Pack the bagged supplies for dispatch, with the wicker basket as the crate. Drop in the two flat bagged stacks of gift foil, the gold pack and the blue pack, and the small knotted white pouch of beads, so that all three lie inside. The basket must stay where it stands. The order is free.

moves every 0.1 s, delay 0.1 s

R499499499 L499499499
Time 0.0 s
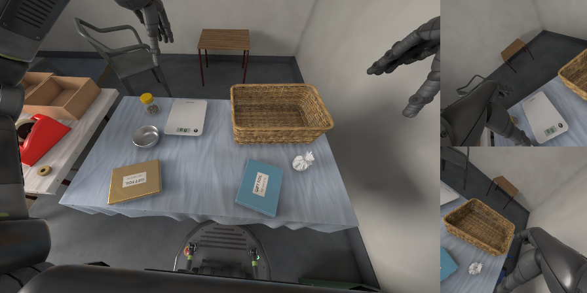C558 R578544309500600500508500600096t515488623i521606624m504606625r487607622l472604602e632533244 L462548358500600500492500400096t515512623i521394624m504394625r487393622l472396602e399537300

Lt500501499i500498499
Lt500508497i500491496m500495498r500498499
Lt499515492i500484491m500490494r500492495l499495497
Lt501520487i500479485m500481487r500485490l499489492
Lt501517487i500483488m500482486r500483488l498482484
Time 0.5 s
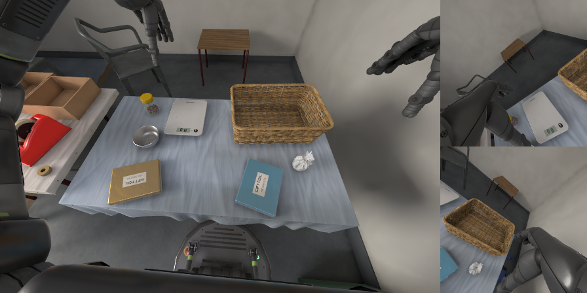C558 R577544309500600500508500600096t515488623i521606624m504606625r487607622l472604602e632533244 L462548358500600500492500400096t515519620i521388622m504389623r487390620l472395602e399537300

Lt500510491i500490490l499487488
Lt499504495i500495494m500493494r500492494
Lm500497498r500494495l499496495
hold
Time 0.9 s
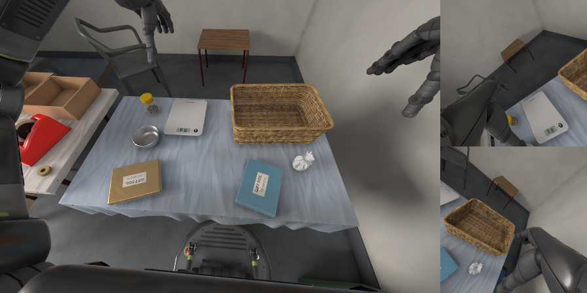C558 R577544309500600500508500600096t515488623i521606624m504606625r487607622l472604602e632533244 L462548358500600500492500400096t515536607i521371608m504371609r487373608l470378587e399537300

L503501495500502500500
L509505490500506500500
L516510484500511500500
L521513479500515500500
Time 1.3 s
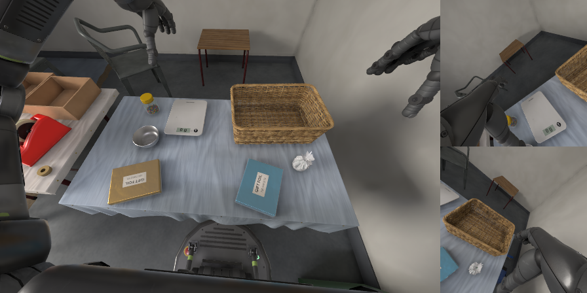C558 R577544309500600500508500600096t515488623i521606624m504606625r487607622l472604602e632533244 L464549356500600500488500401096t515536606i521370607m504370608r487369604l469376585e399538300

L524515475500517500500
L526516474500518499500
L526517474500518499500
L526517474500518500500
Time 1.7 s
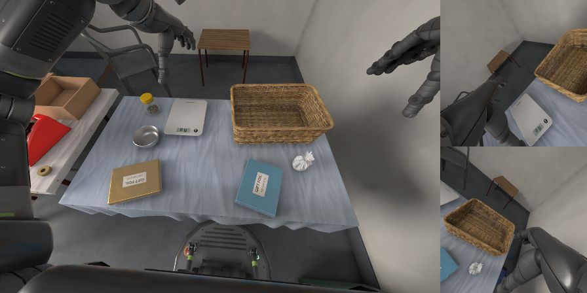C558 R577544309500600500508500600096t515488623i521606624m504606625r487607622l472604602e632533244 L474556347500600500465500406096t515536606i521370607m504370608r487369604l469376585e398543300

L526516474500517500500
L526516474500518499500
L526516474500518500500e506508504
L526517474499518500500
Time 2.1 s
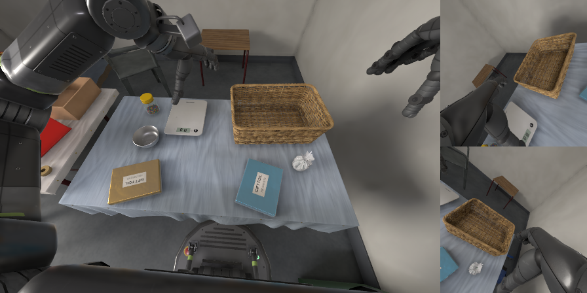C558 R577544309500600500508500600096t515488623i521606624m504606625r487607622l472604602e632533244 L485564336500600500441500419096t515536606i521370607m504370608r487369604l469376585e400548302

L526517474499518500500
L526517474500518499500
L526517474500518499500
L525517475500518500500
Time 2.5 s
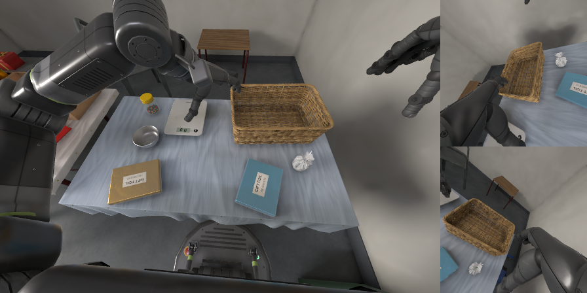C558 R577544309500600500508500600096t515488623i521606624m504606625r487607622l472604602e632533244 L497571325500600500422500438096t515536606i521370607m504370608r487369604l469376585e405552304

L524518475500518500500
L523520476500518499500
L523521477500517499500
L522522478500517500500
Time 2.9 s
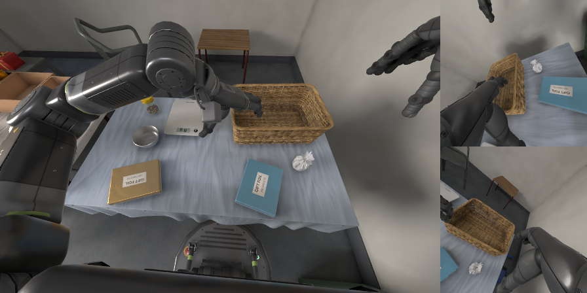C558 R577544309500600500508500600096t515488623i521606624m504606625r487607622l472604602e632533244 L508580314500600500408500462096t515536606i521370607m504370608r487369604l469376585e411558307

L521523478500518500500
L520525479500518500500
L520526480499518500500
L519527480500518499500e517515501
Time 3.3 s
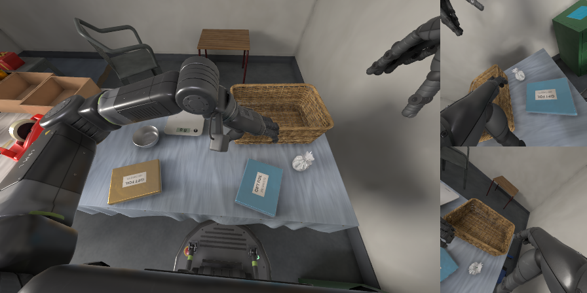C558 R577544309500600500508500600096t515488623i521606624m504606625r487607622l472604602e632533244 L517590305500600500401500487096t515536606i521370607m504370608r487369604l469376585e419565308

L518528481500517499500
L517530482500518499500
L516530483500518500500
L515530484500517500500
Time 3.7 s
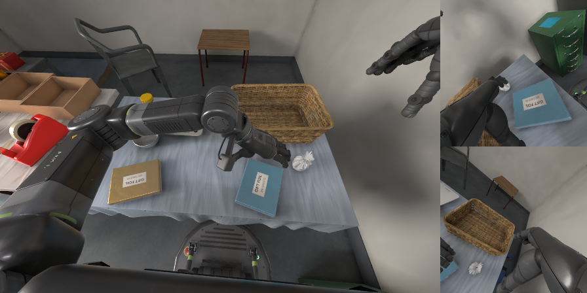C558 R577544309500600500508500600096t515488623i521606624m504606625r487607622l472604602e631533244 L526603297500600500401500514096t515536606i521370607m504370608r487369604l469376585e426572309

L513526487500514500500
L509520490500510499500
L504511494500506499500
hold
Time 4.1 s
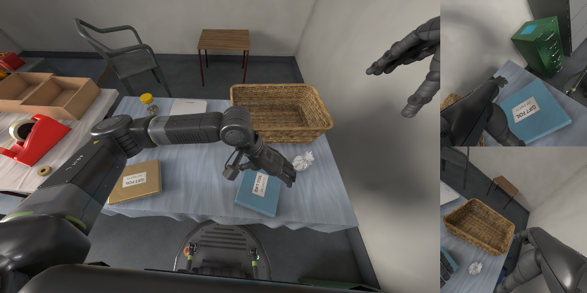C558 R577544309500600500508500600096t515488623i521606624m504606625r487607622l472604602e631533244 L531614292500600500406500535096t515536606i521370607m504370608r487369604l469376585e433579307

hold
hold
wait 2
L499498499
hold
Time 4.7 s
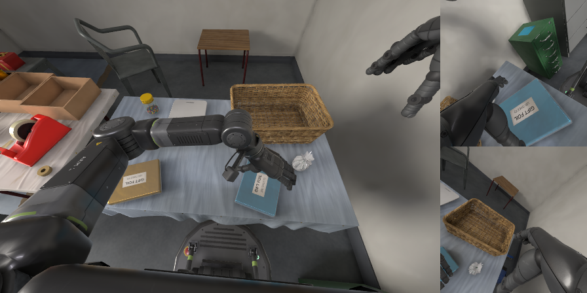C558 R577544309500600500508500600096t515488623i521606624m504606625r487607622l472604602e631533244 L532615291500600500407500536096t515536606i521370607m504370608r487369604l469376585e434579307

hold
L498500500
L498508499
L498517497501501500500
L499521497
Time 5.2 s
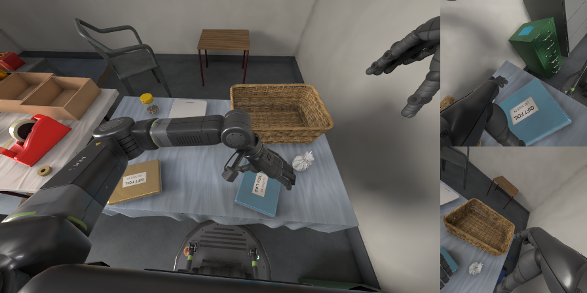C558 R577544309500600500508500600096t515488623i521606624m504606625r487607622l472604602e631533244 L531617291500600500407500536096t515536606i521370607m504370608r487369604l469376585e433580307

L499521498
L499518498
L499514499
L499508499
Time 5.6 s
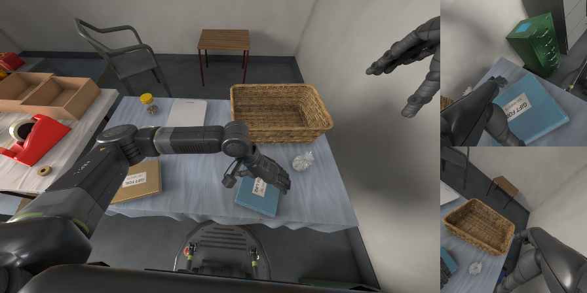C558 R577544309500600500508500600096t515488623i521606624m504606625r487607622l472604602e631533244 L531626290500600500407500537096t515536606i521370607m504370608r487369604l469376585e433585305

L499502499
hold
hold
Lt500496505i500505505m500505505r500505504l502505505
hold
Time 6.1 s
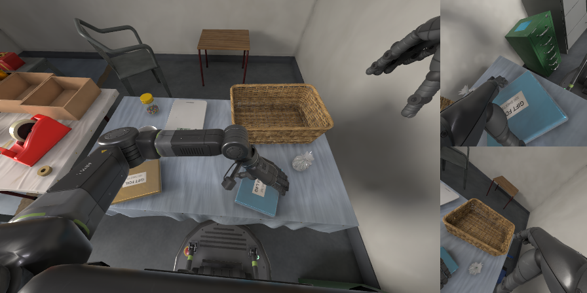C558 R577544309500600500508500600096t515488623i521606624m504606625r487607622l472604602e631533244 L531628290500600500407500537096t515536606i521370607m504370608r487369605l470377585e432586304

Lt500496504i500505504m500506504r500505504l502505506
Lt500496503i500506505m500506505r500505504l500506505
Lt500496502i500506504m500506504r500504504l500505505
Lt500497502i500505504m500505504r500504504
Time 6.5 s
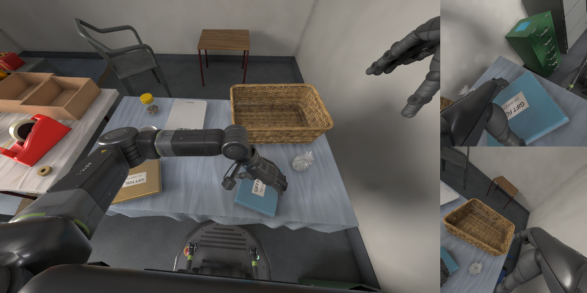C558 R577544309500600500508500600096t515488623i521606624m504606625r487607622l472604602e631533244 L531628290500600500407500537096t515531612i521377613m504377615r487376610l472386595e432586304

Lt500497502i500499499m500506504r500505504l500504503
Lt500497502m500505504r500506504l500505503
Lt500496502m500503502r500506504l500505503
Lt500498501i500504503m500501500r500505503l500498499
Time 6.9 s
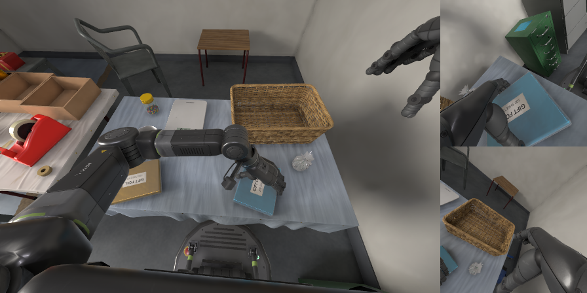C558 R577544309500600500508500600096t515488623i521606624m504606625r487607622l472604602e631533244 L531628290500600500407500537096t515527614i521377613m504382620r487382615l472392599e432586304

Lt500495502i500507504m500502499r500502501
Lt500491504i500509504m500504500r500503501
Lt499492504m500505501r500504501
Lt498491504i500508504m500508503l500503502
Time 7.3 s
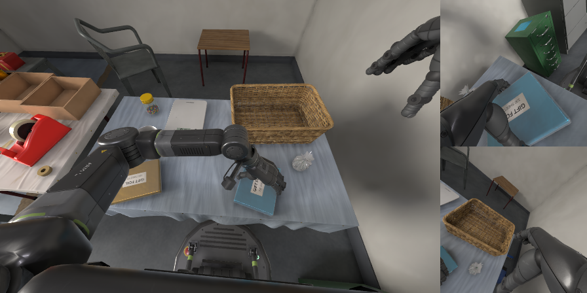C558 R577544309500600500508500600096t515488623i521606624m504606625r487607622l472604602e631533244 L531628290500600500407500537096t516524616i521382616m504383619r487383616l472389598e432586304

Lr500503501
Lm500506502
hold
L499493500
L499482500
L499468500
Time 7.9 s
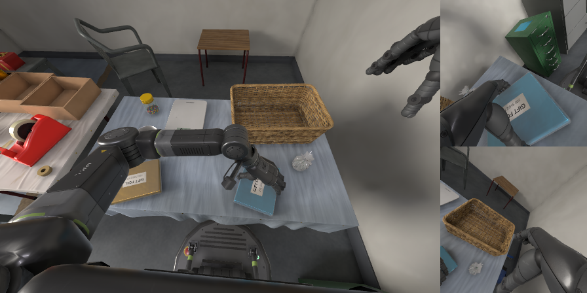C558 R577544309500600500508500600096t515488623i521606624m504606625r487607622l472604602e631533244 L531627290500600500407500537096t516523617i521383617m504384620r487384616l472392600e432585304

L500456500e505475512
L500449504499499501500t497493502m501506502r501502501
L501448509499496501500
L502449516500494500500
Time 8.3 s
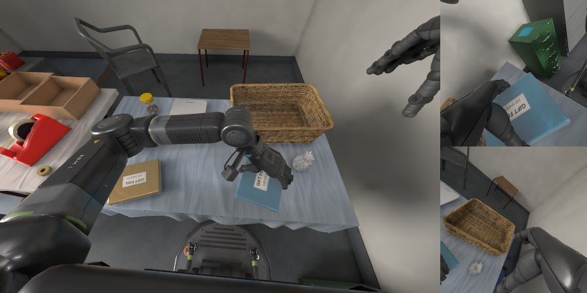C558 R577544309500600500508500600096t515488623i521606624m504606625r487607622l472604602e631533244 L531610291500600500407500537096t516522617i521383617m504384620r487384616l472392600e434576308

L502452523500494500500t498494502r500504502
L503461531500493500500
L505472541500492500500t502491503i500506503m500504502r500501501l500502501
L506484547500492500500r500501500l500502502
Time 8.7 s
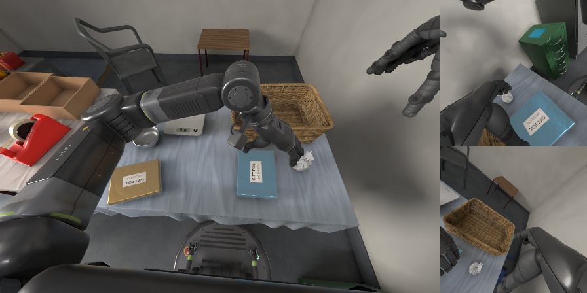C558 R577544309500600500508500600096t515488623i521606624m504606625r487607622l472604602e631533244 L533591301499600500404500528096t513517619i521389620m505389621r488386617l472392600e436565312

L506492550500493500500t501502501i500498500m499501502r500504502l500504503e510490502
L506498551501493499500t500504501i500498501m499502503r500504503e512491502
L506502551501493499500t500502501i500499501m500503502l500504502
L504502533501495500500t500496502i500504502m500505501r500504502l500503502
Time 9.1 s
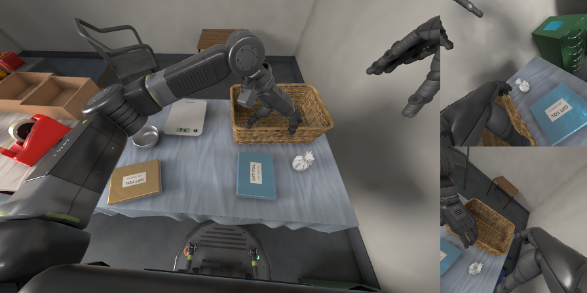C558 R577544309500600500508500600096t515488623i521606624m504606625r487607622l472604602e631533244 L536587322500600499401500517096t515515621i521389621m504391624r488390619l472396602e440560313

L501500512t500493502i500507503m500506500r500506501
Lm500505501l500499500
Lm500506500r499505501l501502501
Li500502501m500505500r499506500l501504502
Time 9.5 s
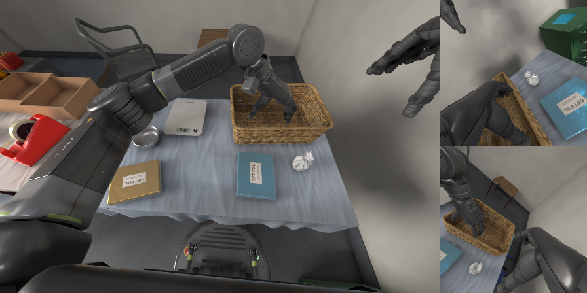C558 R577544309500600500508500600096t515488623i521606624m504606625r487607622l472604602e631533244 L537587331499600500401499513096t515509624i521395624m504398625r488395621l472398604e443559313

Lt500496501i500503501m500504500r500506500l500504502
Lt500498501i500503501m500497500r500499500l500498499
Lt500506499i500496499m500490500r500492500l500494497
L499498499t500513495i500489495m500485496r500486496l500491495
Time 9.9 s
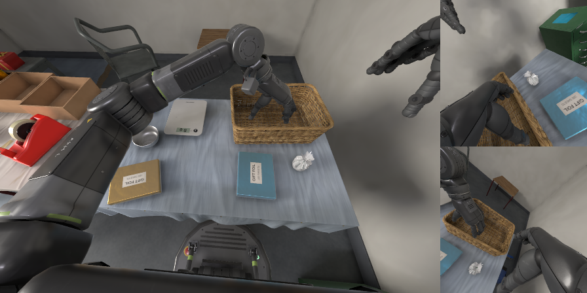C558 R577544309500600500508500600096t515488623i521606624m504606625r487607622l472604602e631533244 L537588331500600500401500513092t515506624i521398625m504402625r487401621l472402606e443560313

Lt500516493i500485492m500484493r500484493l500488492
Lt501517490i500482488m500483489r500484490l499486490
Lt501518487i500479485m500486489r500486490l498486487
Lt497512490m500488491l497487486
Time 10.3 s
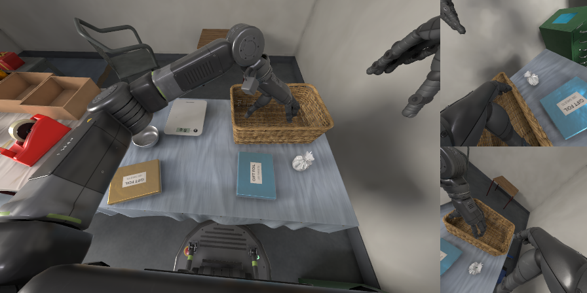C558 R577544309500600500508500600096t515488623i521606624m504606625r487607622l472604602e631533244 L537587331500600500401500513096t515523618i521384620m504382619r487382615l472388597e443560313

Lt499506494i500492493m500492494r500491493
Lt500502496i500498497
Lm500498498
hold
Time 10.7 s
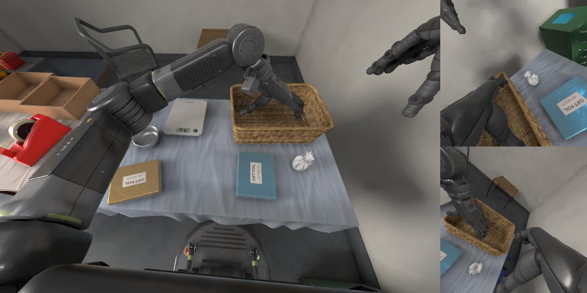C558 R577544309500600500508500600096t515488623i521606624m504606625r487607622l472604602e631533244 L537587331500600500401500513096t515535607i521370608m504370609r487370606l470378587e443559313

hold
L496498488
L493496476
L489496464
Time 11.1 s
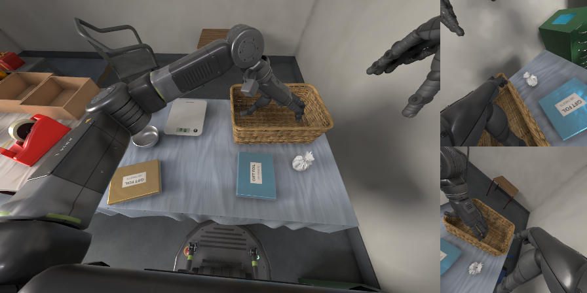C558 R577544309500600500508500600096t515488623i521606624m504606625r487607622l472604602e631533244 L536587328500600500401500513096t515536606i521370607m504369608r487369605l470377586e442560313

L487498457
L487507453
L488517456e483511496
L490530464499499500500e485516495
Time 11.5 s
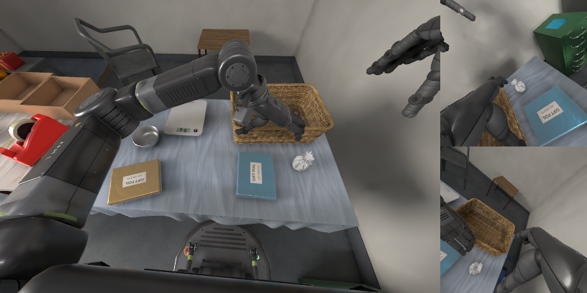C558 R577544309500600500508500600096t515488623i521606624m504606625r487607622l472604602e631533244 L532589310500600500401500513096t515536606i521370607m504369608r487369605l470377586e435562312

L492540474
L495545485
L498544493
L499536497
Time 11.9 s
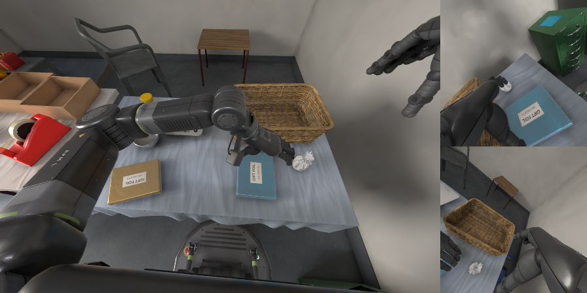C558 R577544309500600500508500600096t515488623i521606624m504606625r487607622l472604602e631533244 L529606301500600500401500512096t515536606i521370607m504369608r487369605l470377586e429571309

L499525499
L499512499
hold
L499499499
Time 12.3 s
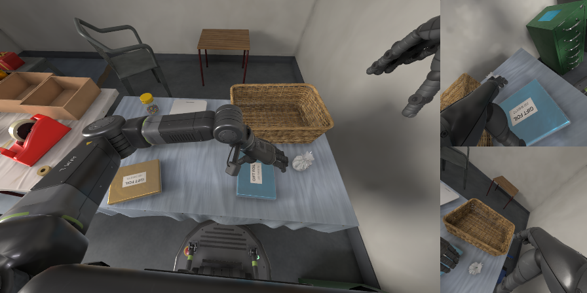C558 R577544309500600500508500600096t515488623i521606624m504606625r487607622l472604602e631533244 L529616300500600499401500512096t515536606i521370607m504369608r487369605l470377586e428578307

L499499500
L499501500
L499508499501500499500
L499516498
L498520498
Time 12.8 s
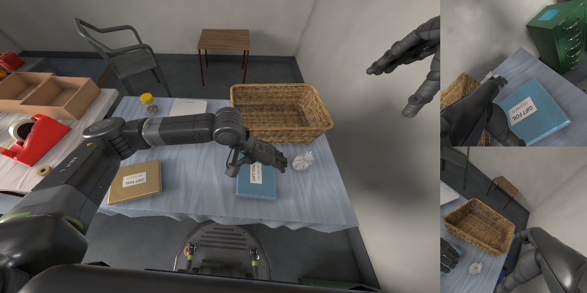C558 R577544309500600500508500600096t515488623i521606624m504606625r487607622l472604602e631533244 L529618300500600500401500512096t515536606i521370607m504369608r487369605l470377586e428579306

L498520499
L499518499
L499514500
L500507499
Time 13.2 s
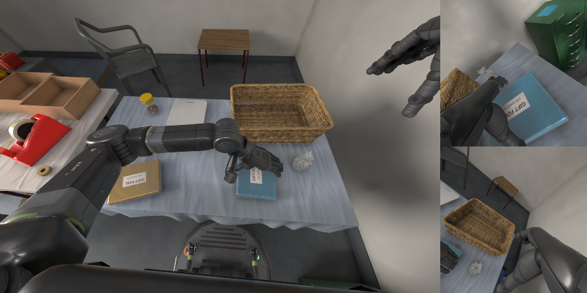C558 R577544309500600500508500600096t515488623i521606624m504606625r487607622l472604602e631533244 L529627300500600500401500512096t515536606i521370607m504369608r487369605l470377586e427584304

hold
L499499499
hold
Lt500498503i500503503m500503503r500504503l501503504
Lt500496505i500505504m500505504r500506505l502505506
Li500505505m500505505r500506505l502505506
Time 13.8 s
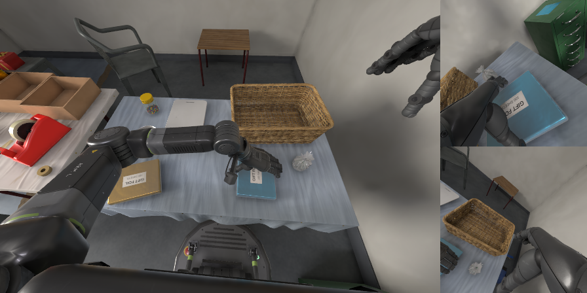C558 R577544309500600500508500600096t515488623i521606624m504606625r487607622l472604602e631533244 L529628300500600500401500512096t515536606i521371607m504370609r487370605l470378587e427585304

Lt500497503i500505504m500505504r500505504l501505505
Lt500497502i500505504m500505504r500505504l500505505
Lt500497502i500500499m500506504r500505504l500505505
Lt500497502m500505504r500505504l500505504
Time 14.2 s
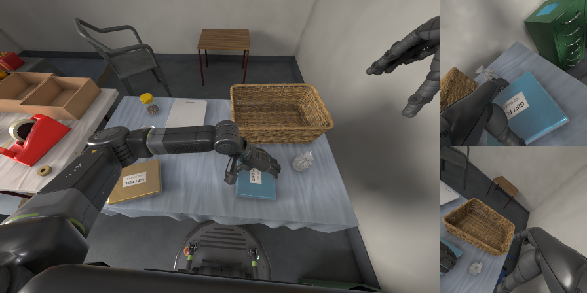C558 R577544309500600500508500600096t515488623i521606624m504606625r487607622l472604602e631533244 L529628300500600500401500512096t515531611i521377613m504377614r487377611l472385594e427585304

Lt500497502m500505504r500506504l500505504
Lm500505504r500506504l500504503
Lt500502499i500498499m500501500r500501500l500501501
Lt500498501i500501501m500501499l500495496
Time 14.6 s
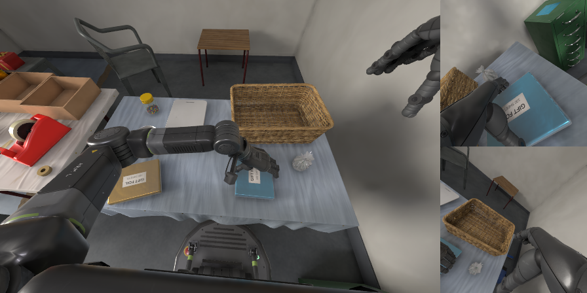C558 R577544309500600500508500600096t515488623i521606624m504606625r487607622l472604602e631533244 L529628300500600500401500512096t515529613i521375611m504382619r487382616l472391599e427585304

Lt500493504i500503502m500502499
Lt500490505i500505503m500504501r500502501
Lt500493503i500504502
Lt499492504i500506504m500508504l500501501
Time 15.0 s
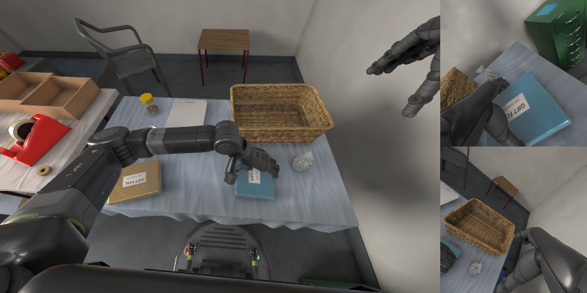C558 R577544309500600500508500600096t515488623i521606624m504606625r487607622l472604602e631533244 L529628300500600500401500512096t516525615i521378613m504382618r487382615l472388597e427585304

Lm500509504r501503501
Lt498492504r501504502l500502501
L499498500t499491504i500504502m501509503l500502501
L499488500t499490504m501509503l500502501
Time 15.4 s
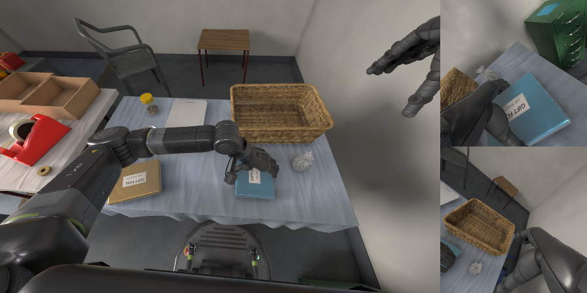C558 R577544309500600500508500600096t515488623i521606624m504606625r487607622l472604602e631533244 L529628300501600500401501512096t516524616i521382615m504383620r487383616l472389598e427585304

L499476499r500504501
L500461499m500509503r500504502e503478510
L500452499
L500446499500499500500t497493503
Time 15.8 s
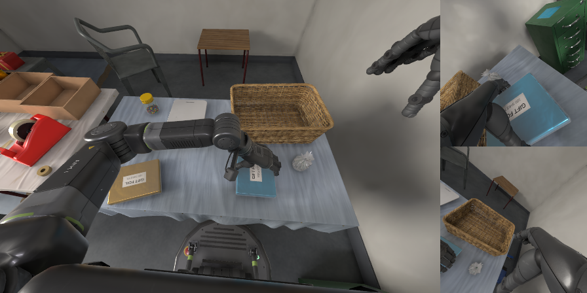C558 R577544309500600500508500600096t515488623i521606624m504606625r487607622l472604602e631533244 L529619300500600500401500512096t517522617i521382616m504384621r487384616l472391599e427580306

L499446500
L500446503500498500500t496493502m501509502r501505502
L501450508
L504459523500498500500
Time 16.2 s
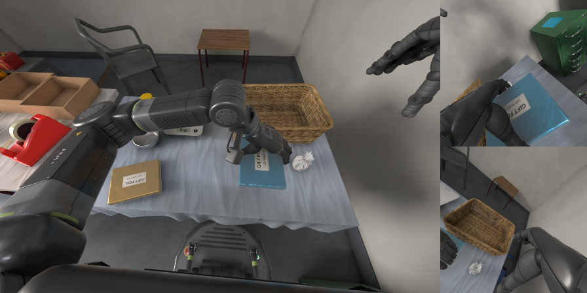C558 R577544309500600500508500600096t515488623i521606624m504606625r487607622l472604602e631533244 L529596301500600500400500510096t515523617i521383616m504384621r487384617l472391599e430568310

L507472537499497500500
L509486546499497500500
L510496550500498500500t497495502i500504502r500506502e516492503
L509503550501498500500
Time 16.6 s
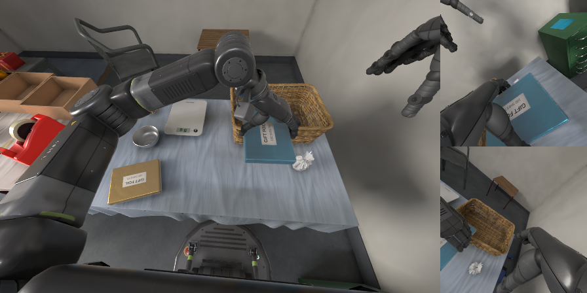C558 R577544309500600500508500600096t515488623i521606624m504606625r487607622l472604602e631533244 L532584315500600499400500506096t516522617i521383616m504384621r488384617l472391599e435560312

L509506549501498500500
L510507550501498500500
L510507549501498500500
L509507548501498499500
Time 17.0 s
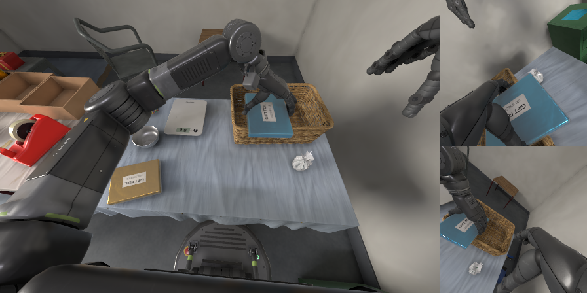C558 R577544309500600500508500600096t515488623i521606624m504606625r487607622l472604602e631533244 L537586337500600499400500504096t515523617i521383616m504384621r487385617l472391599e444559313

L509507545501498499500e534487498
L507505536e531482497
L504501526502499500500e525484497
L501500513e515492498
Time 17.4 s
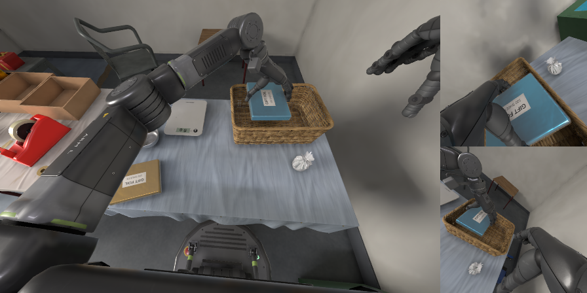C558 R577544309500600500508500600096t515488623i521606624m504606625r487607622l472604602e631533244 L541590356500600499400500501096t515523617i521383616m504384621r487385617l472391599e457554312

Le506497499
hold
hold
Lt499494502r500506502
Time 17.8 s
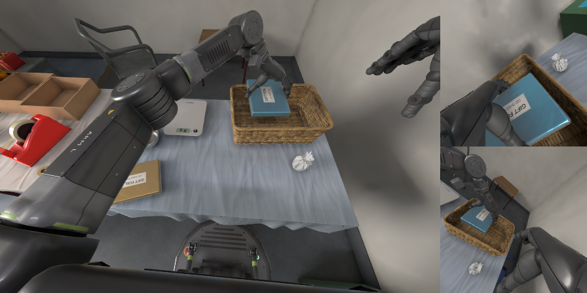C558 R577544309500600500508500600096t515488623i521606624m504606625r487607622l472604602e631533244 L541590360500600500400500501096t515523617i521383616m504384621r487385617l472391599e461552311

hold
hold
hold
L499498498
hold
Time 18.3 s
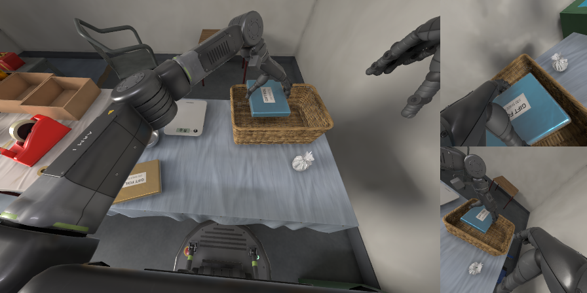C558 R577544309500600500508500600096t515488623i521606624m504606625r487607622l472604602e631533244 L541590360500600500400500501096t517523617i521383616m504385621r487385617l472391599e461552311

hold
hold
L499509499
L498521499e499505501
L498532499t496494502m501509502r501507503e498507501
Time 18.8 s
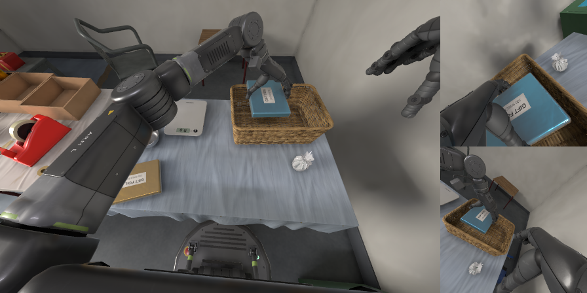C558 R577544309500600500508500600096t515488623i521606624m504606625r487607622l472604602e631533244 L542592360500600500400500501096t517523617i521383616m504385621r487385617l472391599e460553311

L497539500500501500500e501513499
L498544499e505521497
L499543499e507523496
L499535498e506520496
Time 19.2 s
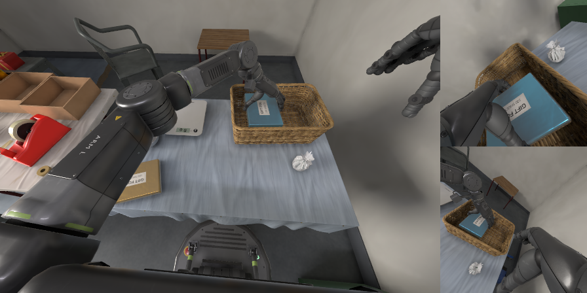C558 R577544309500600500508500600096t515488623i521606624m504606625r487607622l472604602e631533244 L541609360500600500400500502096t516523617i521383616m504385621r488385617l472391599e460558311

L499527498e507515496
L500519499e507510496
L499513499
L499507499
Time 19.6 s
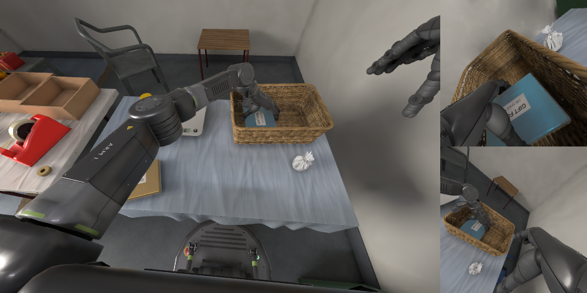C558 R577544309500600500508500600096t515488623i521606624m504606625r487607622l472604602e631533244 L541622359500600500400500502096t516523617i521383616m504385621r488385617l472391599e462565309

hold
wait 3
Lt499495502i500503501m501507501r500506502
Lt499499501i500501501m500502501r500502501
Lt500501500i500499500m500499500r500499500l500499500
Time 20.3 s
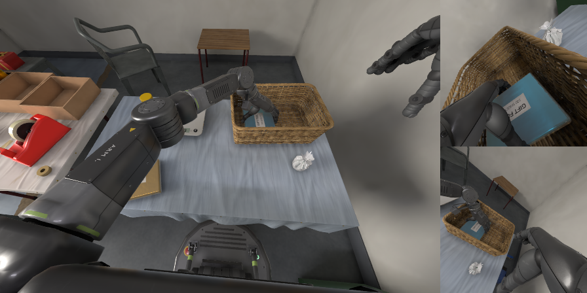C558 R577544309500600500508500600096t515488623i521606624m504606625r487607622l472604602e631533244 L541624359500600500400500502096t516523617i521383616m504385621r488385617l472391599e463566309

Lt499501499i500498499m500498499r500498499l500498499
Lt505501498i500498498m500498498r500498498l500498498
Lt500502499i500498498m500498498r500498498l500497497
Lt497505496i500494495m500494495r500494495l500494495
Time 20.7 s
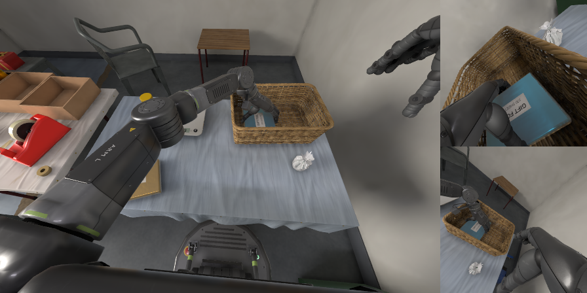C558 R577544309500600500508500600096t515488623i521606624m504606625r487607622l472604602e631533244 L541624359500600500400500502096t518525616i521381615m504382620r487383616l472390598e463566309

Lt496506496i500493495m500492493r500492493l498489490
Lt498504496i500495497m500494494r500494495l498490491
Li500499500m500498497
L499497499i500502501
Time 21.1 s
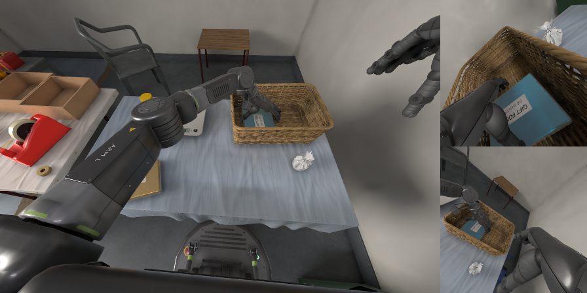C558 R577544309500600500508500600096t515488623i521606624m504606625r487607622l472604602e631533244 L541624360500600500400500502096t515531612i521374610m504375613r487375610l471382591e463566309

L499486499i500502501
L499473499
L498459499
L498450498
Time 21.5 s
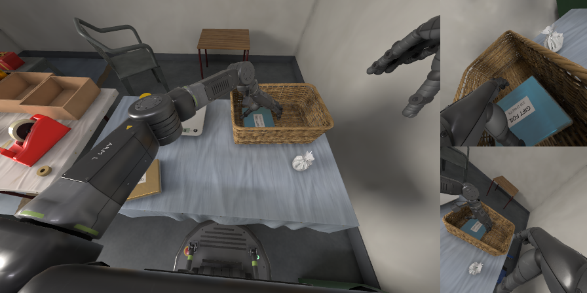C558 R577544309500600500508500600096t515488623i521606624m504606625r487607622l472604602e631533244 L541618360500600500400500502096t515532611i521376611m504375613r487375609l470379588e461564310

L498445498e497471504
L496446497e495469503
L486450492499503499500e483472504
L474460485499507500500e470480503
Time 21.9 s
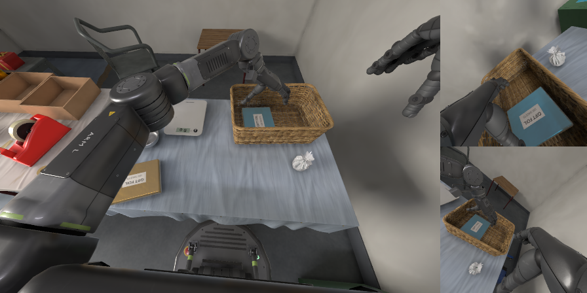C558 R577544309500600500508500600096t515488623i521606624m504606625r487607622l472604602e631533244 L540596359500600500400500502096t515532611i521376611m504375613r487375609l470379588e458552312

L461475479500511500500e459491504
L455488475500514500500e453501501
L451498473499515500500e452507499
L451501473499515500500e454508495
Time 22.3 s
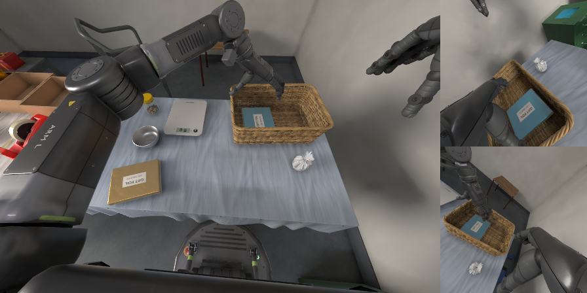C558 R577544309500600500508500600096t515488623i521606624m504606625r487607622l472604602e631533244 L526585352500600501401500517096t515532611i521376611m504375613r487375609l470379588e441547313

L451502473499514500500e456508493
L450501472499514500500e457508490
L451502472499515500500e460509488
L451502473499515500500e462507486
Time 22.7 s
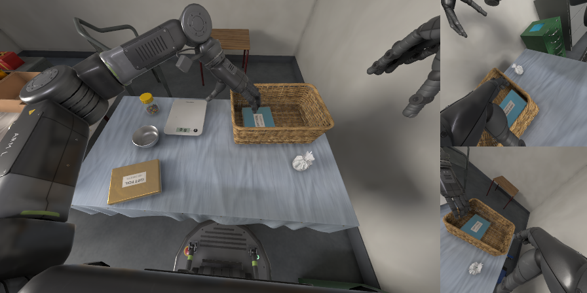C558 R577544309500600500508500600096t515488623i521606624m504606625r487607622l472604602e632533244 L505585340500600500407500537096t515532611i521376611m504375613r487375609l470379588e421550310

L450505473499515500500e463507484
L451506474499515500500
L451508474499515500500
L452511474499514501500
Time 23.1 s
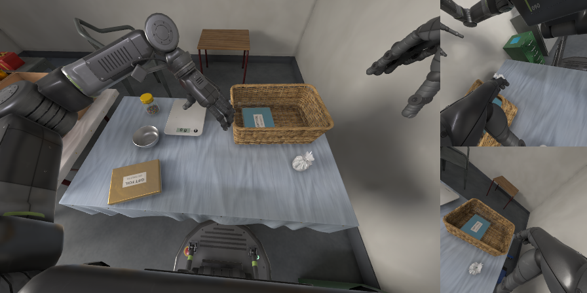C558 R577544309500600500508500600096t515488623i521606624m504606625r487607622l472604602e632533244 L484587329501600500418500557096t515532611i521376611m504375613r487375609l470379588e404553304

L452514474500515501500
L453517474500515500500e469502476
L454520474499515500500e470500474
L455521475499514500500e474504474
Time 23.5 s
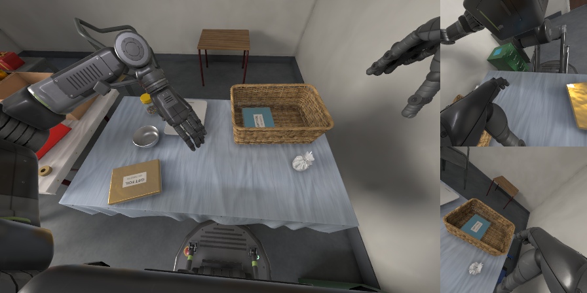C558 R577544309500600500508500600096t515488623i521606624m504606625r487607622l472604602e632533244 L464593319500600501432500573096t515532611i521376611m504375613r487375609l470379588e390556294

L455523475499514500500e476506473
L456523476500514500500e477505472
L456522476500515500500e479503472
L456523475499515501500e481501472
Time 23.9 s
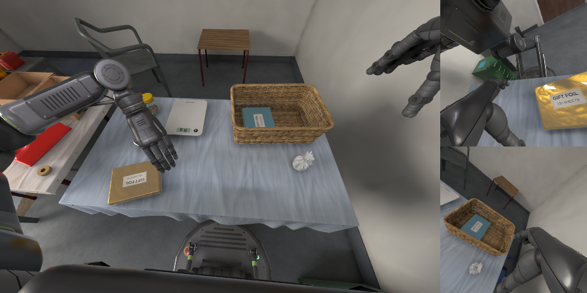C558 R577544309500600500508500600096t515488623i521606624m504606625r487607622l472604602e632533244 L445602308501600500449500586096t515532611i521376611m504375613r487375609l470379588e379557282

L457522476499514501500
L460520478500512501500
L468516482500510500500
L478511487500508500500
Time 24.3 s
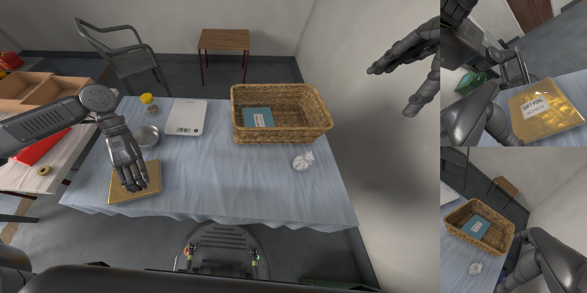C558 R577544309500600500508500600096t515488623i521606624m504606625r487607622l472604602e632533244 L427612299500600500468500595096t515532611i521376611m504375613r487375609l470379588e371558269

L488505493
hold
hold
hold
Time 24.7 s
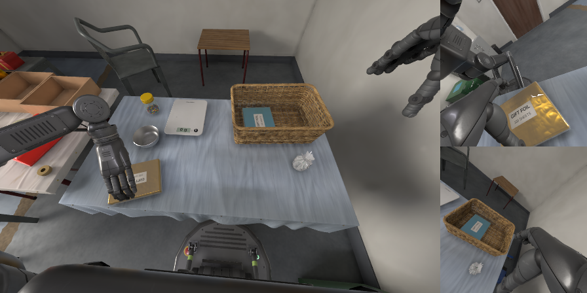C558 R577544309500600500508500600096t515488623i521606624m504606625r487607622l472604602e632533244 L420615295500600500474500597096t515532611i521376611m504375613r487375609l470379588e368557264

hold
hold
L501500500
hold
hold
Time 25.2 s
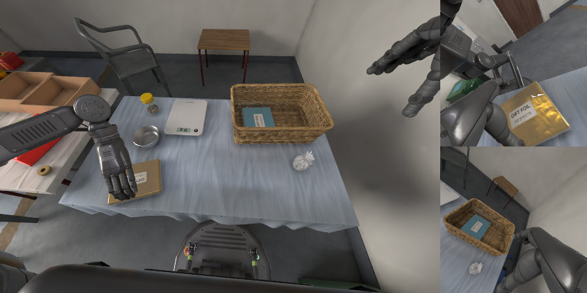C558 R577544309500600500508500600096t515488623i521606624m504606625r487607622l472604602e632533244 L421615296500600500474500597096t515532611i521376611m504375613r487375609l470379588e369557265

hold
L501509501500501500500t500505495i500494495m500495495r500495495l499496495
L502518503500502500500
L502521503
L502520502501501500500i500499499m500498499r500498499
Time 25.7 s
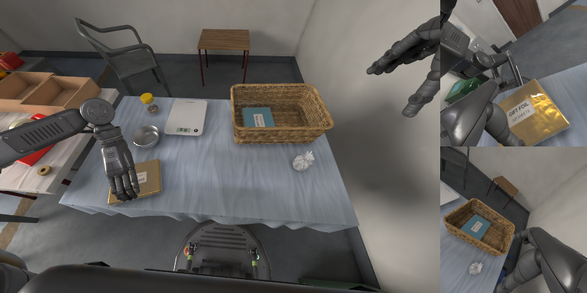C558 R577544309500600500508500600096t515488623i521606624m504606625r487607622l472604602e632533244 L421619296500600499475501597096t515535607i521371608m504371609r487371606l470377585e369559266

L501518501501501500500
L500514499
L500508499
hold
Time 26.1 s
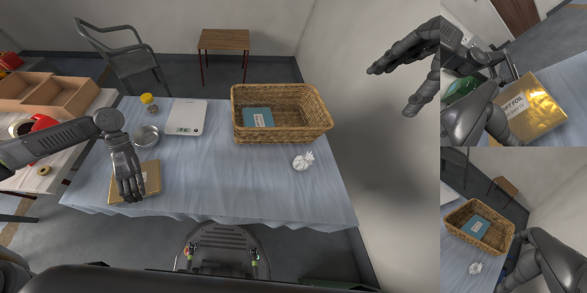C558 R577544309500600500508500600096t515488623i521606624m504606625r487607622l472604602e632533244 L422627297500600500477500597096t515537606i521370607m504369608r487369605l470376585e371562268

hold
hold
Lt500495505i500505505m500505505r500506505l502505506
hold
Lm500505504r500506505l502505505
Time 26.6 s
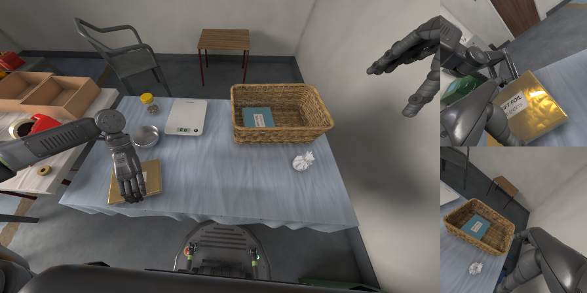C558 R577544309500600500508500600096t515488623i521606624m504606625r487607622l472604602e632533244 L422628297500600500477500597096t515534609i521373609m504372610r487372607l471379588e371562268

Lt500497502i500506504m500506504r500505504l501505505
Lt500497502i500506504m500506504r500505504l500504504
Lt500497502i500501501m500505504r500505504l500504503
Lt500497502m500505504r500505504l500505504
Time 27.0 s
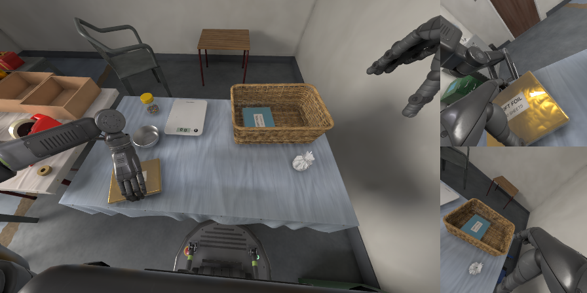C558 R577544309500600500508500600096t515488623i521606624m504606625r487607622l472604602e632533244 L422628297500600500477500597096t515530612i521379614m504379616r487379613l472384594e371562268

Lt500497502i500498498m500505503r500505504l500505504
Lm500505504r500506504l500505504
Lt499500500i500503502m500501500r500502501l500499500
Lt499496502i500505503m500501499r500503501
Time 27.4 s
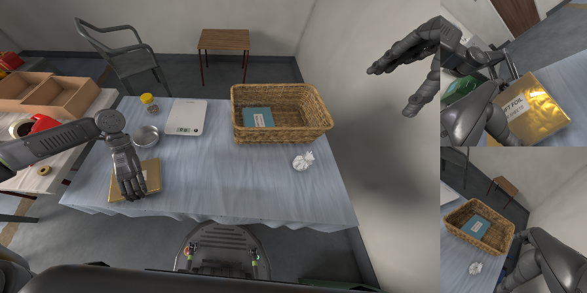C558 R577544309500600500508500600096t515488623i521606624m504606625r487607622l472604602e632533244 L422628297500600500477500597096t516528614i521377612m504382619r487383616l472391599e371562268

Lt499491504i500507504m500502499r500502500
Lr500503501
Lt500491505i500506504m500506503l500502502
Lt499492504i500507504m500507503l500503502
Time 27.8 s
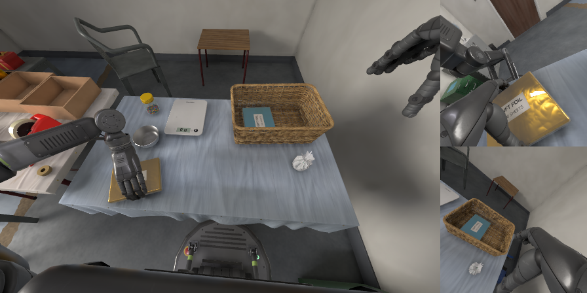C558 R577544309500600500508500600096t515488623i521606624m504606625r487607622l472604602e632533244 L422628297500600500477500597096t516524616i521381615m504382618r487383616l472388597e371562268

Li500508504m500508503
Lt499490504r501503501l500502501
L500494500
L501482500t499491503
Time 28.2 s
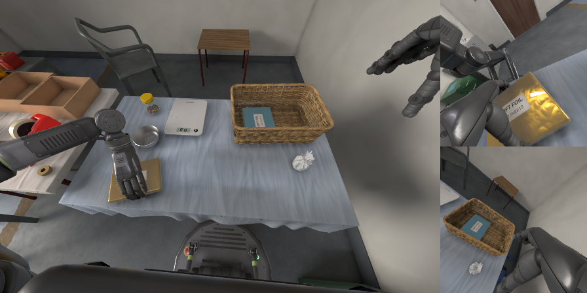C558 R577544309500600500508500600096t515488623i521606624m504606625r487607622l472604602e632533244 L422628297500600500477500597096t516523617i521383617m504384620r487384616l472394601e371562268

L509471504500497500500
L522465511500492500500
L534466517500489500500e511494522
L540469521500487500500t497494502i499508504m501507503r500503501
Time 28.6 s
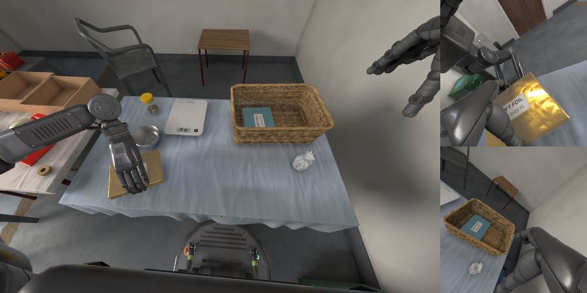C558 R577544309500600500508500600096t515488623i521606624m504606625r487607622l472604602e632533244 L428616300500600500469500595096t516522617i521383617m504384620r488384616l472395602e372560270

L542471522500485500500
L541472521500485500500
L541472521501486500500
L542472521501486500500
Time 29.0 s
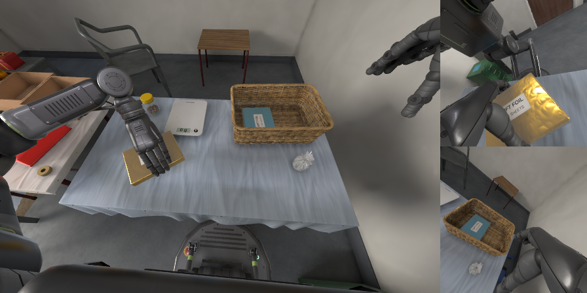C558 R577544309500600500508500600096t515488623i521606624m504606625r487607622l472604602e632533244 L446604310499600499450500587096t516522617i521383617m504384621r487384616l472395602e379559282

L542473521500486499500e523491526
L543474522500485499500e524489525
L544477523501485500500
L543480523501486500500t498495501r501504502
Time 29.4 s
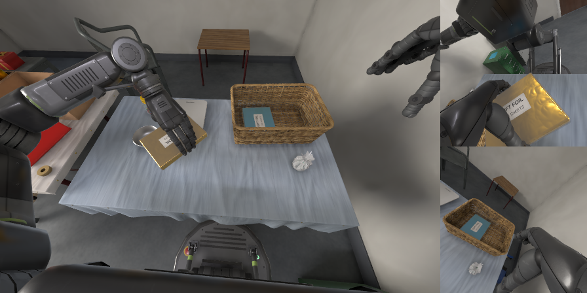C558 R577544309500600500508500600096t515488623i521606624m504606625r487607622l472604602e632533244 L464593319500600499432500574096t515522617i521383617m504384621r487384616l472395602e389555293

L544484523501486499500
L546488524501485499500
L547492524501485500500t497496501r500505502e534492520
L547495524500485500500e536492518
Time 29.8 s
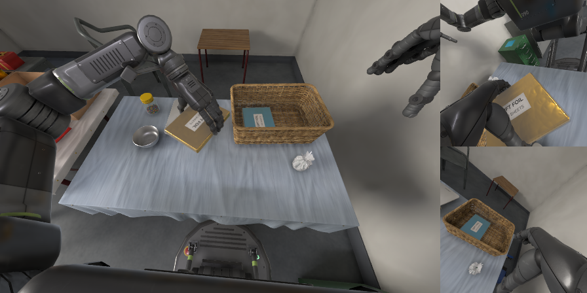C558 R577544309500600500508500600096t515488623i521606624m504606625r487607622l472604602e632533244 L484587330500600500418500557096t516521618i521383617m504384621r488384617l472395602e403553303

L547499525501485500500e537495516
L547502525501486499500e538497514
L546504525501486499500e540498512
L546503525501486500500e542497510
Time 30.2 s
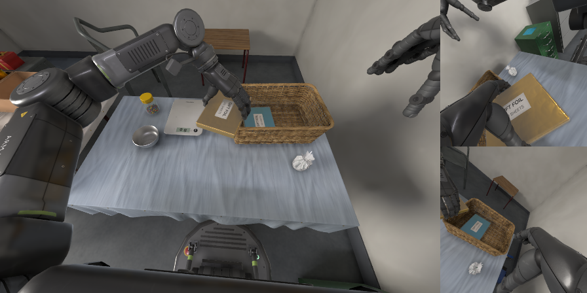C558 R577544309500600500508500600096t515488623i521606624m504606625r487607622l472604602e632533244 L505587340500600499408500538096t516521617i521383617m504384621r487384617l472395601e419550310

L546504524501486500500e544497508
L546504525501486500500i500509503r501506502e546498505
L546503525502486499500e549497503
L545504524501486499500e552497499
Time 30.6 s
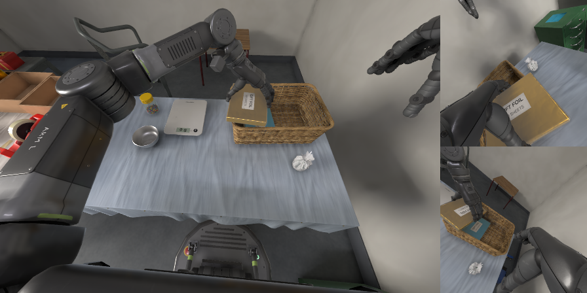C558 R577544309500600500508500600096t515488623i521606624m504606625r487607622l472604602e631533244 L525588351499600499402500518096t516521617i521383617m504384621r487384617l472394601e438548313

L539503521501488500500
L529502516501491500500
L516501510502494500500
L505500504
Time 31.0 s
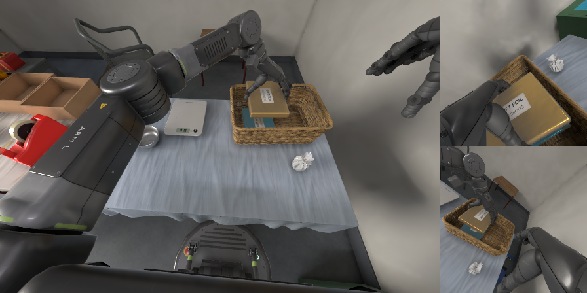C558 R577544309500600500508500600096t515488623i521606624m504606625r487607622l472604602e631533244 L541590359500600499400500502096t516521617i521383617m504384621r488384617l472394601e458548312

hold
hold
hold
hold
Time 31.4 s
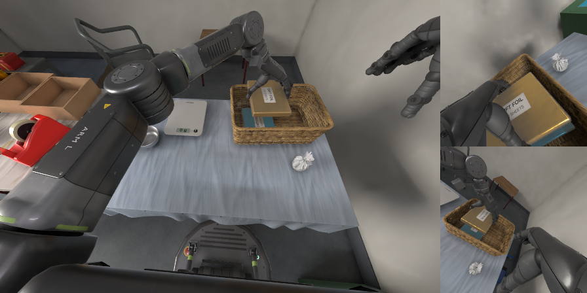C558 R577544309500600500508500600096t515488623i521606624m504606625r487607622l472604602e631533244 L542591360500600500400500501096t516521617i521383617m504384621r488384617l472394601e460548311

hold
hold
L498498499
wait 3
L498511498i500509504r500507503
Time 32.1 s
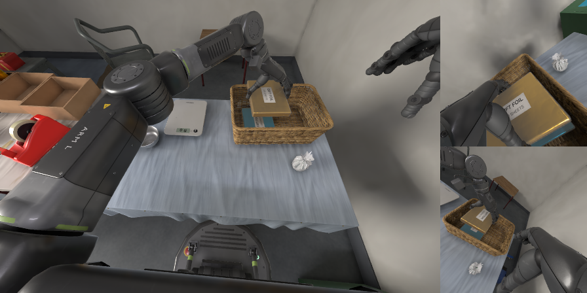C558 R577544309500600500508500600096t515488623i521606624m504606625r487607622l472604602e631533244 L542591360500600500400500501096t516521617i521383617m504384621r488384617l472394601e460548311

L498525498
L498539499500501499500
L498544499
L498543499
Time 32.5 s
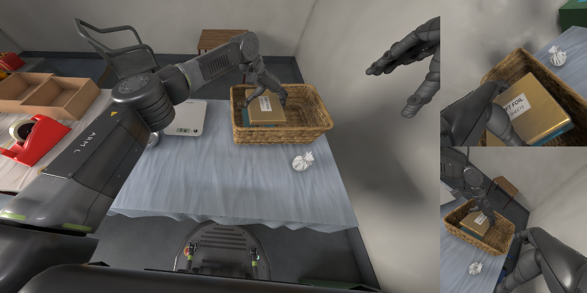C558 R577544309500600500508500600096t515488623i521606624m504606625r487607622l472604602e631533244 L541603360500600500400500501096t516522617i521383617m504384621r487385617l472394601e460554311

L499534499500500500500e507516497
L499524499i500510504m501507501r501508503e507510498
L499515499
L499507498
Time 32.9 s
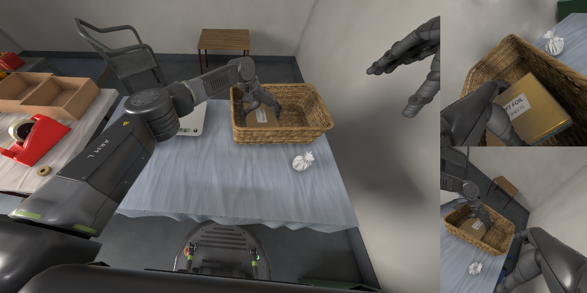C558 R577544309500600500508500600096t515488623i521606624m504606625r487607622l472604602e631533244 L541617360500600500400500502096t516522617i522383618m504385621r488385617l472393601e461561310

hold
hold
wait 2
Rt500502501i500498501m500497500r500497500l500498501 Lt501497502i499507503m500505501r500506502l500499499
Rt500508501i500492501m500492500r500492500l500494503 Lt499499500i500502501m500502500r500502501l500499500
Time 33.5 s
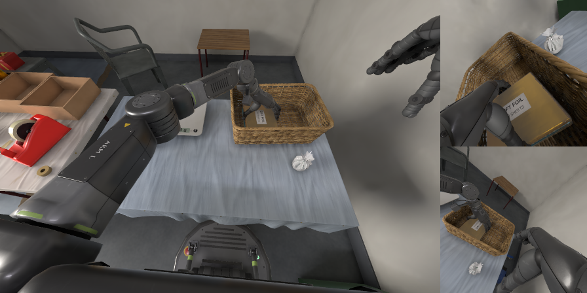C558 R577544309500600500508500600096t515488623i521606624m504606625r487607622l472604602e631533244 L541619359500600500400500502096t517522617i522384618m504385620r488385618l472393601e461563310

Rt500511501i500489501m500488500r500488500l500492504 Lt499500500i500499500m500499500r500499500
Rt500507500i500494500m500489500r500490500 Lt500500499i500498499m500498499r500498499l500498498
Rt500505500i500496500m500495500r500495500l501495502 Lt498501499i500499499m500498499r500498498l500498498
Rt500505501r500498500 Lt498502498i500499498m500498498r500498498l500497498
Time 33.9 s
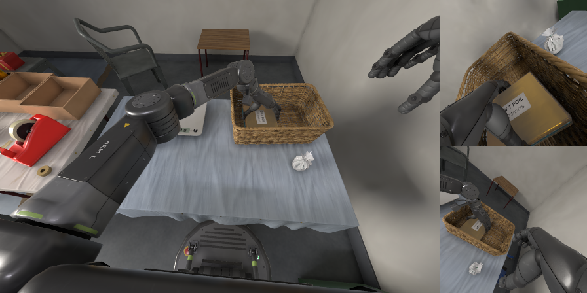C558 R577544309500600500508500600081t515498624i521595625m504594625r488594622l472596606e631533244 L541619359500600500400500502096t518524617i522380616m504382620r487383616l472393600e461563310

Rt500514501i500492501m500497500 Lt498505497i500496496m500494495r500494495l500494496
Rt500503500i500499500m500499500 Lt498508495i500493494m500493493r500491493l499489491
Rt500507500i500497500m500497500 Lt499506496i500496497m500495495r500494494
Rt500494499i500502499m500501500l500498501 Lt499502498r500497497
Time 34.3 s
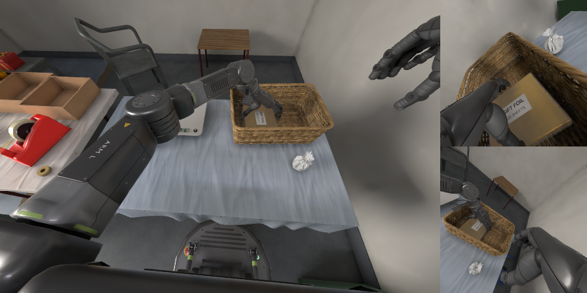C558 R577544309500600500508500600069t515507625i521591626m504592625r488593622l473594607e631533244 L541619359500600500400500502096t516531612i522375611m504376614r487375610l472383593e461563310

R499500499 L499497499l499497497
R497509499500497500500 L499486499
R495521498500494500500t500497500i500501500l500501500 L499472499
R494533498500490500500 L499457499
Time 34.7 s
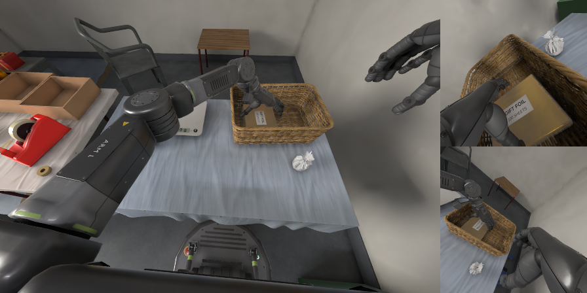C558 R577547309500600500505500600075t515502624i521592625m504592625r488593622l473592608e632534243 L541615359500600500400500502096t515531611i522375611m504375613r487374609l470379589e461562310

R493542498500488500500 L499448499
R492546498501487500500 L496444499e499468503
R492547498501486500500 L492444499
R492549498500487500500 L483446500
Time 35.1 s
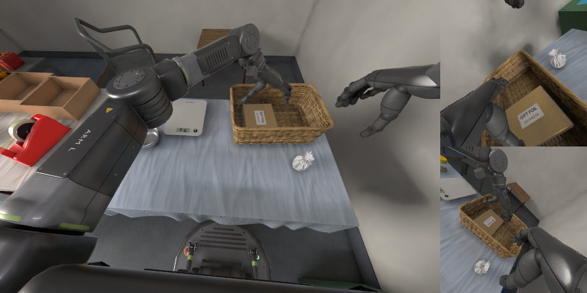C558 R574566308500600500487500599076t515501624i521592625m504592625r488593622l473594608e634541237 L540593360500600500400500502096t515531611i522375611m504375612r487374609l470379588e459551312

R494549498500490500500 L475455500
R495549498500494500500 L472467502
R497548499 L476481501
R499547499 L486491500
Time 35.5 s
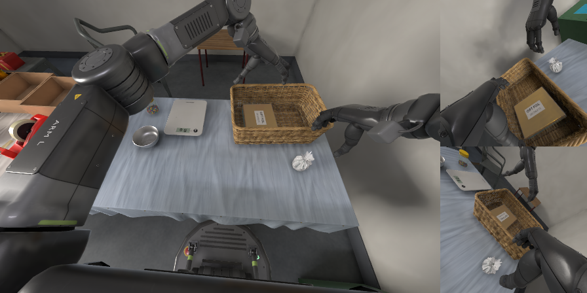C558 R572587308500600499474501597076t515501624i521592625m504592625r488593622l473594608e635547231 L531577361500600500400500502096t515531611i522375611m504375612r487374609l470379588e451542313

R500543499501500500500 L495497499
R499533499
R499524499
R499511499
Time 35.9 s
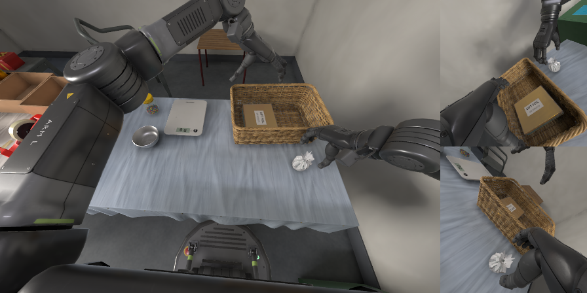C558 R572604308500600500474500597076t515501624i521592625m504592625r488593622l473594608e635550230 L529576361500600500400500502096t515531611i522375611m504375612r487374609l470379588e448541313

hold
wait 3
R499498499
R498497499
hold
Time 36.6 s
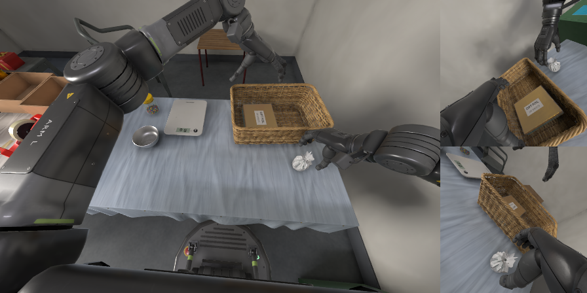C558 R572606308500600500474500597076t515501624i521592625m504592625r488593622l473594608e635551230 L529576361500600500400500502096t515531611i522375611m504375612r487374609l470379588e448541313

hold
hold
R499509500
R499520501
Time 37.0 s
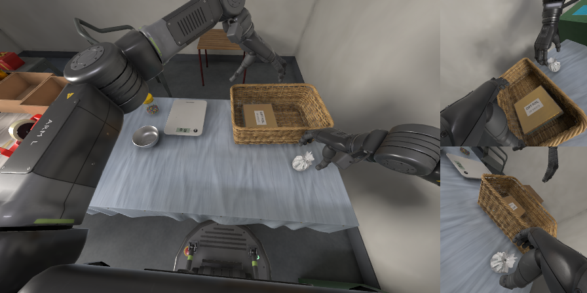C558 R572606308500600500474500597076t515501624i521592625m504592625r488593622l473594608e635551230 L529576361500600500400500502096t515531611i522375611m504375612r487374609l470379588e448541313

R499523501
R499520501e499502506
R499519500e499501506
R499518499
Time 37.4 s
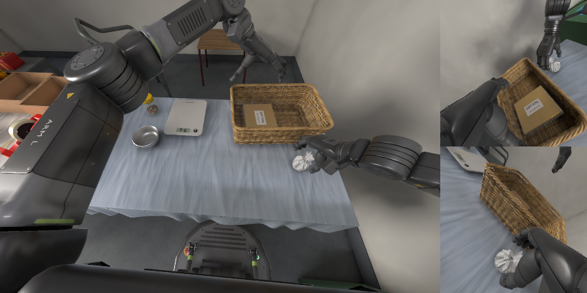C558 R571616308500600500474500597076t515501624i521592625m504592625r488593622l473594608e635552232 L529576361500600500400500502096t515531611i522375611m504375612r487374609l470379588e448541313

R499517499
R500515499
R499509499
R499502499
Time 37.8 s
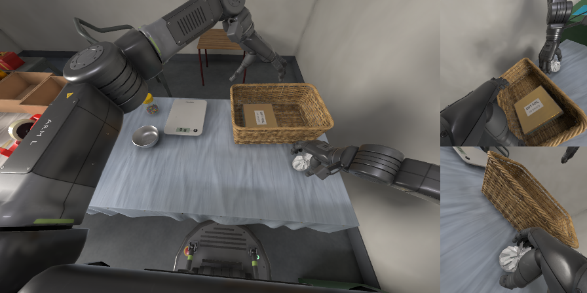C558 R572623308500600500474500597076t515501624i521592625m504592625r488593622l473594608e635553234 L529575360500600500400500502096t515531611i522375611m504375612r487374609l470379588e448541313

hold
hold
Rt500505500i500494500m500495500r500495500l500496502
hold
Rt500505500i500494500m500495500r500495500
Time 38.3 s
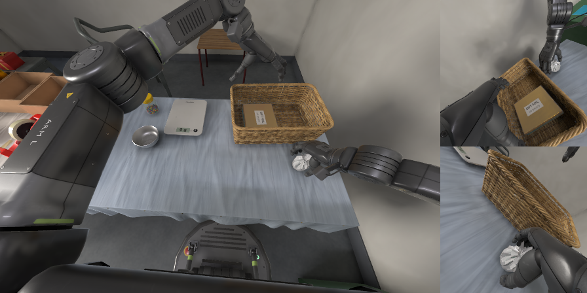C558 R572623308500600500474500597071t515503624i521589625m504590625r488591622l473591608e635554234 L529575360500600500400500502096t515531611i522375611m504375612r487374609l470379588e448541313

Rt500505500i500494500m500495500r500495500l500494500
Ri500495500m500495500r500495500l500495500
Rt500504500i500495500m500495500r500495500l500495500
Rt500504500i500495500m500495500r500495500l500495500
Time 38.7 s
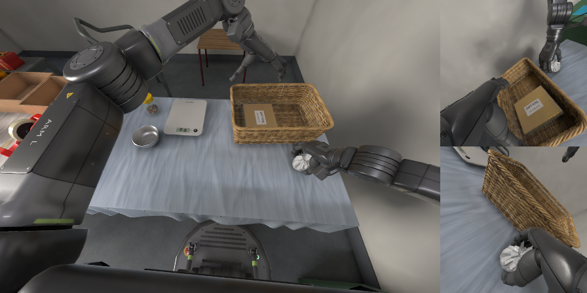C558 R572623308500600500474500597059t515509624i521582625m504584625r488584622l473585609e635553234 L529575360500600500400500502096t515531611i522375611m504375612r487374609l470379588e448541313

Rt500504500i500495500m500495500r500495500l500495500
Rt500504500i500495500m500495500r500495500l500495500
Rt500504500i500495500m500495500r500495500l500495500
Rt500504500i500495500m500495500r500495500l500495500
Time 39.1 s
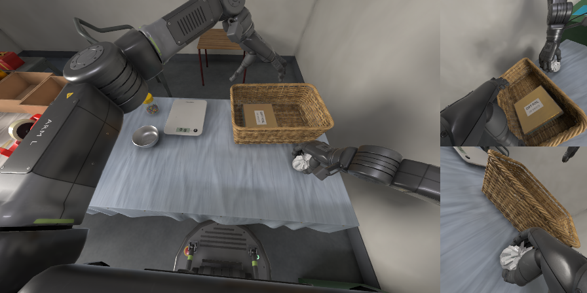C558 R572623308500600500474500597049t515513624i521576625m504578625r488578622l473578609e635553234 L529575360500600500400500502096t515531611i522375611m504375612r487374609l470379588e448541313

Rt499500500i501500500m500499500r500495500l500495500
Rt500506500i500499500r500495500l500497500
Rt501511499i500496499m500499499
Rt501514498i499494499m500497499
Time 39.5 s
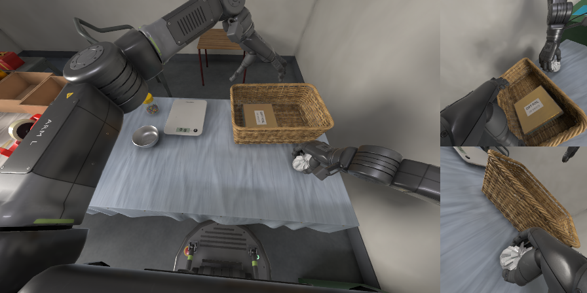C558 R572623308500600500474500597047t515514625i521575625m504577626r488572622l473573609e635553234 L529575360500600500400500502096t515531611i522375611m504375612r487374609l470379588e448541313

Rm500496499
R499494496t501513498i499491499m500493499r500498500l500498500
R499484491
R499471485
R499459480
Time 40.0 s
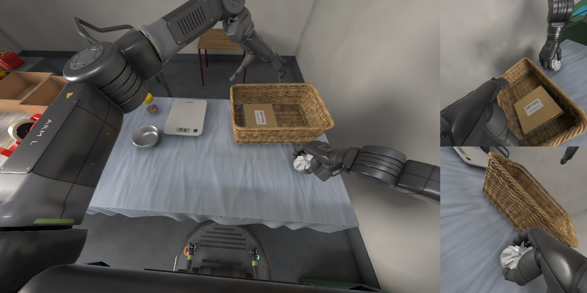C558 R571621307500600500474500597045t515516624i521575625m504576626r488570622l472572609e635553232 L529575360500600500400500502096t515531611i522375611m504375612r487374609l470379588e448541313

R499453481499501499500
R499449488499503499500
R499447496500504500500
R499446501500505500500
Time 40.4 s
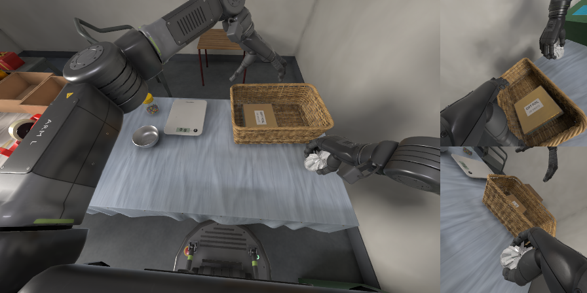C558 R572602300501600500477500597045t515516624i521575626m504576626r488569622l472571609e636549224 L529575361500600500400500502096t515531611i522375611m504375612r487374609l470379588e448541313

R499453511499505500500
R499463527499505500500
R500477541500505500500e494491542
R500492549500505500500e492492542
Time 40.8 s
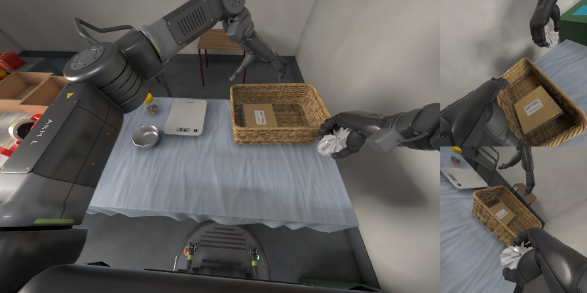C558 R572583305500600500484501599045t515516624i521574626m504576626r488569622l472571609e635547231 L529575361500600500400500502096t515531611i522375611m504375612r487374609l470379588e449541313

R501502551501505500500e490496539
R501505551501505500500e488500539
R501506551501505500500e486499538
R501506551501505499500
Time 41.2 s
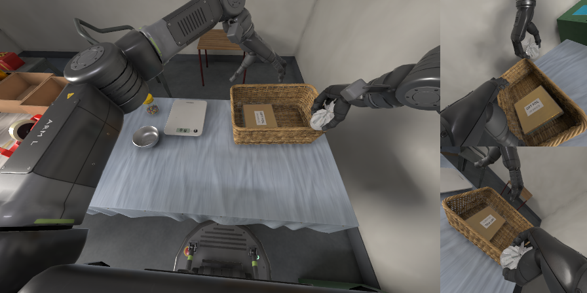C558 R573582327500600499491501600045t515516624i521574626m504576626r488569622l472571609e631545249 L529576360500600500400500502096t515531611i522375611m504375612r487374609l470379588e448541313

R501504551501505499500
R500506550501504500500
R500505543501503500500
R501503532501503500500
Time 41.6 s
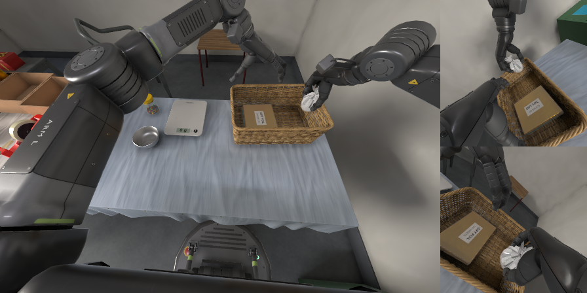C558 R573585349500600499498501600045t515516624i521574626m504576626r488569622l472571609e624545264 L529576361500600500400500502096t515531611i522375611m504375612r487374609l470379588e448541313

R501501519
R500500508
hold
hold
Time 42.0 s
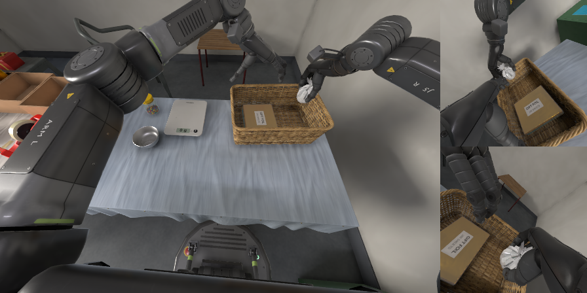C558 R574586359500600499500501600045t515516624i521574626m504576626r488569622l472571609e620545270 L529576360500600500400500502096t515531611i522375611m504375612r487374609l470379588e448541312

hold
R499509499
R499521499
R500534499501501499500
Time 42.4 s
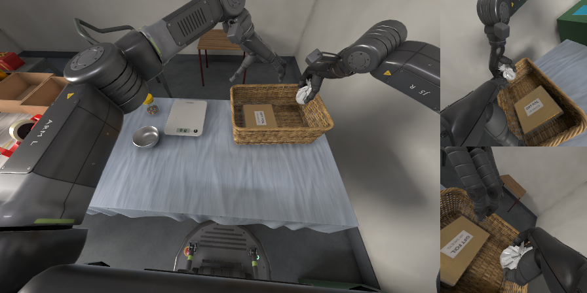C558 R574589359500600500500500600045t515516624i521574626m504576626r488569622l472571609e620546270 L529576360500600500400500502096t515531611i522375611m504375612r487374609l470379588e448541313

R500541499
R499547499500500500500
R499545499e498515502
R499538499
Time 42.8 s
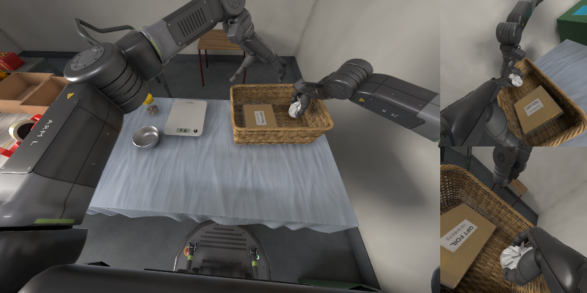C558 R574608359500600500501500600045t515516624i521574626m504576626r488569622l472571609e620553270 L529576360500600500400500502096t515531611i522375611m504375612r487374609l470379588e448541313

R499528499
R499520499
R499513499
R499506499
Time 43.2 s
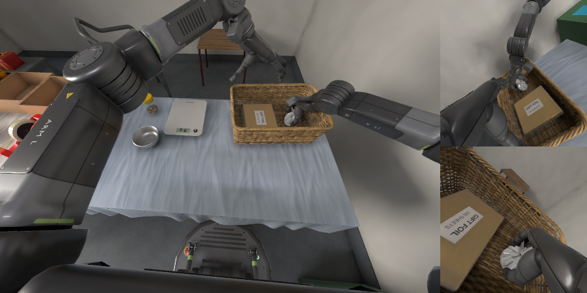C558 R574620359500600500501500600045t515516624i521574626m504576626r488569622l472571609e619557270 L529576360500600500400500502096t515531611i522375611m504375612r487374609l470379588e448541312

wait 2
Rt500513498
R499499499t500510499i500494499m500496499
Rt500503500i500498500m500499500
Rt500499500i500501500m500501500r500501500l500501500
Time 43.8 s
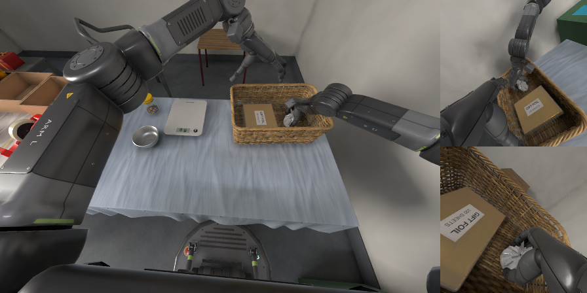C558 R574621359500600500501500600045t515515624i521575626m504576626r488569622l472571609e619558271 L529576360500600500400500502096t515531611i522375611m504375612r487374609l470379588e448541312

Rt500499500i500502500m500501500r500502500l500502500
Rt500499500i500502500m500502500r500503500l500503500
Rt500498500i500502500m500503500r500503500l500503500
Rt500495500i500507500m500506500r500507500l500507500
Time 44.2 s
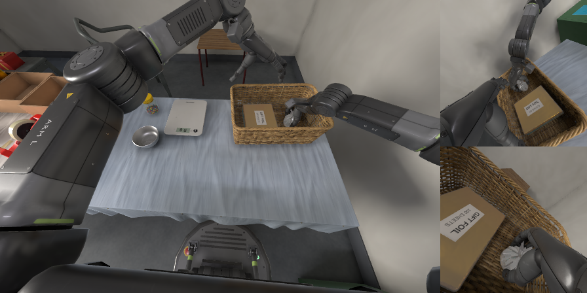C558 R574621359500600500501500600049t515513624i521577626m504578626r488571622l472573609e619558271 L529576360500600500400500502096t515531611i522375611m504375612r487374609l470379588e448541312

Rt500491500i500512500m500510500r500515500l500517500
Rt500489500i500514500m500512500r500516500l500518498
Rr500514500
Rt500496500
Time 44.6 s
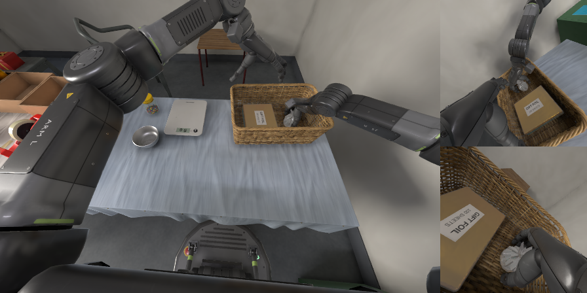C558 R574621359500600500501500600072t515503625i521590626m504590626r488587622l472591609e619558271 L529576360500600500400500502096t515531611i522375611m504375612r487374609l470379588e448541312

hold
R499496499
R499486499
R499474500
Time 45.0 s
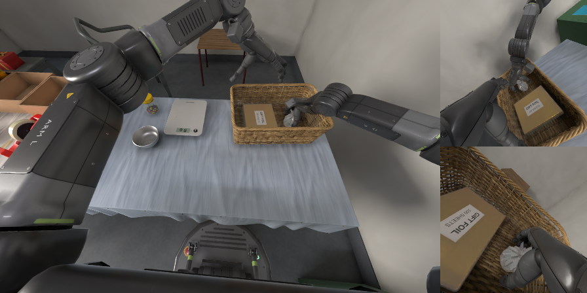C558 R574621359500600500501500600076t515501625i521593626m504592626r488592622l473590609e619558271 L529576360500600500400500502096t515531611i522375611m504375612r487374609l470379588e448541312

R499460500
R499451499
R499445498
R499445496
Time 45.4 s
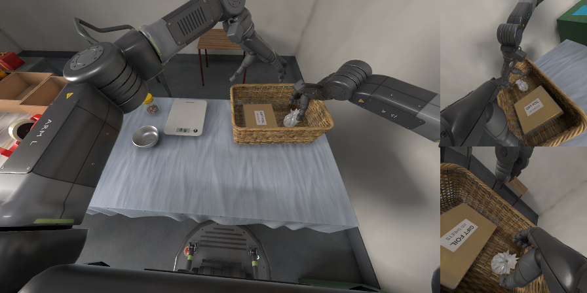C558 R574603359500600500501500600076t515501625i521593626m504592626r488592622l473590609e620553270 L529576360500600500400500502096t515531611i522375611m504375612r487374609l470379588e448541312

R498446489
R497449481
R495455472e507481488
R494464467
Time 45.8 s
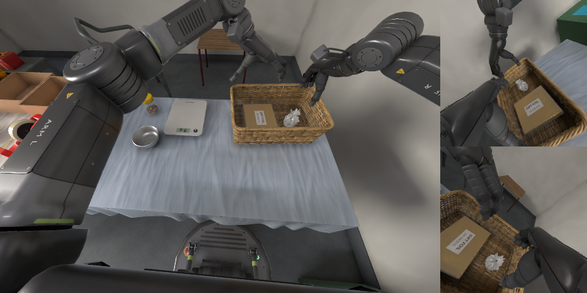C558 R573581353500600501501499600076t515501625i521593626m504592626r488592622l473590609e622545268 L529576360500600500400500502096t515531611i522375611m504375612r487374609l470379588e448541312

R495475470
R496484477
R498493487
R498497495
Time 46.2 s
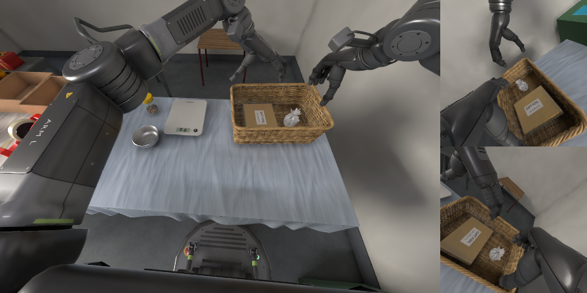C558 R572572342500600501501499600076t515501625i521593626m504592626r488592622l473590609e625540262 L529575360500600500400500502096t515531611i522375611m504375612r487374609l470379588e448541313

hold
hold
hold
hold
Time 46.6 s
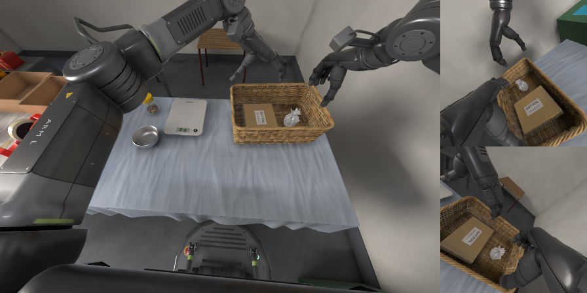C558 R571572341500600500501500600076t515501625i521593626m504592626r488592622l473590609e625540261 L529575360500600500400500502096t515531611i522375611m504375612r487374609l470379588e448541312

hold
hold
hold
hold
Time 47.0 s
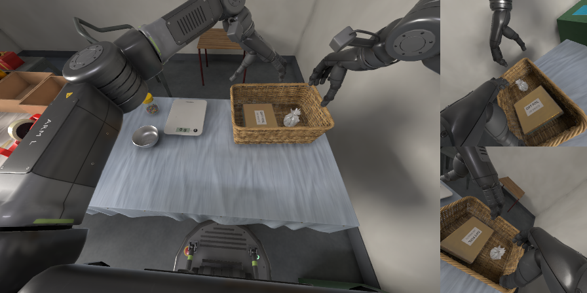C558 R571572342500600500501500600076t515501625i521593626m504592626r488592622l473590609e625540261 L529575360500600500400500502096t515531611i522375611m504375612r487374609l470379588e448541312

done
